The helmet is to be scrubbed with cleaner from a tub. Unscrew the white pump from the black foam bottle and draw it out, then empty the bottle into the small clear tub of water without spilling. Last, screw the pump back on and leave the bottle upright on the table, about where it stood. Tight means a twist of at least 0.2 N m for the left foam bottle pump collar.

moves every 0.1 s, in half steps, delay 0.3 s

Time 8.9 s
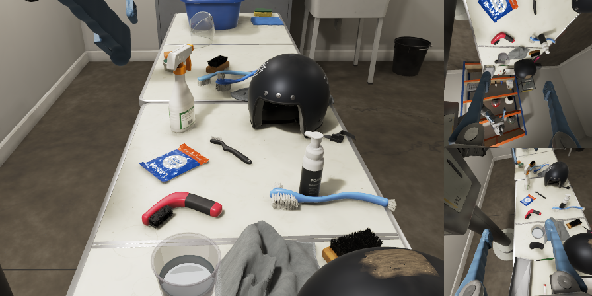C532 R461526328490565575599502511124e421537234 L472547457534566433593469517124e378543519

hold
R511512510502502499500 L513510494503504496500
R525528526502504499500 L530524484506510490495
R545550543504508500500 L551540472512518483500
R560564556506512499496 L566554462516526477495
R564570561508514498500 L572558460519528474500
R563568559507512497500 L569556463518526476500
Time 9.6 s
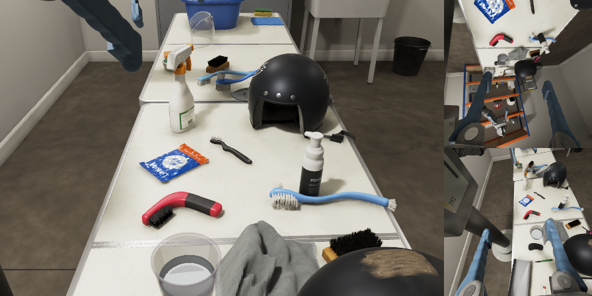C532 R464529331491565576600502510124e422539235 L475549455534566433593466513119e380541520

R557564555507512497500 L563552466516522477495e564466505
R555560551505512497500 L561548469517522479500e568512490
R555558551505512497500 L561546469517522481500e575550476
R558560552505512497496 L563544466521524484496e583560465
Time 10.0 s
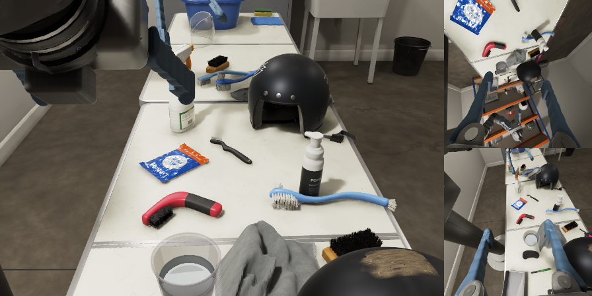C532 R475541341497561579600501503120e426548242 L487559448532569435588453493110e390532523

R562568557507514497500 L568546461524526484500
R567574563508514498494e510560559 L572546460528528485495
R569578567508514498500e511562566 L573546459532528487500
R572578568507516497500 L572542461534528488495
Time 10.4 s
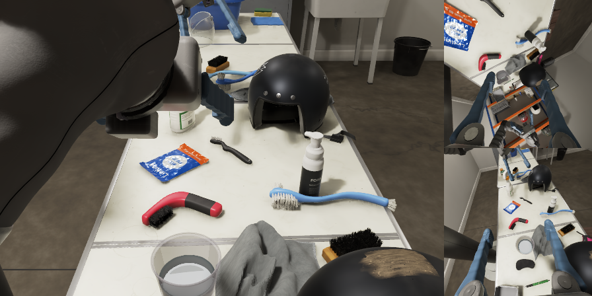C532 R485552351503559581600500496120e429556249 L499568443530573438580445475105e403537520

R572580568507516497500 L571540462534528493500
R572580568507516497496 L567536464535528495495
R574578567507516497500 L563532466534528497500
R572578568507516497500 L560528467534530497495
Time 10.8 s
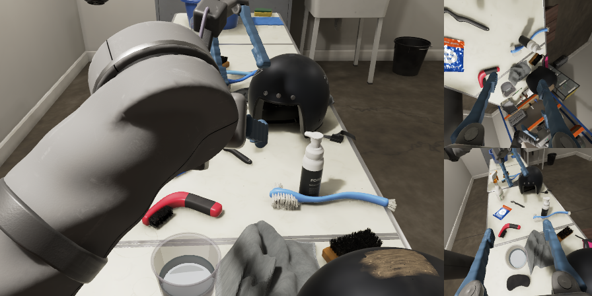C532 R495564361509555583599500489114e432566260 L510575436526580446570446453095e422543511

R572578568508516498500 L557526471532530498500
R572580568508516498496e505542586 L555524472533530500495
R573580565507516497500e504538589 L553524473531532501500
R571580566507516497500 L553522473532532503496
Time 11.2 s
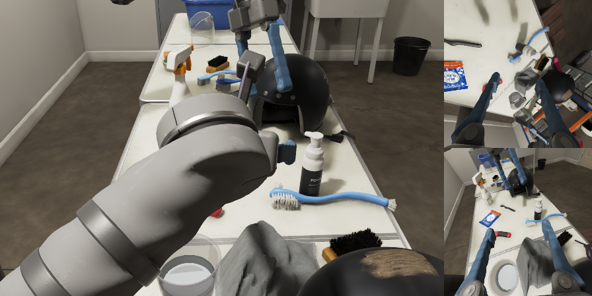C532 R510580375518550585598499479110e434574272 L523582429518591462557459429085e441541500

R573580565507516497500 L553524473531532505500
R572580568507516497496 L553522473531532505495e573448410
R574578567507516497500 L553524473529534506500e569442403
R569574562507514497500 L550520474528532507495e561442399
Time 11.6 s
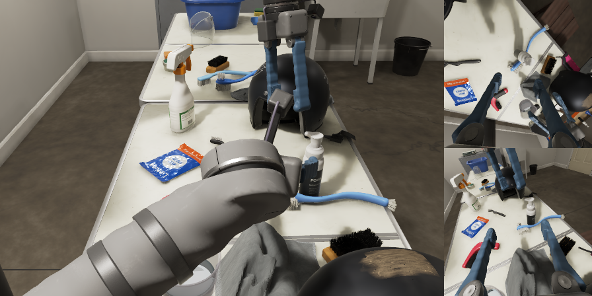C532 R523594388526545585596499471106e435581288 L533586425510597478541475412076e456535488

R561566555506514499500 L545518479523528507500e550456399
R546552542505512497500 L534512484518522505500
R527530525502508499500 L520506491511512504500
R512514507500504500497
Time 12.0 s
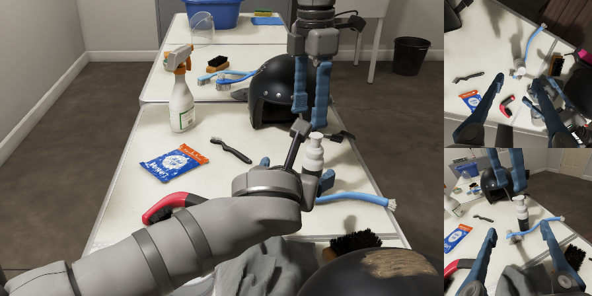C532 R535608400534541585593500463102e438583305 L543591420502600494522494403066e469525470

R504502500500502500500
hold
hold
hold
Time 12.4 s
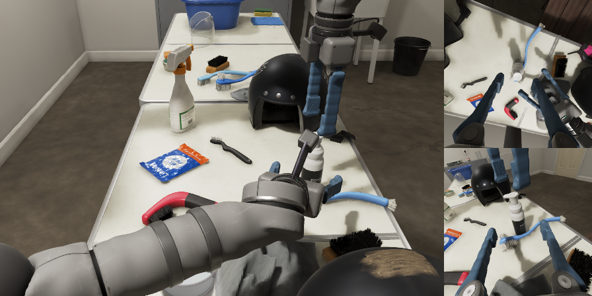C532 R540613404537539584592500460102e440582313 L546592418499600500515500401066e474521459

hold
R510512517 L501520502
R520526537500500500489 L501542502499500498500
R527538558 L502566504
R528542564500500500488 L501574502
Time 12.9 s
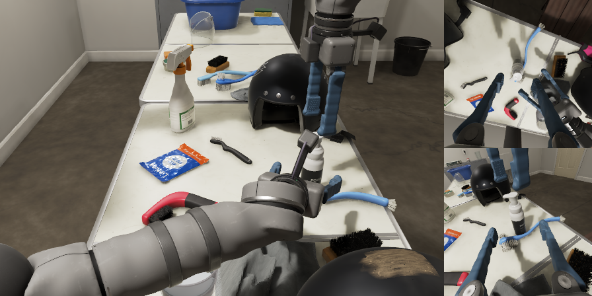C532 R540613404537539584591500459099e440582313 L546592418500600500515500401066e474521459

R525536557 L500568500
R521530545498500501488 L500556500
R515522533 L501540502
R511518524 L500528500
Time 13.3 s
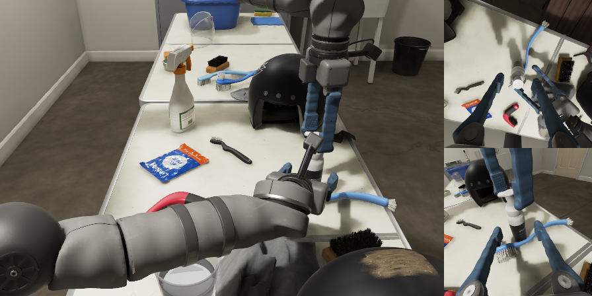C532 R544620414537538585592500460076e445578323 L546603419500600500515500401066e473526458

R507512514 L500514500
hold
hold
R500500500500500500460
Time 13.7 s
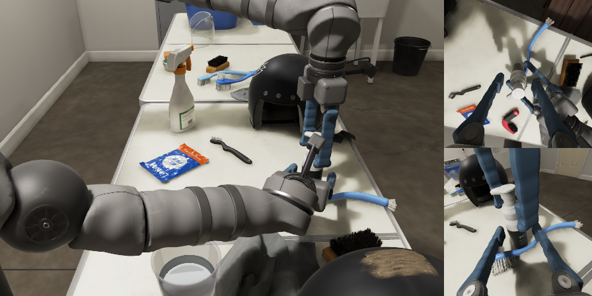C532 R547623420537539585592500460064e451571333 L546610419500600500515500401066e473531456

R500498500500500500460
R500500500500500500460
R500500500500500500460
R500500500500500500460
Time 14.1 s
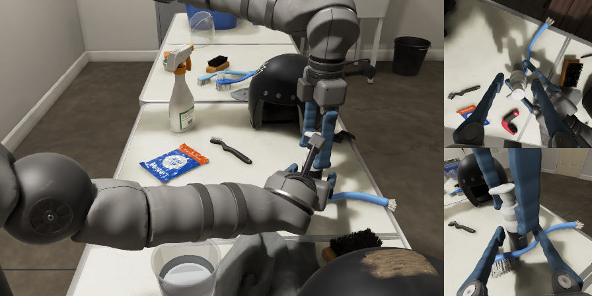C532 R547624420537539584592500460064e451569334 L546610419501600500515500401066e472531456

hold
R500500500
hold
hold
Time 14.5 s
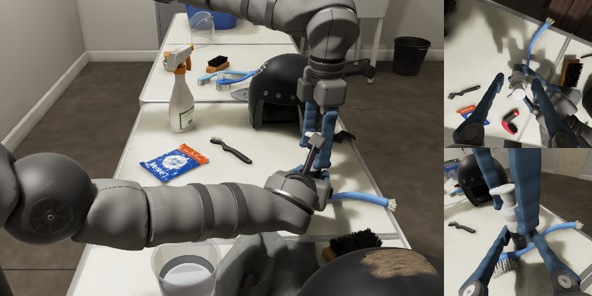C532 R547624420537539584592500460033e451569334 L546610419500600500515500401066e472531456

hold
hold
hold
hold
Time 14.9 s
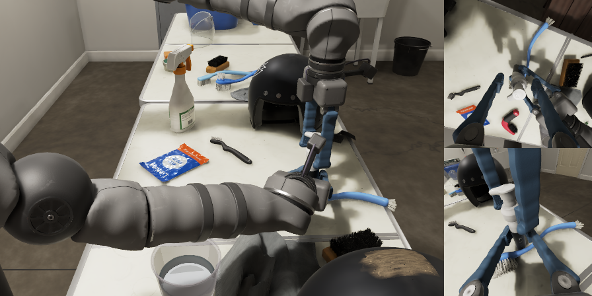C532 R547624420537539584592500460025e451569334 L546610419500600500515500401066e472531456

L501502497500500500489
L501502497501500502460
L501502497501500502460
L502500499500500500460
hold
L500500500500500500460
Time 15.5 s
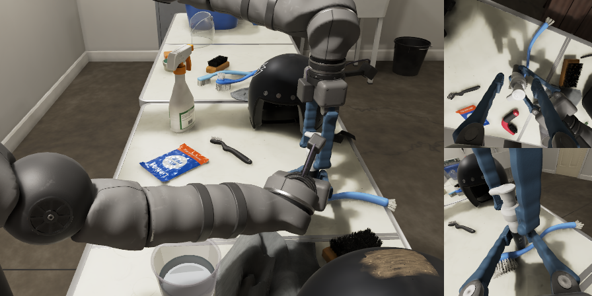C532 R547624420537539584592500460025e451569334 L546611418500600500515500401066e473531455

L498500501500500500490
L498500501500500500490
L500500500500500500490
L500500500
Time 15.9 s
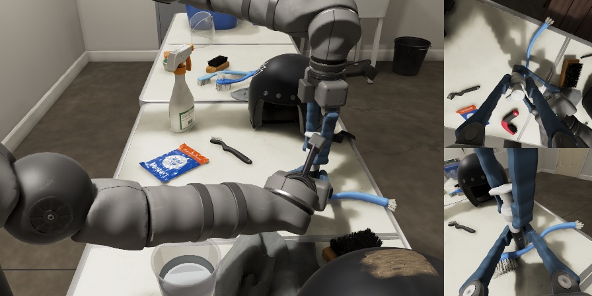C532 R547624420537539584592500460025e451569334 L547611418500600500515500401034e473531455

hold
hold
hold
hold
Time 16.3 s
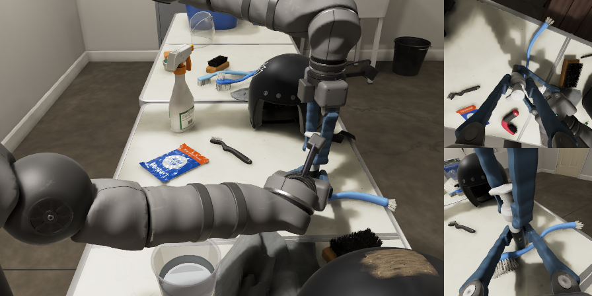C532 R547624420537539584592500460025e451569334 L547611418500600500515500401034e473531455

R500500500500502500500 L500500500500488500500
L500500500500474500500
R500500500500504500500 L500500500500450500500
R502500499500508500500 L500500500500428500500
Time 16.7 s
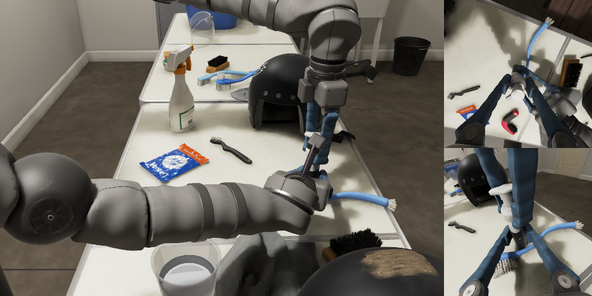C532 R547624421537539584592500460025e451569334 L547611418500600500515500401034e473531455

R502500499500510500500 L500500500500402500500e496516497
R502500499500510500500 L500500500500384500500e495520498
R502500499500510500500 L500498500500374500500e495520498
R500500500500510500500 L500500500500370500500e496516500
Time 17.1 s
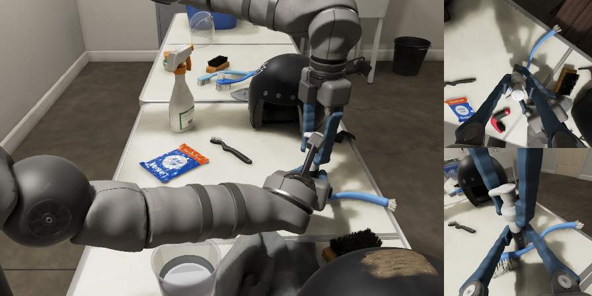C532 R547624420538539584591500459025e451570334 L546610418500600500539500408034e473532455

R500500500500510500500 L500498500500370500500e498506501
R500500500499510498500 L500498500500370500500
R500500500501510497500 L502498499500370500500e500500504
R500500500501508497500 L502498499499370498500e499502503
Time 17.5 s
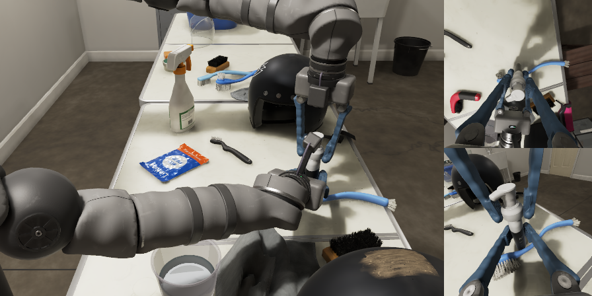C532 R547624420543539581588500453025e447574333 L546610418500600500591500459034e472535454

R498500501500508500500 L502498499500370500500e501496502
R498500501500508500500 L500498500500378500500e501500502
Re494508492 L502498499500414500500
Re509500476
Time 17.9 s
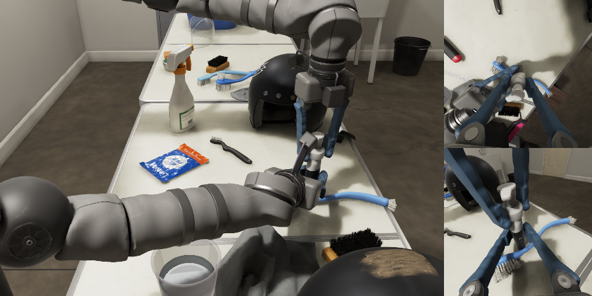C532 R548624420548539579585500448025e444576333 L546610418500600500592500538034e472535454

R498500501e521492464
Re525486459
Re529482462
Re529480464
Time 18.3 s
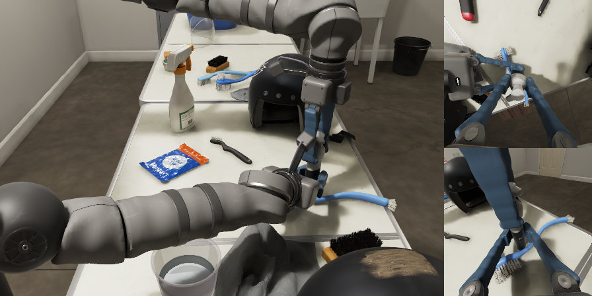C532 R548624420551539577583500445025e444577331 L546610418500600500558500581034e472535454

Re529476468
Re528476471
Re528474476
Re527474478
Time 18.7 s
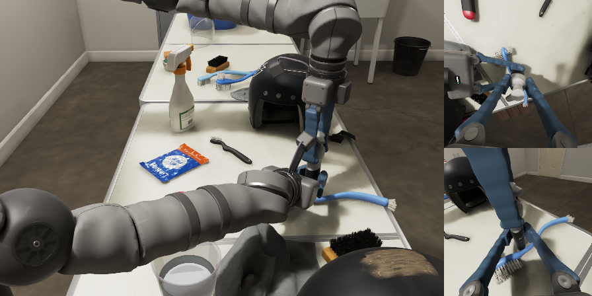C532 R548624420551539577583500444025e449574325 L546610418500600500556500583034e472535454

Re525474484
Re523476487
Re519478489
R498500501499502498510 L502500499499484498500
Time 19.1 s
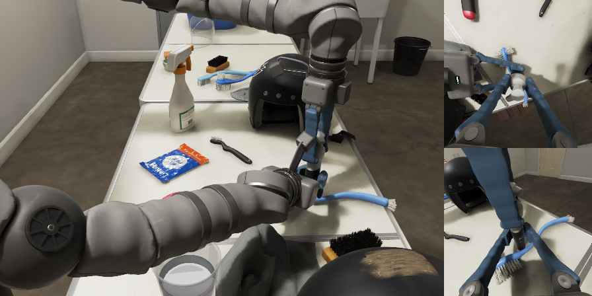C532 R548624420551539577583501445025e454570320 L546610418500600500556500583034e472535454

R498500501499504498508 L503498501499442498500e500498504
R498500501499506498500 L503498501502402499500e501498502
R500500500499508498500 L503498501500380500500e503494501
R502500499500510500500 L500500500500372500500
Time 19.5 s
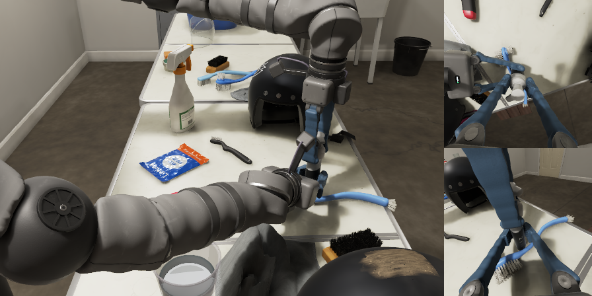C532 R548624420551539577583500444025e457566319 L546610418500600500554500584034e472535454

R502500499500510500500 L500498500500370500500e501498502
R502500499500508500500 L500498500500370500500
R501500497500508500500 L499498498500370500500e500498500
R499500498500510500500 L500500500500370500500
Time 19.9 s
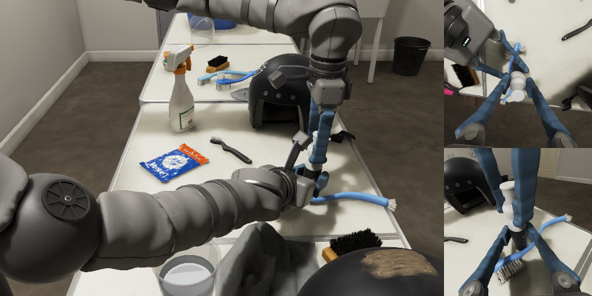C532 R548624420555539574580500440034e459564317 L547610418500600500490500600034e472535454

R500500500500510500500 L500498500500370500500e502496499
R500500500500510500500 L502498499500370500500e500496500
R500500500499508503500 L502498499502370499500
R500500500499508503500 L502498499502370499500e501500502
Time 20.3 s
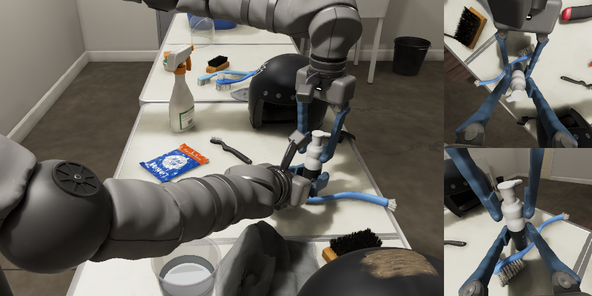C532 R548624420559539571577500437034e462560317 L546610418500600500428500569034e472535454

R500500500500508500500 L502500499501370497500e499500503
R500500500500510500500 L501500502499370498500e500498504
R500500500500510500500 L501498502499370498500
R500500500500510500500 L503498501499372498500
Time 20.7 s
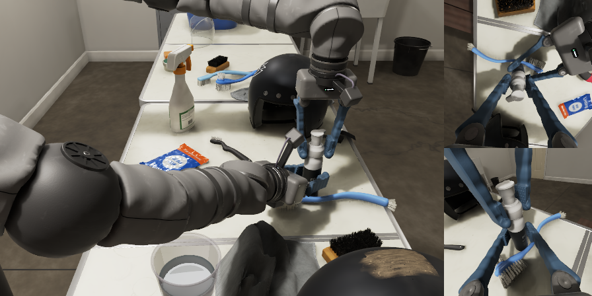C532 R548624420563539568573500432034e464556318 L546609418499600501400499496034e472535453

R499502498500508500500 L502500499500380500500
R499502498500506500500 L502498499500396500500
R497502499500504500500 L500496500502422499500
R497500499500504500500 L501494502501448497500e495516498
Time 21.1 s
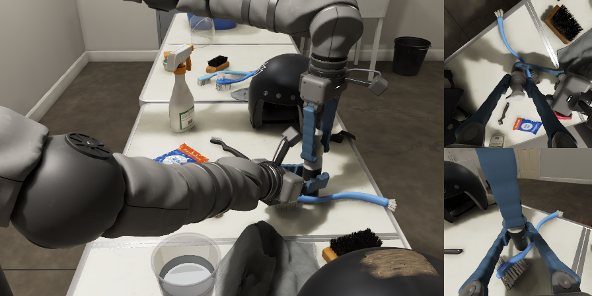C532 R548624420567539563569500427034e465555319 L546609418499600500442500419034e472535454

L501496502502472499500e495514498
hold
hold
hold
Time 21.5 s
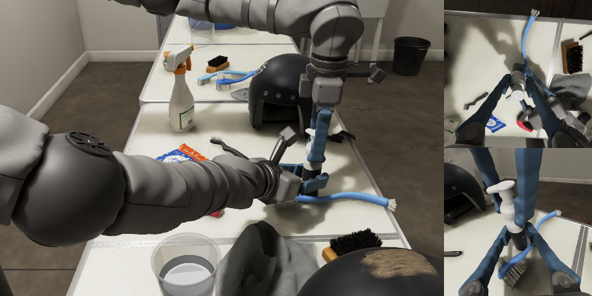C532 R548624420569539561566500425034e465555320 L546609418499600500488500401034e471537453

R502502499500512500500
R504500498500524500500
R501500497500534500500 L500498500500500500500
R503500496500540500500 L500498500
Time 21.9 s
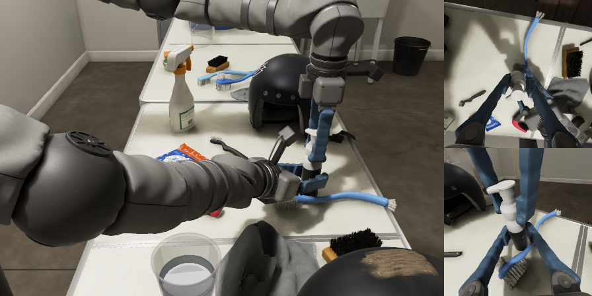C532 R548624420570539561566500425034e465555320 L546609418499600500497500400034e471539453

R503502496500544500500
R503500496500544500500
R500500496498540501500
R500500496500534500500
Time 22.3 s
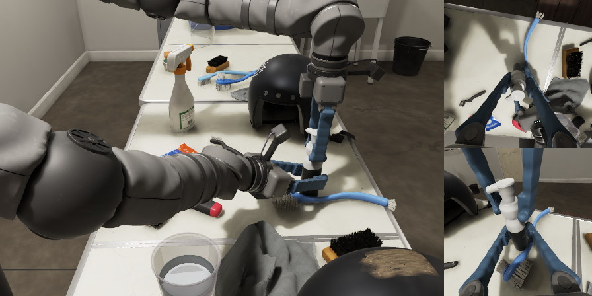C532 R548624420578539550554500416034e463557324 L546609418499600500497500400034e471538453

R499500498500522500500
L500500500
R500500500
hold
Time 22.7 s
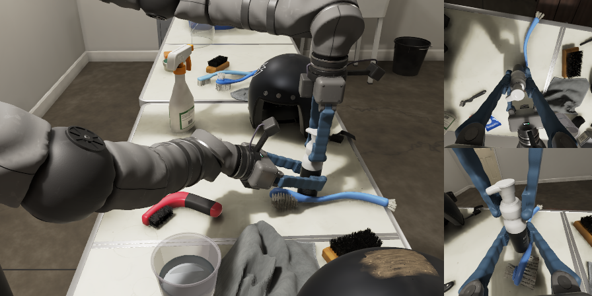C532 R549624419588539526528500404036e458561335 L546609418499600500496500400034e471538453

hold
L500494500500502500500
L500488500500504500500
L500478500500508500500
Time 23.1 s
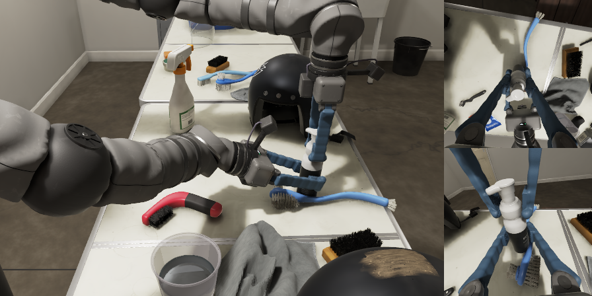C532 R549624419589539522524500403037e457562337 L546609418499600500497500400033e471538453

L500470500500512500500
L502458499500516500500
L502446499500516500500
L502424499500518500500
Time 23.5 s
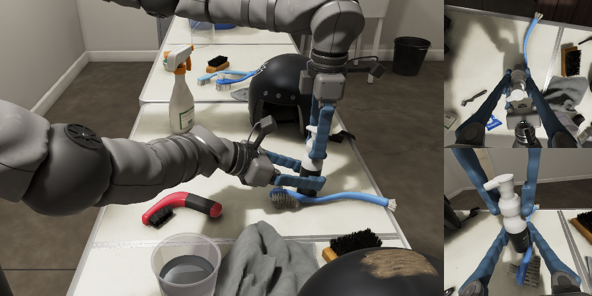C532 R549624419589539522524500403037e457562337 L546607418499600500494500400033e471537453

R500500500500500500490 L501406502500518500500
L501392502500518500500
L499394503499516503500
L499408512499514503500
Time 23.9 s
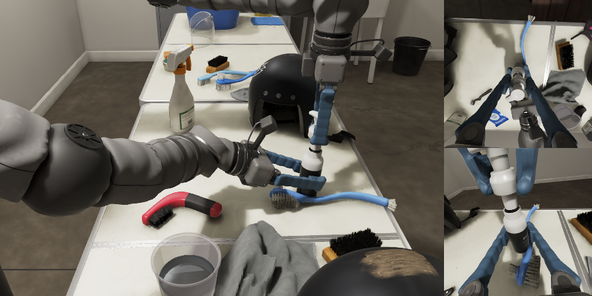C532 R549624419589539522524500403037e457562337 L547598418500600500484500401033e472532456

R500498500 L497430526
R500490500 L496454548500504500500
R500476500 L495474564
R500444500 L497488568
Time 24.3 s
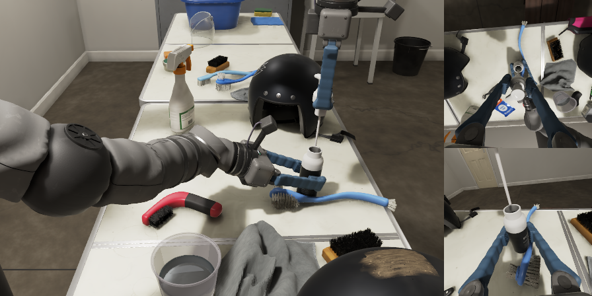C532 R549624419589539522524500403037e457562337 L547579419500600500474500403033e474521459

R497416499 L496496557
R480400485504498500500e531478430 L496500535
R456404472510498502500
R427432453515498504500
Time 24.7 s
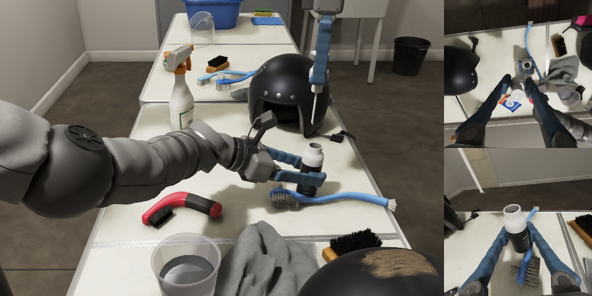C532 R548620419589539522524500403037e458561335 L546573429500600500472500404033e472518466

R408464440520496504500
R395486432521496503500
R392494431524496504500
R391496432522496505500
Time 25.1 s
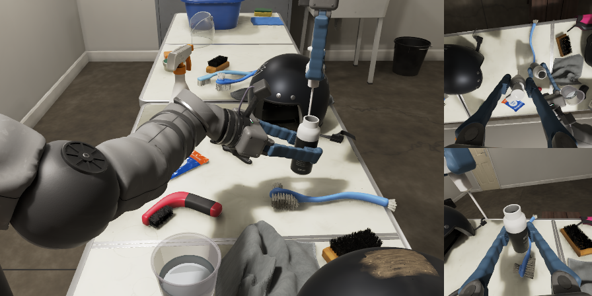C532 R542603415588540525525505403037e462559320 L545573433500600500472500404033e471517469

R390496430522496505500e448528394
R390496430522496505500e445522398
R390496430524496504500e440518400
R390496430524496504500e433514401
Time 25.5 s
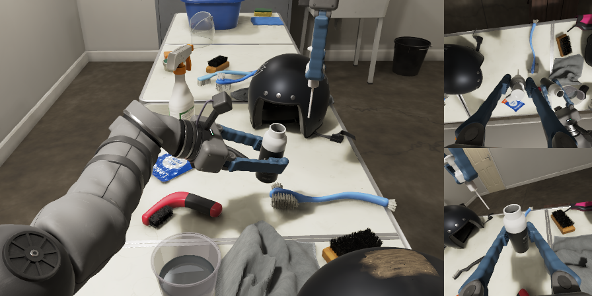C532 R525601404587539532527517405037e456566298 L545573433500600500472500404033e471517469

R388498431525496506500e428510403
R389500433526498508500e423506408
R397502436528500509500
R420508452534504511500
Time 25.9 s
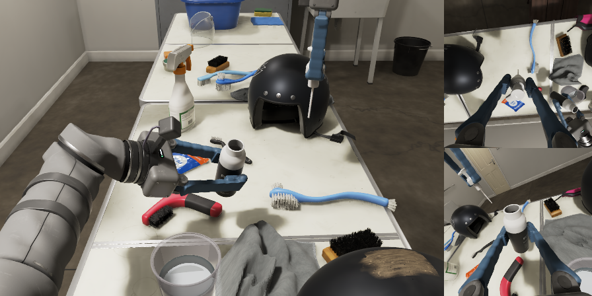C532 R503600389584536540529533410037e446569280 L545573433500600500472500404033e471518469

R448514469538508515500
R474518488539510517500
R491520495537512518500
R500518500532512516500
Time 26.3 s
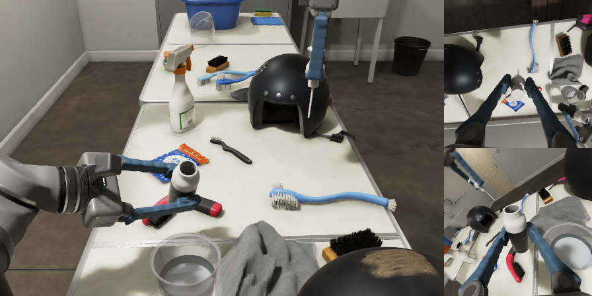C532 R485600378582533547527549417037e432570264 L545573433500600500472500404033e471518469

R502516504527510514500
R501510502518506509500
hold
hold
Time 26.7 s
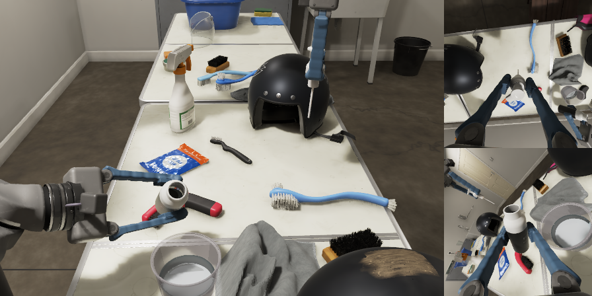C532 R482603376582531548515570430037e425573262 L545573433500600500472500404033e471518469

hold
hold
hold
hold
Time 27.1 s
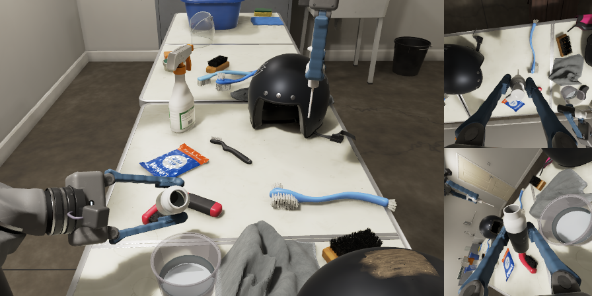C532 R482604376582530548510575435037e423574262 L545573433500600500472500404033e471517469

hold
R502504504510504506500
R503506505520510510500
R502510508530512517500e485516511
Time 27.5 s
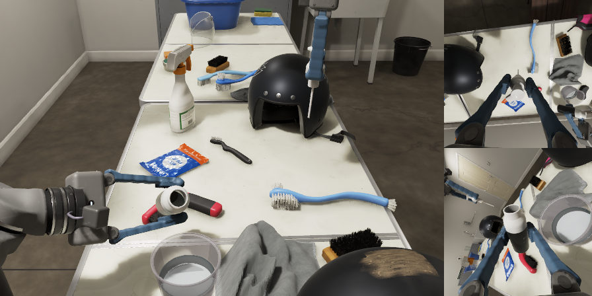C532 R482604376582530548510575435037e423574262 L545573433500600500472500404033e471517469

R502510508534514517500e484516512
R503510507537512518500e481516511
R506508508537514518500e478518510
R503504507538512520500
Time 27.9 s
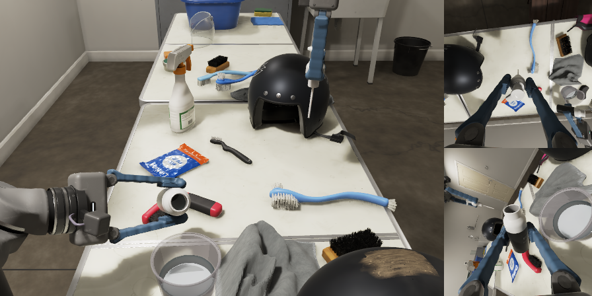C532 R483605377582530548503582443037e421576263 L545573433500600500472500404033e471517469

R504498505538512520500
R504496503534512517500
R505496502532510516500
R507496501529510515500
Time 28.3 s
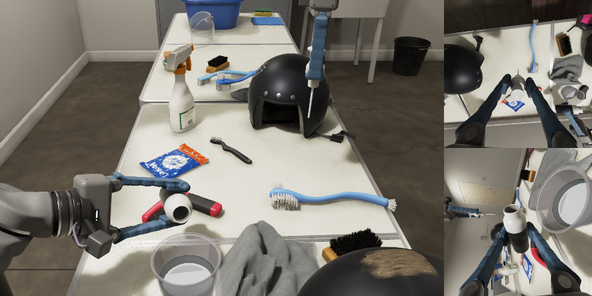C532 R483607379583529548491591461037e418579265 L545573433500600500472500404033e471517469

R506496499528510513500
R506494499526508512500
R506494499526508512500
R505494497524508513500
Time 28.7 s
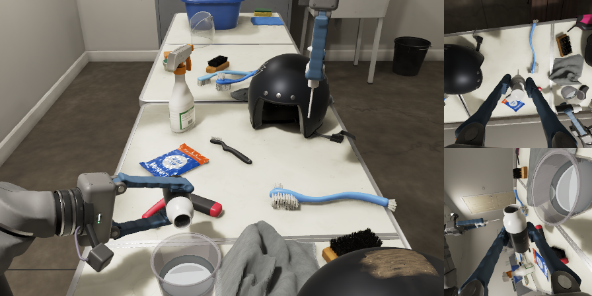C532 R484606379583528548477596484037e414581266 L545573433500600500472500404033e471517469

R505494497524508513500
R505494497523508511500
R505494497525506510500
R505494496525506510500e490502498
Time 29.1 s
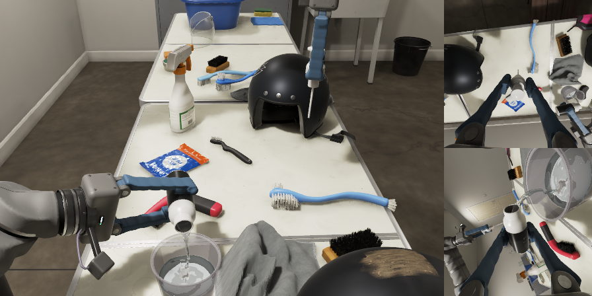C532 R485606379583527549469595499037e411582266 L545573433500600500472500404033e471517469

R506496493523508511500e492500497
R506496493524508513500e491502500
R508496494524508513500
R509494491526508512500
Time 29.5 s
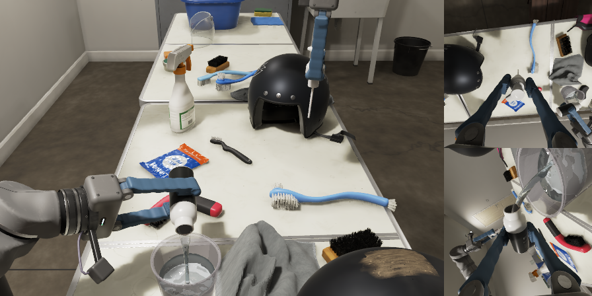C532 R487604378583526549462591517037e408583266 L545573433500600500472500404033e471517469

R508494489527508514500
R508494485529508515500
R509492482532508516500
R509494482533510518500
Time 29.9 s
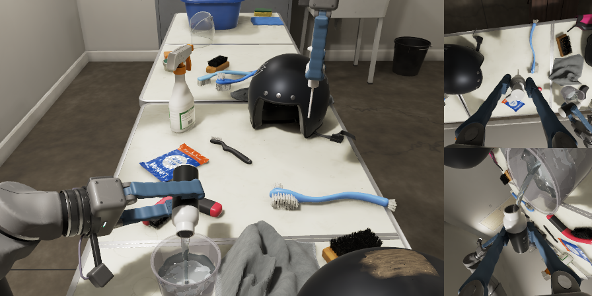C532 R488604377584525548457585530037e407583266 L545573433500600500472500404033e471517469

R509494482533510518500
R509494482533510518500
R509494482533508518500
R509494482530508517500
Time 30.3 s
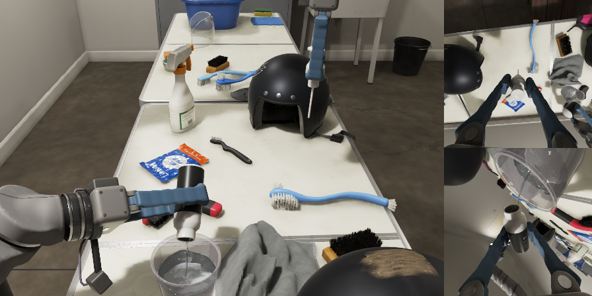C532 R490602374584525549450571550037e403584265 L545573433500600500472500404033e471517469

R509496487524508513500e491498495
R506496493515506508500e496500497
hold
hold
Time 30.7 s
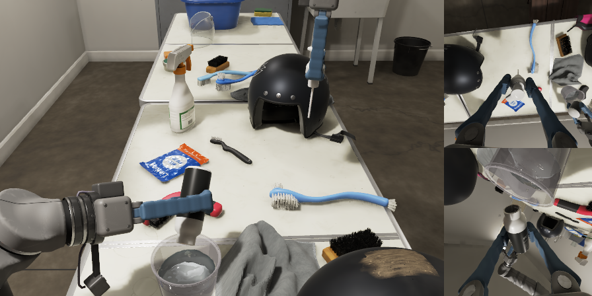C532 R491601372584524549446555564037e399584264 L545573433500600500472500404033e471517469

hold
hold
hold
hold
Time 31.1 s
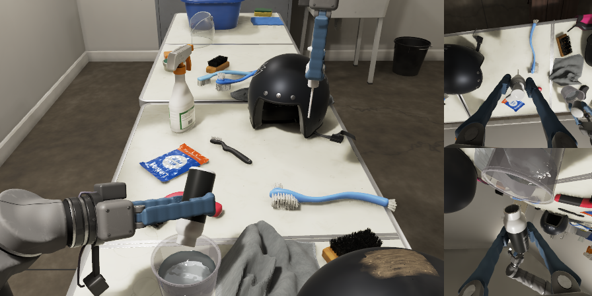C532 R492601370584524549446547570037e399584264 L545573433500600500472500404033e471517469

hold
hold
hold
hold
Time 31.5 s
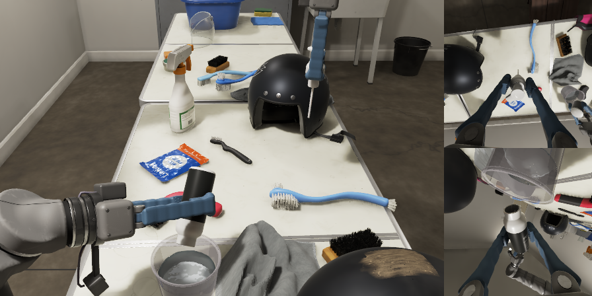C532 R492601370584524549446547570037e399584264 L545573433500600500472500404033e471517469

hold
hold
hold
hold
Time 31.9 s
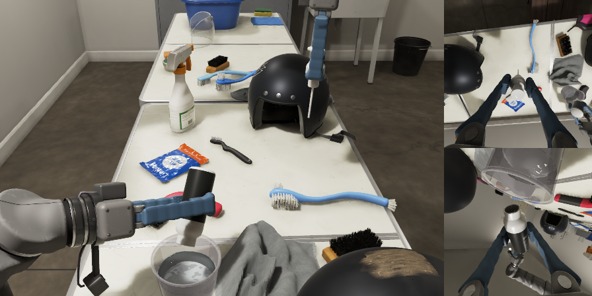C532 R492601370584524549446547570037e399584264 L545573433500600500472500404033e471517469

hold
hold
hold
hold
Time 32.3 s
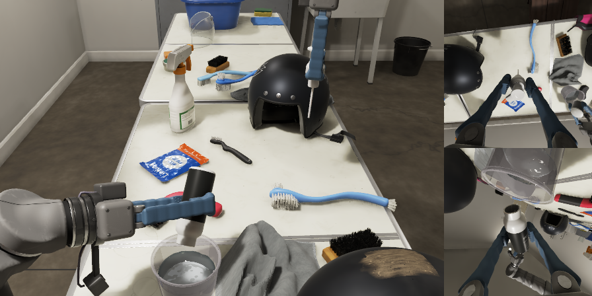C532 R492601370584524549446547570037e399584264 L545573433500600500472500404033e471517469

hold
hold
hold
hold
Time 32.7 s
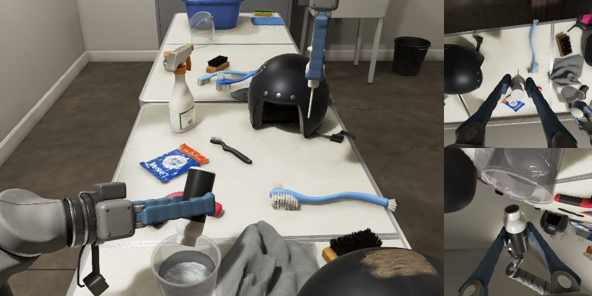C532 R492601370584524549446547570037e399584264 L545573433500600500472500404033e471517469

hold
hold
hold
hold
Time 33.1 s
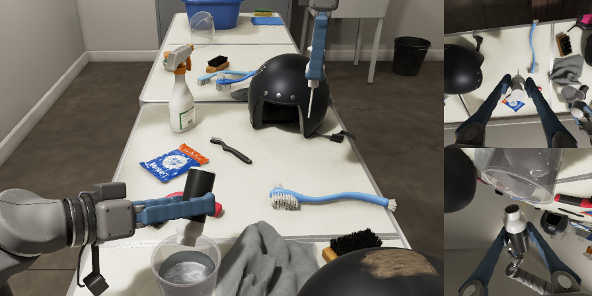C532 R492601370584524549446547570037e399584264 L545573433500600500472500404033e471517469

hold
hold
hold
hold
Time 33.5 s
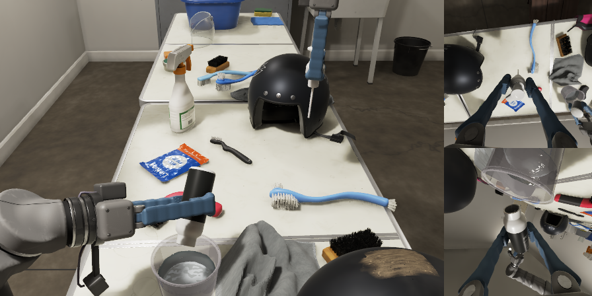C532 R492601370584524549446547570037e399584264 L545573433500600500472500404033e471517469

hold
hold
hold
hold
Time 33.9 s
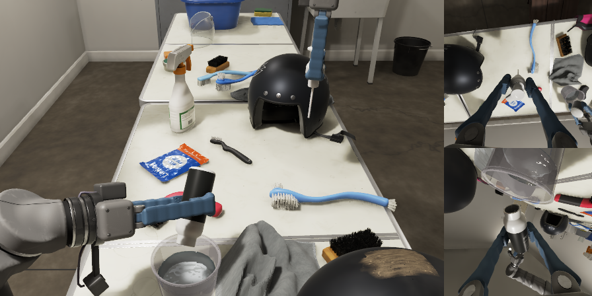C532 R492601370584524549446547570037e399584264 L545573433500600500472500404033e471517469

hold
hold
R496502506489496494500
R493506512475492485500
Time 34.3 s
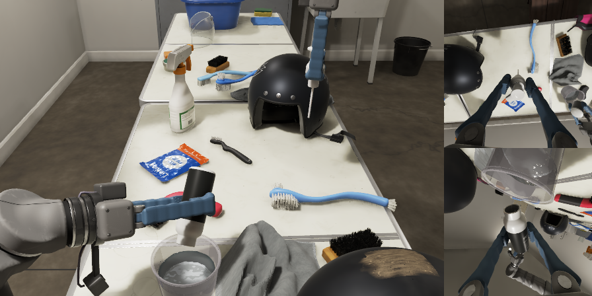C532 R492601370584524549446547570037e399584264 L545573433500600500472500404033e471517469

R487508519461488478500
R485510525452486474500
R485510525449484471500
R484512523446484470500
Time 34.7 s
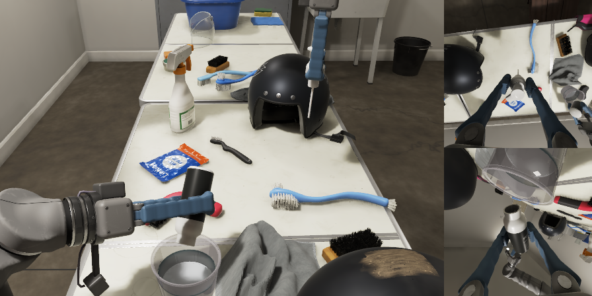C532 R491601371584525549446553566037e400584264 L545573433500600500472500404033e471517469

R484512518447482472500
R484512518445482473500e538490500
R484510514445482473500e539488499
R485512511445484473500e538488500
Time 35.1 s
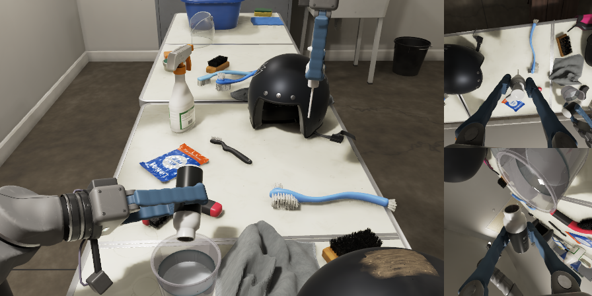C532 R489603375584525549453579540037e404583265 L545573433500600500472500404033e471517469

R488510508446484475500
R492510506446484475500
R502506510446482475500
R519506517444484475500
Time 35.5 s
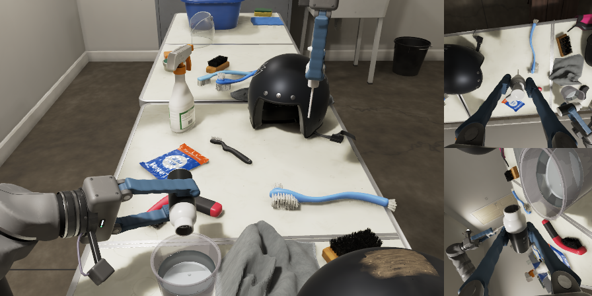C532 R486605378583527549466594506037e411582265 L545573433500600500472500404033e471517469

R552502535443486478500
R579498551442488481500e599488564
R600494561440488482500e613480580
R608494564439488482500e612472589
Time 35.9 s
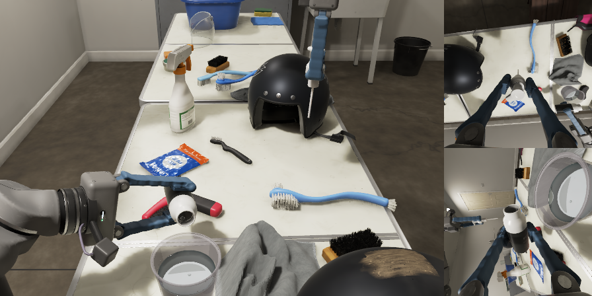C532 R486607380583529548483594471037e418580267 L545573433500600500472500404033e471517469

R609492568439488482500e607466596
R611492567441490483500e600458599
R611492567441490483500e594450602
R608492566441490483500e585444606
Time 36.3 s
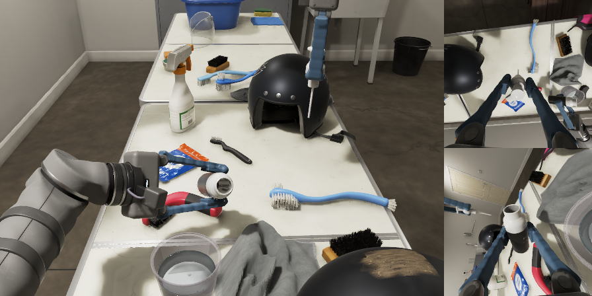C532 R502606390583535543499578438037e436577280 L545573433500600500472500404033e471517469

R610490565440490482500
R608492566440488482500
R608500566440488482500
R605514563444490484500 L501500497
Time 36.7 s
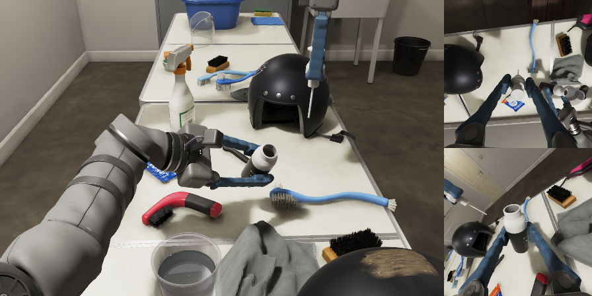C532 R522605403585540534511550414037e453569299 L545573433500600500472500404033e471517469

R580556548456492487500 L501500484
R552594531472494493500 L504500465
R522602514486496498500 L505500445
R506582504 L504502434
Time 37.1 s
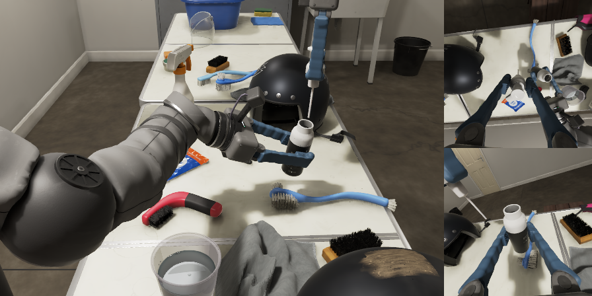C532 R542605415588540525521514403037e463558321 L545573433500600500472500404033e471517469

R498552501 L504506438500502500500
R497534499 L503512450
L502524471
R497508499500500500500 L500540487
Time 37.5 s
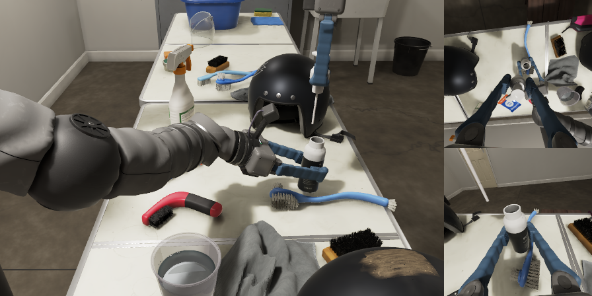C532 R549620419589540522524500403037e460559336 L546573425499600500472500404033e473517463

L497556495501500497500
L495568498501500493500
L494572501503500488500
L496570500502500486500e479562521
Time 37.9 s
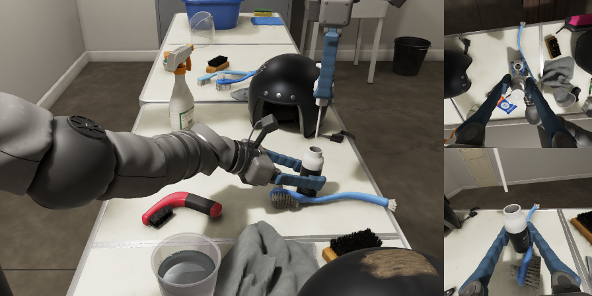C532 R549624419589540522524500403037e458560338 L547577419499600500472500404033e474519458

L497558499502500486500
L497546499503500488500
L498526501502500490500
L500512500
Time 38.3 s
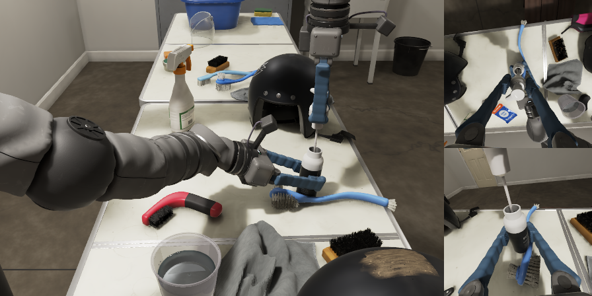C532 R549624419589540522524500403037e458560337 L546589418505600502472503404033e472529461

hold
hold
hold
R503500501501500497500 L502508499502500499500
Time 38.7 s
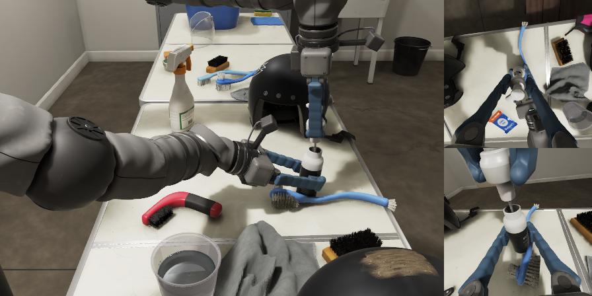C532 R549624419589540522524500403037e458560337 L545595418511599503472506404033e469534463

R503500501501500493500 L502516499501498497500
R505500502502500490500 L502522499501498497500
R505500502503500492500 L502520499501498497500
R504500503502500495500 L502518499501500497500
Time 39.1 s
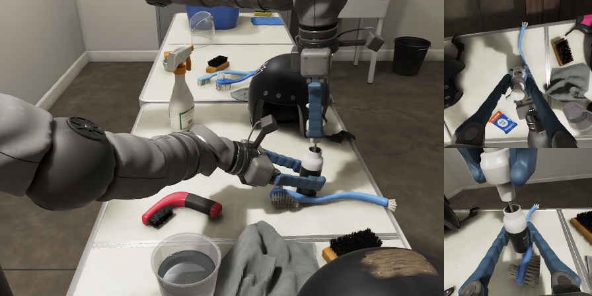C532 R549624419589540522524500403037e458561338 L546595418511599503472506404033e469535463

R503500501 L500516500
L500510500
L500506500
L498504501
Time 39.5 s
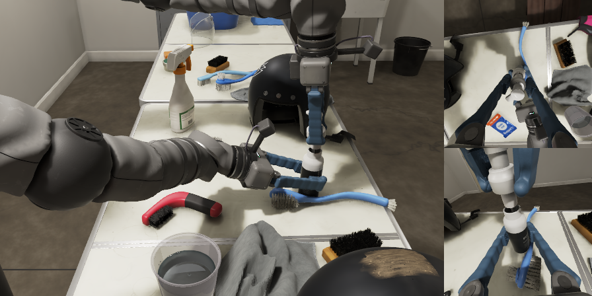C532 R549624419591534523524500403037e457562339 L546599418513599504473507404033e469537463

L497506499
hold
L499504498499500503500
L500504500498500505500
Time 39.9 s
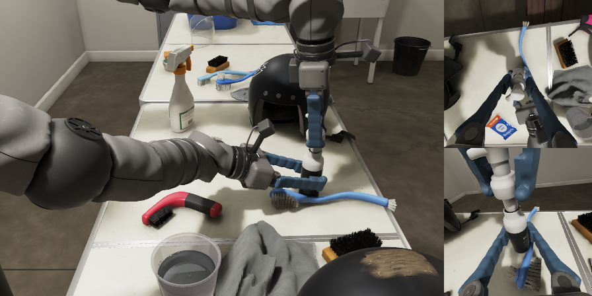C532 R549624419591534523524500403037e456562339 L546600418514599504473508404033e468538463

L500504500497500508500
L502506499498500510500
L502504499498500510500
L503504501499500507500
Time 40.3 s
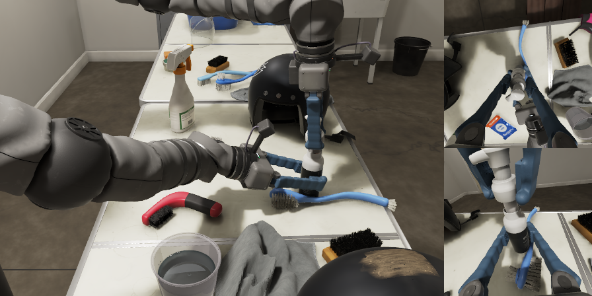C532 R549624419591534523524500403037e456562339 L546601418512599503473507404033e468538462

hold
hold
hold
L503506501499500507500
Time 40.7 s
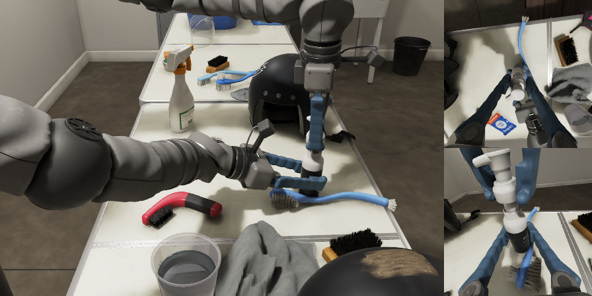C532 R549624419591534523524500403037e456562339 L546602418507600502472504404033e470537459

L504514500497500512500
L504520500497500512500
L502522499499502507500
L500520500499506503500
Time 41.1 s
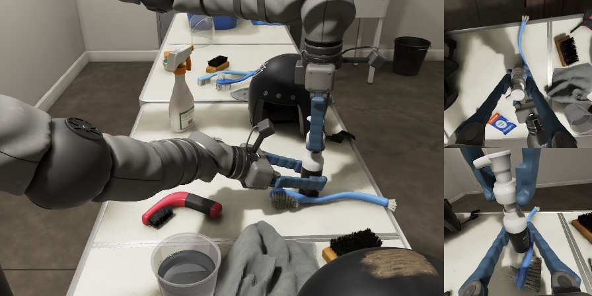C532 R549624419591534522524500403037e456562339 L546603418505600502472503404033e470536458

L500516500500516500500
L500510500500540500500
L500506500500564500500e504486505
L500504500498578501500e505480506
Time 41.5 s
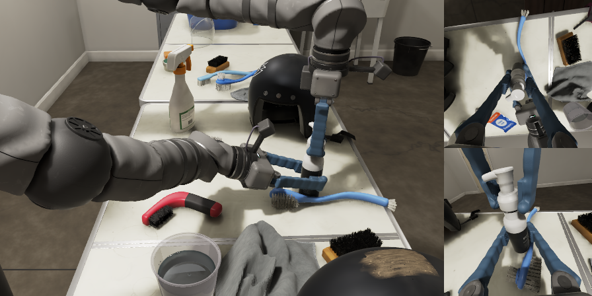C532 R550624419591534522524500403037e456562339 L547606418499600500471500404033e472536453

L501504502498572501500
L500502500498526501500
L502502499500474500500
L502502499502434499500
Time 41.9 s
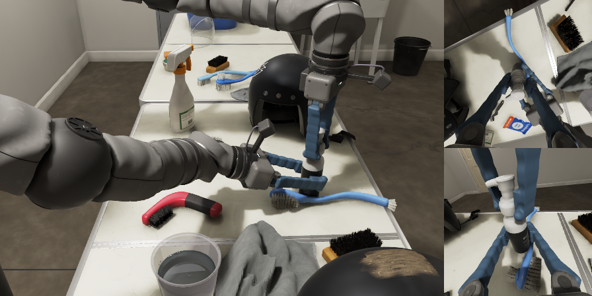C532 R550624419591534523524500403037e456562339 L547608418499600501441500419033e472534453

L500504500502418499500
L500504500500420500500
L500506500500430500500
L500508500500448500500
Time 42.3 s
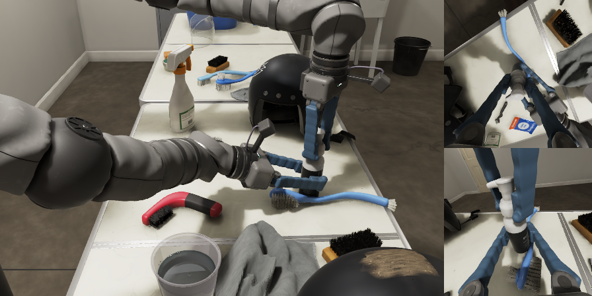C532 R550624419591534523524500403037e456562339 L547608418499600500443500418033e472534453

L500508500500464500500
L500504500500480500500
hold
L500504500
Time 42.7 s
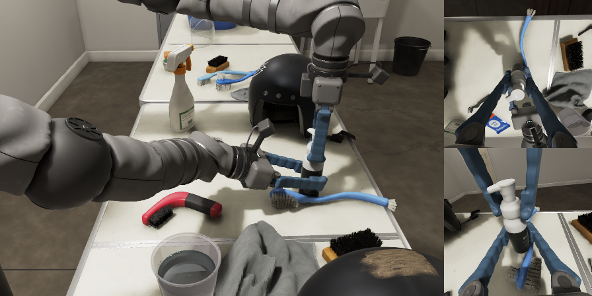C532 R550624419591534522524500403037e456562339 L547609418499600500485500401033e472536453

hold
hold
L500504500499512498500
R498500501500502500500 L500504500499528498500
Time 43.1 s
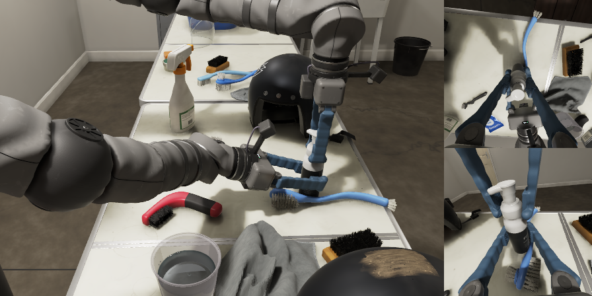C532 R550624419591534524526500403037e457561338 L547609418499600500492500400033e472536452

R498500501500498500500 L500504500497556499500
R498500501500492500500 L500504500497582499500
R498500501501490502500 L500504500499604498500
R498502501500488500500 L501504502499620498500
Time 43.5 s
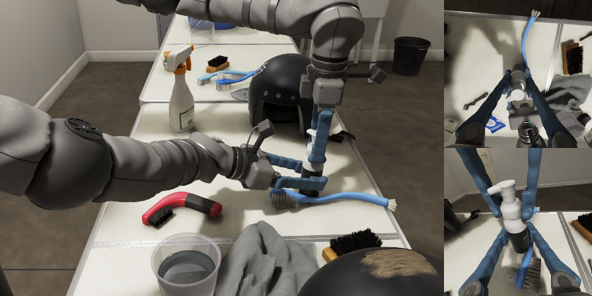C532 R550624419591534523524500403037e456562339 L547609418500600500486500401033e472536453

R498502501500488500500 L501504502500628500500
R499502503500488500500e515488480 L501504502500630500500
R498502501500488500500 L501504502502630499500
R498502501500488500500 L501504502502632499500
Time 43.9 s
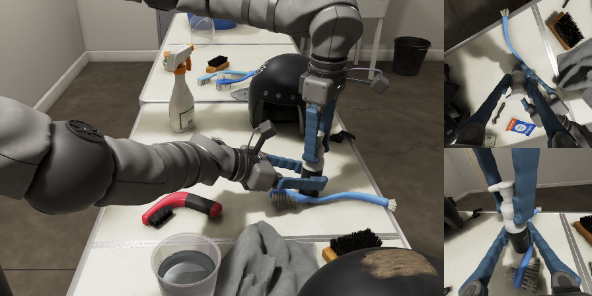C532 R550624419590534527529500404037e458561336 L547610418500600499435499424033e472534454

R498502501500488500500 L502504504502632499500
R498502501498488501500 L502504504502632499500
R496502502500488500500 L502504504501630497500
R496502502500488500500 L502504504501630497500
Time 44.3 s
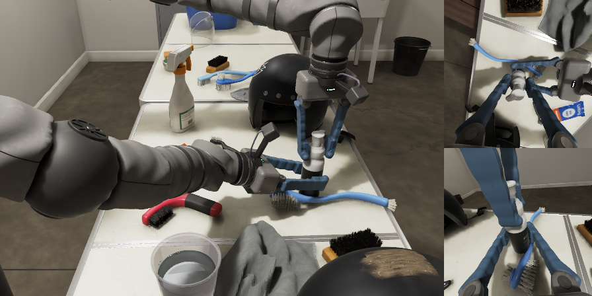C532 R550624419588534534536500407037e460559333 L546610418499600499400499494033e473531454

R496502502500488500500 L502504504499630498500
R496502502498486501500 L504504503500632500500e501496497
R496502502500486500500 L504504503502632499500
R496502502500488500500 L504504503501632497500
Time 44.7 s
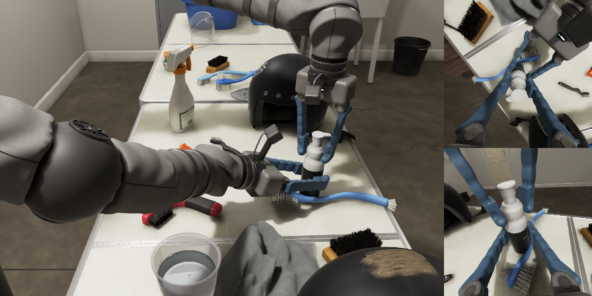C532 R550624420585534541543500410037e462558330 L546610418499600500426500567033e473529454

R496500502497488499500 L504504503501630497500
R497500504497488499500 L502504504501630497500
R497500504497486499500 L502504504504632498500
R496500502497488499500 L503504501504632498500
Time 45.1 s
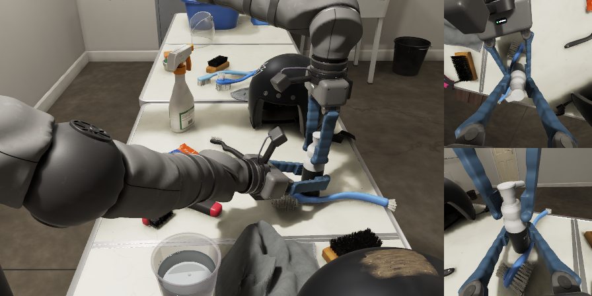C532 R550624420582534547549501413037e463557327 L546610418499600500487500599033e474527454

R496500502498488501500 L503504501504632498500
R496500502497488499500 L503504501501630497500
R496500502497488499500 L504504503501630497500
R497502504497488499500 L504504503501628497500
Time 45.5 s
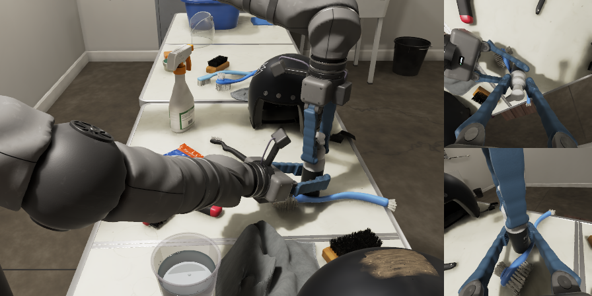C532 R549624420578534553556501417037e464556325 L546610418500600499570501572033e474525455

R496502502498490501500 L504502503503610496500
R498502501498492501500 L503502501503584496500
L503502501501550497500
L504502500501524497500
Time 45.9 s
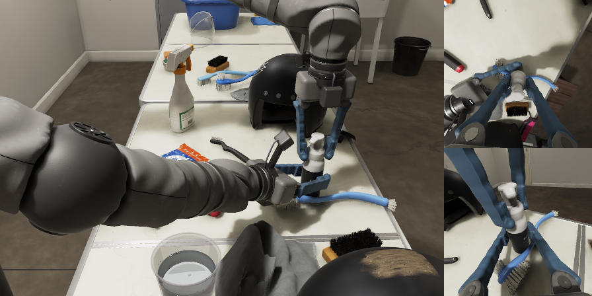C532 R549624420574533559562500422037e465555323 L546610418499600499600501501033e475523454

hold
hold
L503502501
hold
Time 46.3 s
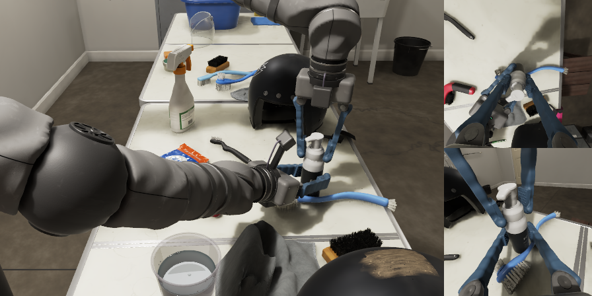C532 R549624420572534561565500424037e465555323 L546610418499600500593501464033e475523454

L503502501501504497500
L503502501500514496500
L503502501500524496500
L503502501500532496500
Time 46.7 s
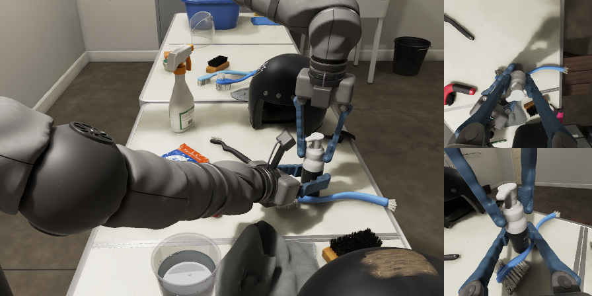C532 R549624420572534561565500424037e465555323 L546610418499600500593501464033e475522454

R498502501501498502500 L504502500500536496500
L504502500500538496500
L504502500500536496500
L504502500500534496500
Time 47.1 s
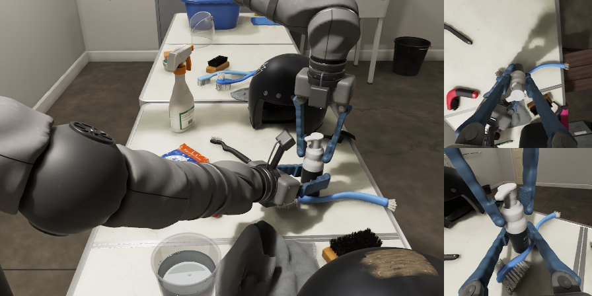C532 R549624420572534561565499424037e465555323 L546610418500600500588500453033e475522454

L503502501498530496500
L503502501498528496500
L503502501498528496500
L504502500499528498500
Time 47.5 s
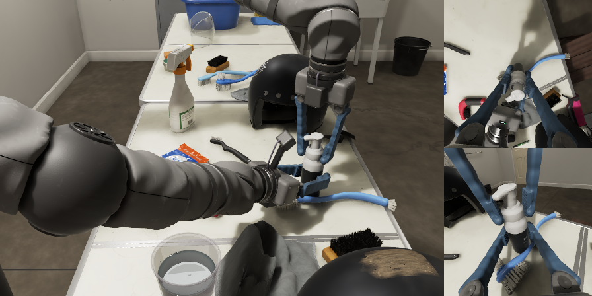C532 R549624420572534561565499424037e465555323 L546610418500600500577500436033e475522454

L504502500499528498500
L503502501499528498500
L503502501498528496500
L503502501498528496500
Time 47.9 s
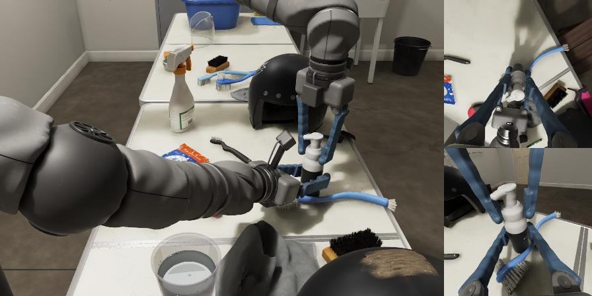C532 R549624420572534561565499424037e465555323 L546610418500600500567500425033e475521454

L503502501498526496500
L503502501499522498500
L503502501499518498500
L503502501499514498500
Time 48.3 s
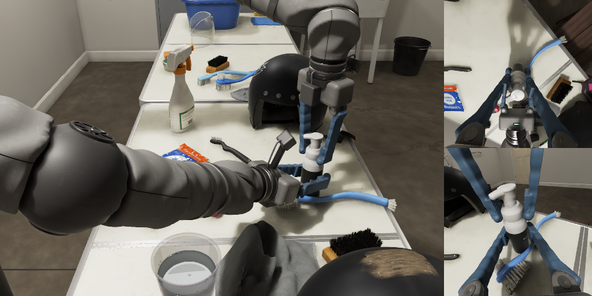C532 R549624420572534561565500424037e465555323 L546610418500600500553500415033e475521454

L503502501499512498500
R500500500500500500500 L500500500500498500500
hold
hold
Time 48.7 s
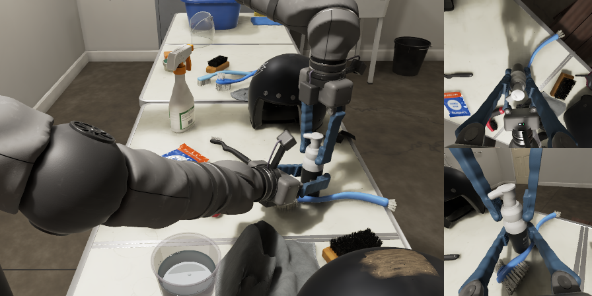C532 R549624420572534561565500424036e465555323 L546610418500600500544500410033e475521454

hold
hold
L502500499500502500500
L502500499500504500500
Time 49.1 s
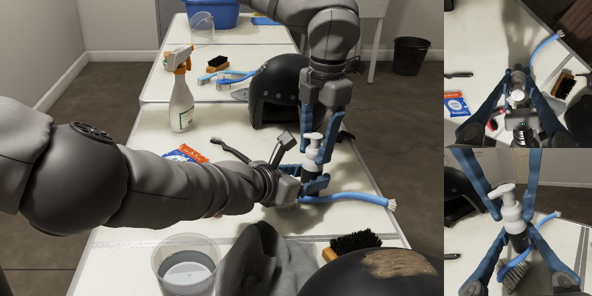C532 R549624420571534562565500424036e465554322 L546610418500600500544500410033e475521454

L500500500500508500500
L500500500500508500500
L500500500500508500500
hold
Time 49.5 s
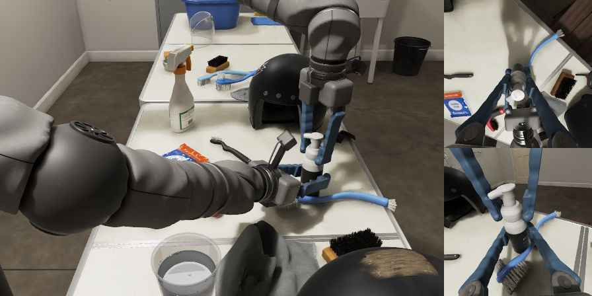C532 R549624420571534561565500424036e465554323 L547610418500600500543500410033e475521454

hold
hold
R500500500500498500536 L500500500500502500538
hold
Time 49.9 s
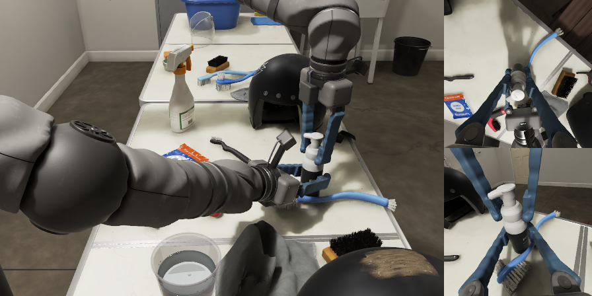C532 R549624420572534560564500423036e465555323 L546610418500600500540500408033e475521454

hold
hold
hold
hold
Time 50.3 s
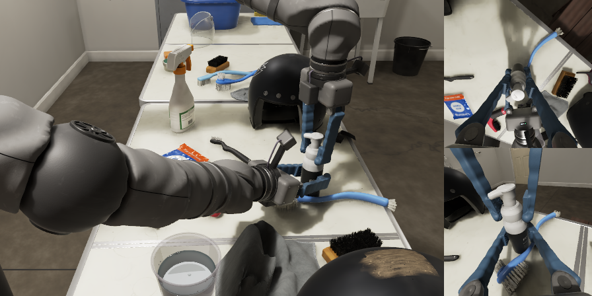C532 R549624420572534560564500423036e465555323 L547610418500600500540500408033e475521454

R496498497 L500494500
R490494494 L500484500
R477486480 L500458500
R457474465 L500424500
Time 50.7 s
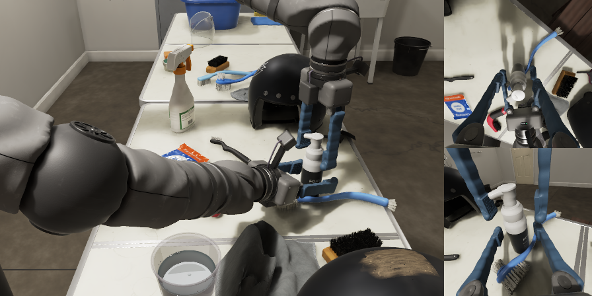C532 R549624420572534561565500424072e465555323 L546610418500600500539500408072e475521454

R441464450498500501527 L491396504498500496528
R433452441495500504500 L476386511496500491500
R436444439494500510540 L457394522491500482540
R442438437489498514540e529406420 L437408530487500473540
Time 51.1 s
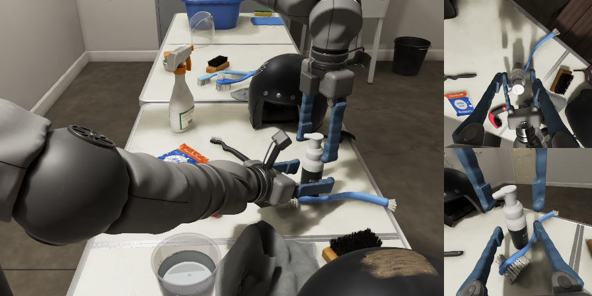C532 R545622417572534561564500424072e467553316 L547604418500600500539500408072e475517456

R448440441486498518540 L427424532485500467521
R454446449486498518517 L426438530484500470500
R466460461489500514500 L442454523487500477500
R481478478 L468474513
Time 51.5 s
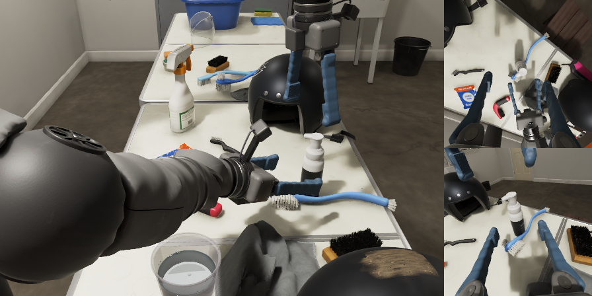C532 R534613406570540559564500423107e471542299 L540585421511599496539492408118e469504475

hold
hold
L500500500
L500500500500500500500
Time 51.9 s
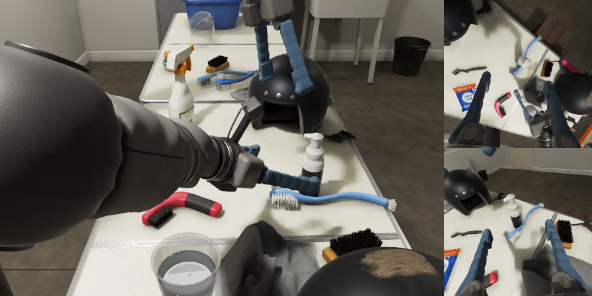C532 R527605398566550556565500424124e474527292 L529575426527596489536479409124e456501494

L500500500
hold
hold
hold
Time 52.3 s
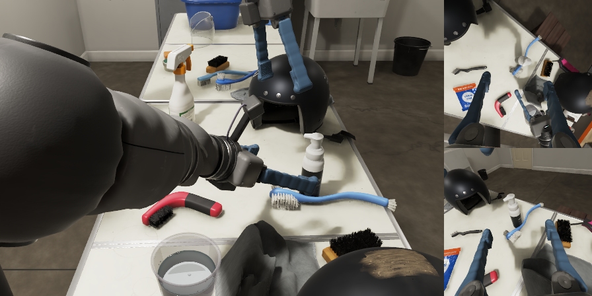C532 R527605398566550556565500424124e474527292 L529575426526596489536479409124e456501494

hold
hold
hold
hold
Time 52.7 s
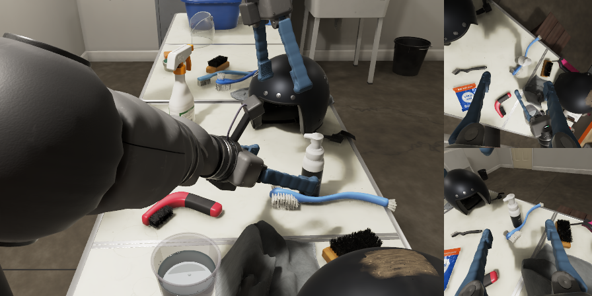C532 R527605398566550556565500424124e474527292 L529575426526596489536479409124e456501494

hold
hold
hold
hold
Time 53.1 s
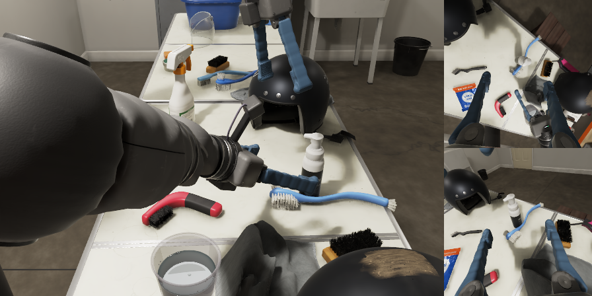C532 R527605398566550556565500424124e474527292 L529575426526596489536479409124e456501494

hold
hold
hold
hold
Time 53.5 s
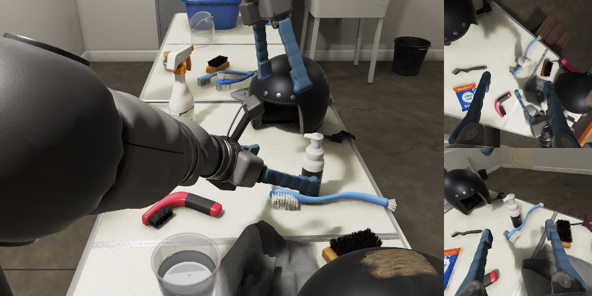C532 R527605398566550556565500424124e474527292 L529575426526596489536479409124e456501494

hold
hold
hold
hold
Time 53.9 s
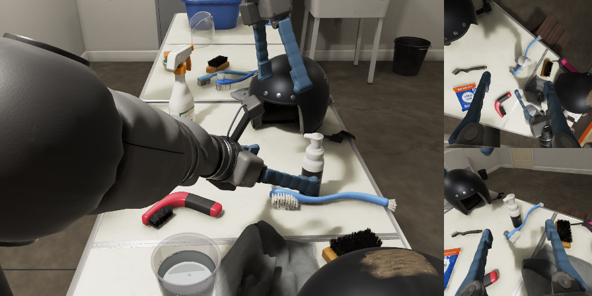C532 R527605398566550556565500424124e474527292 L529575426526596489536479409124e456501494

done
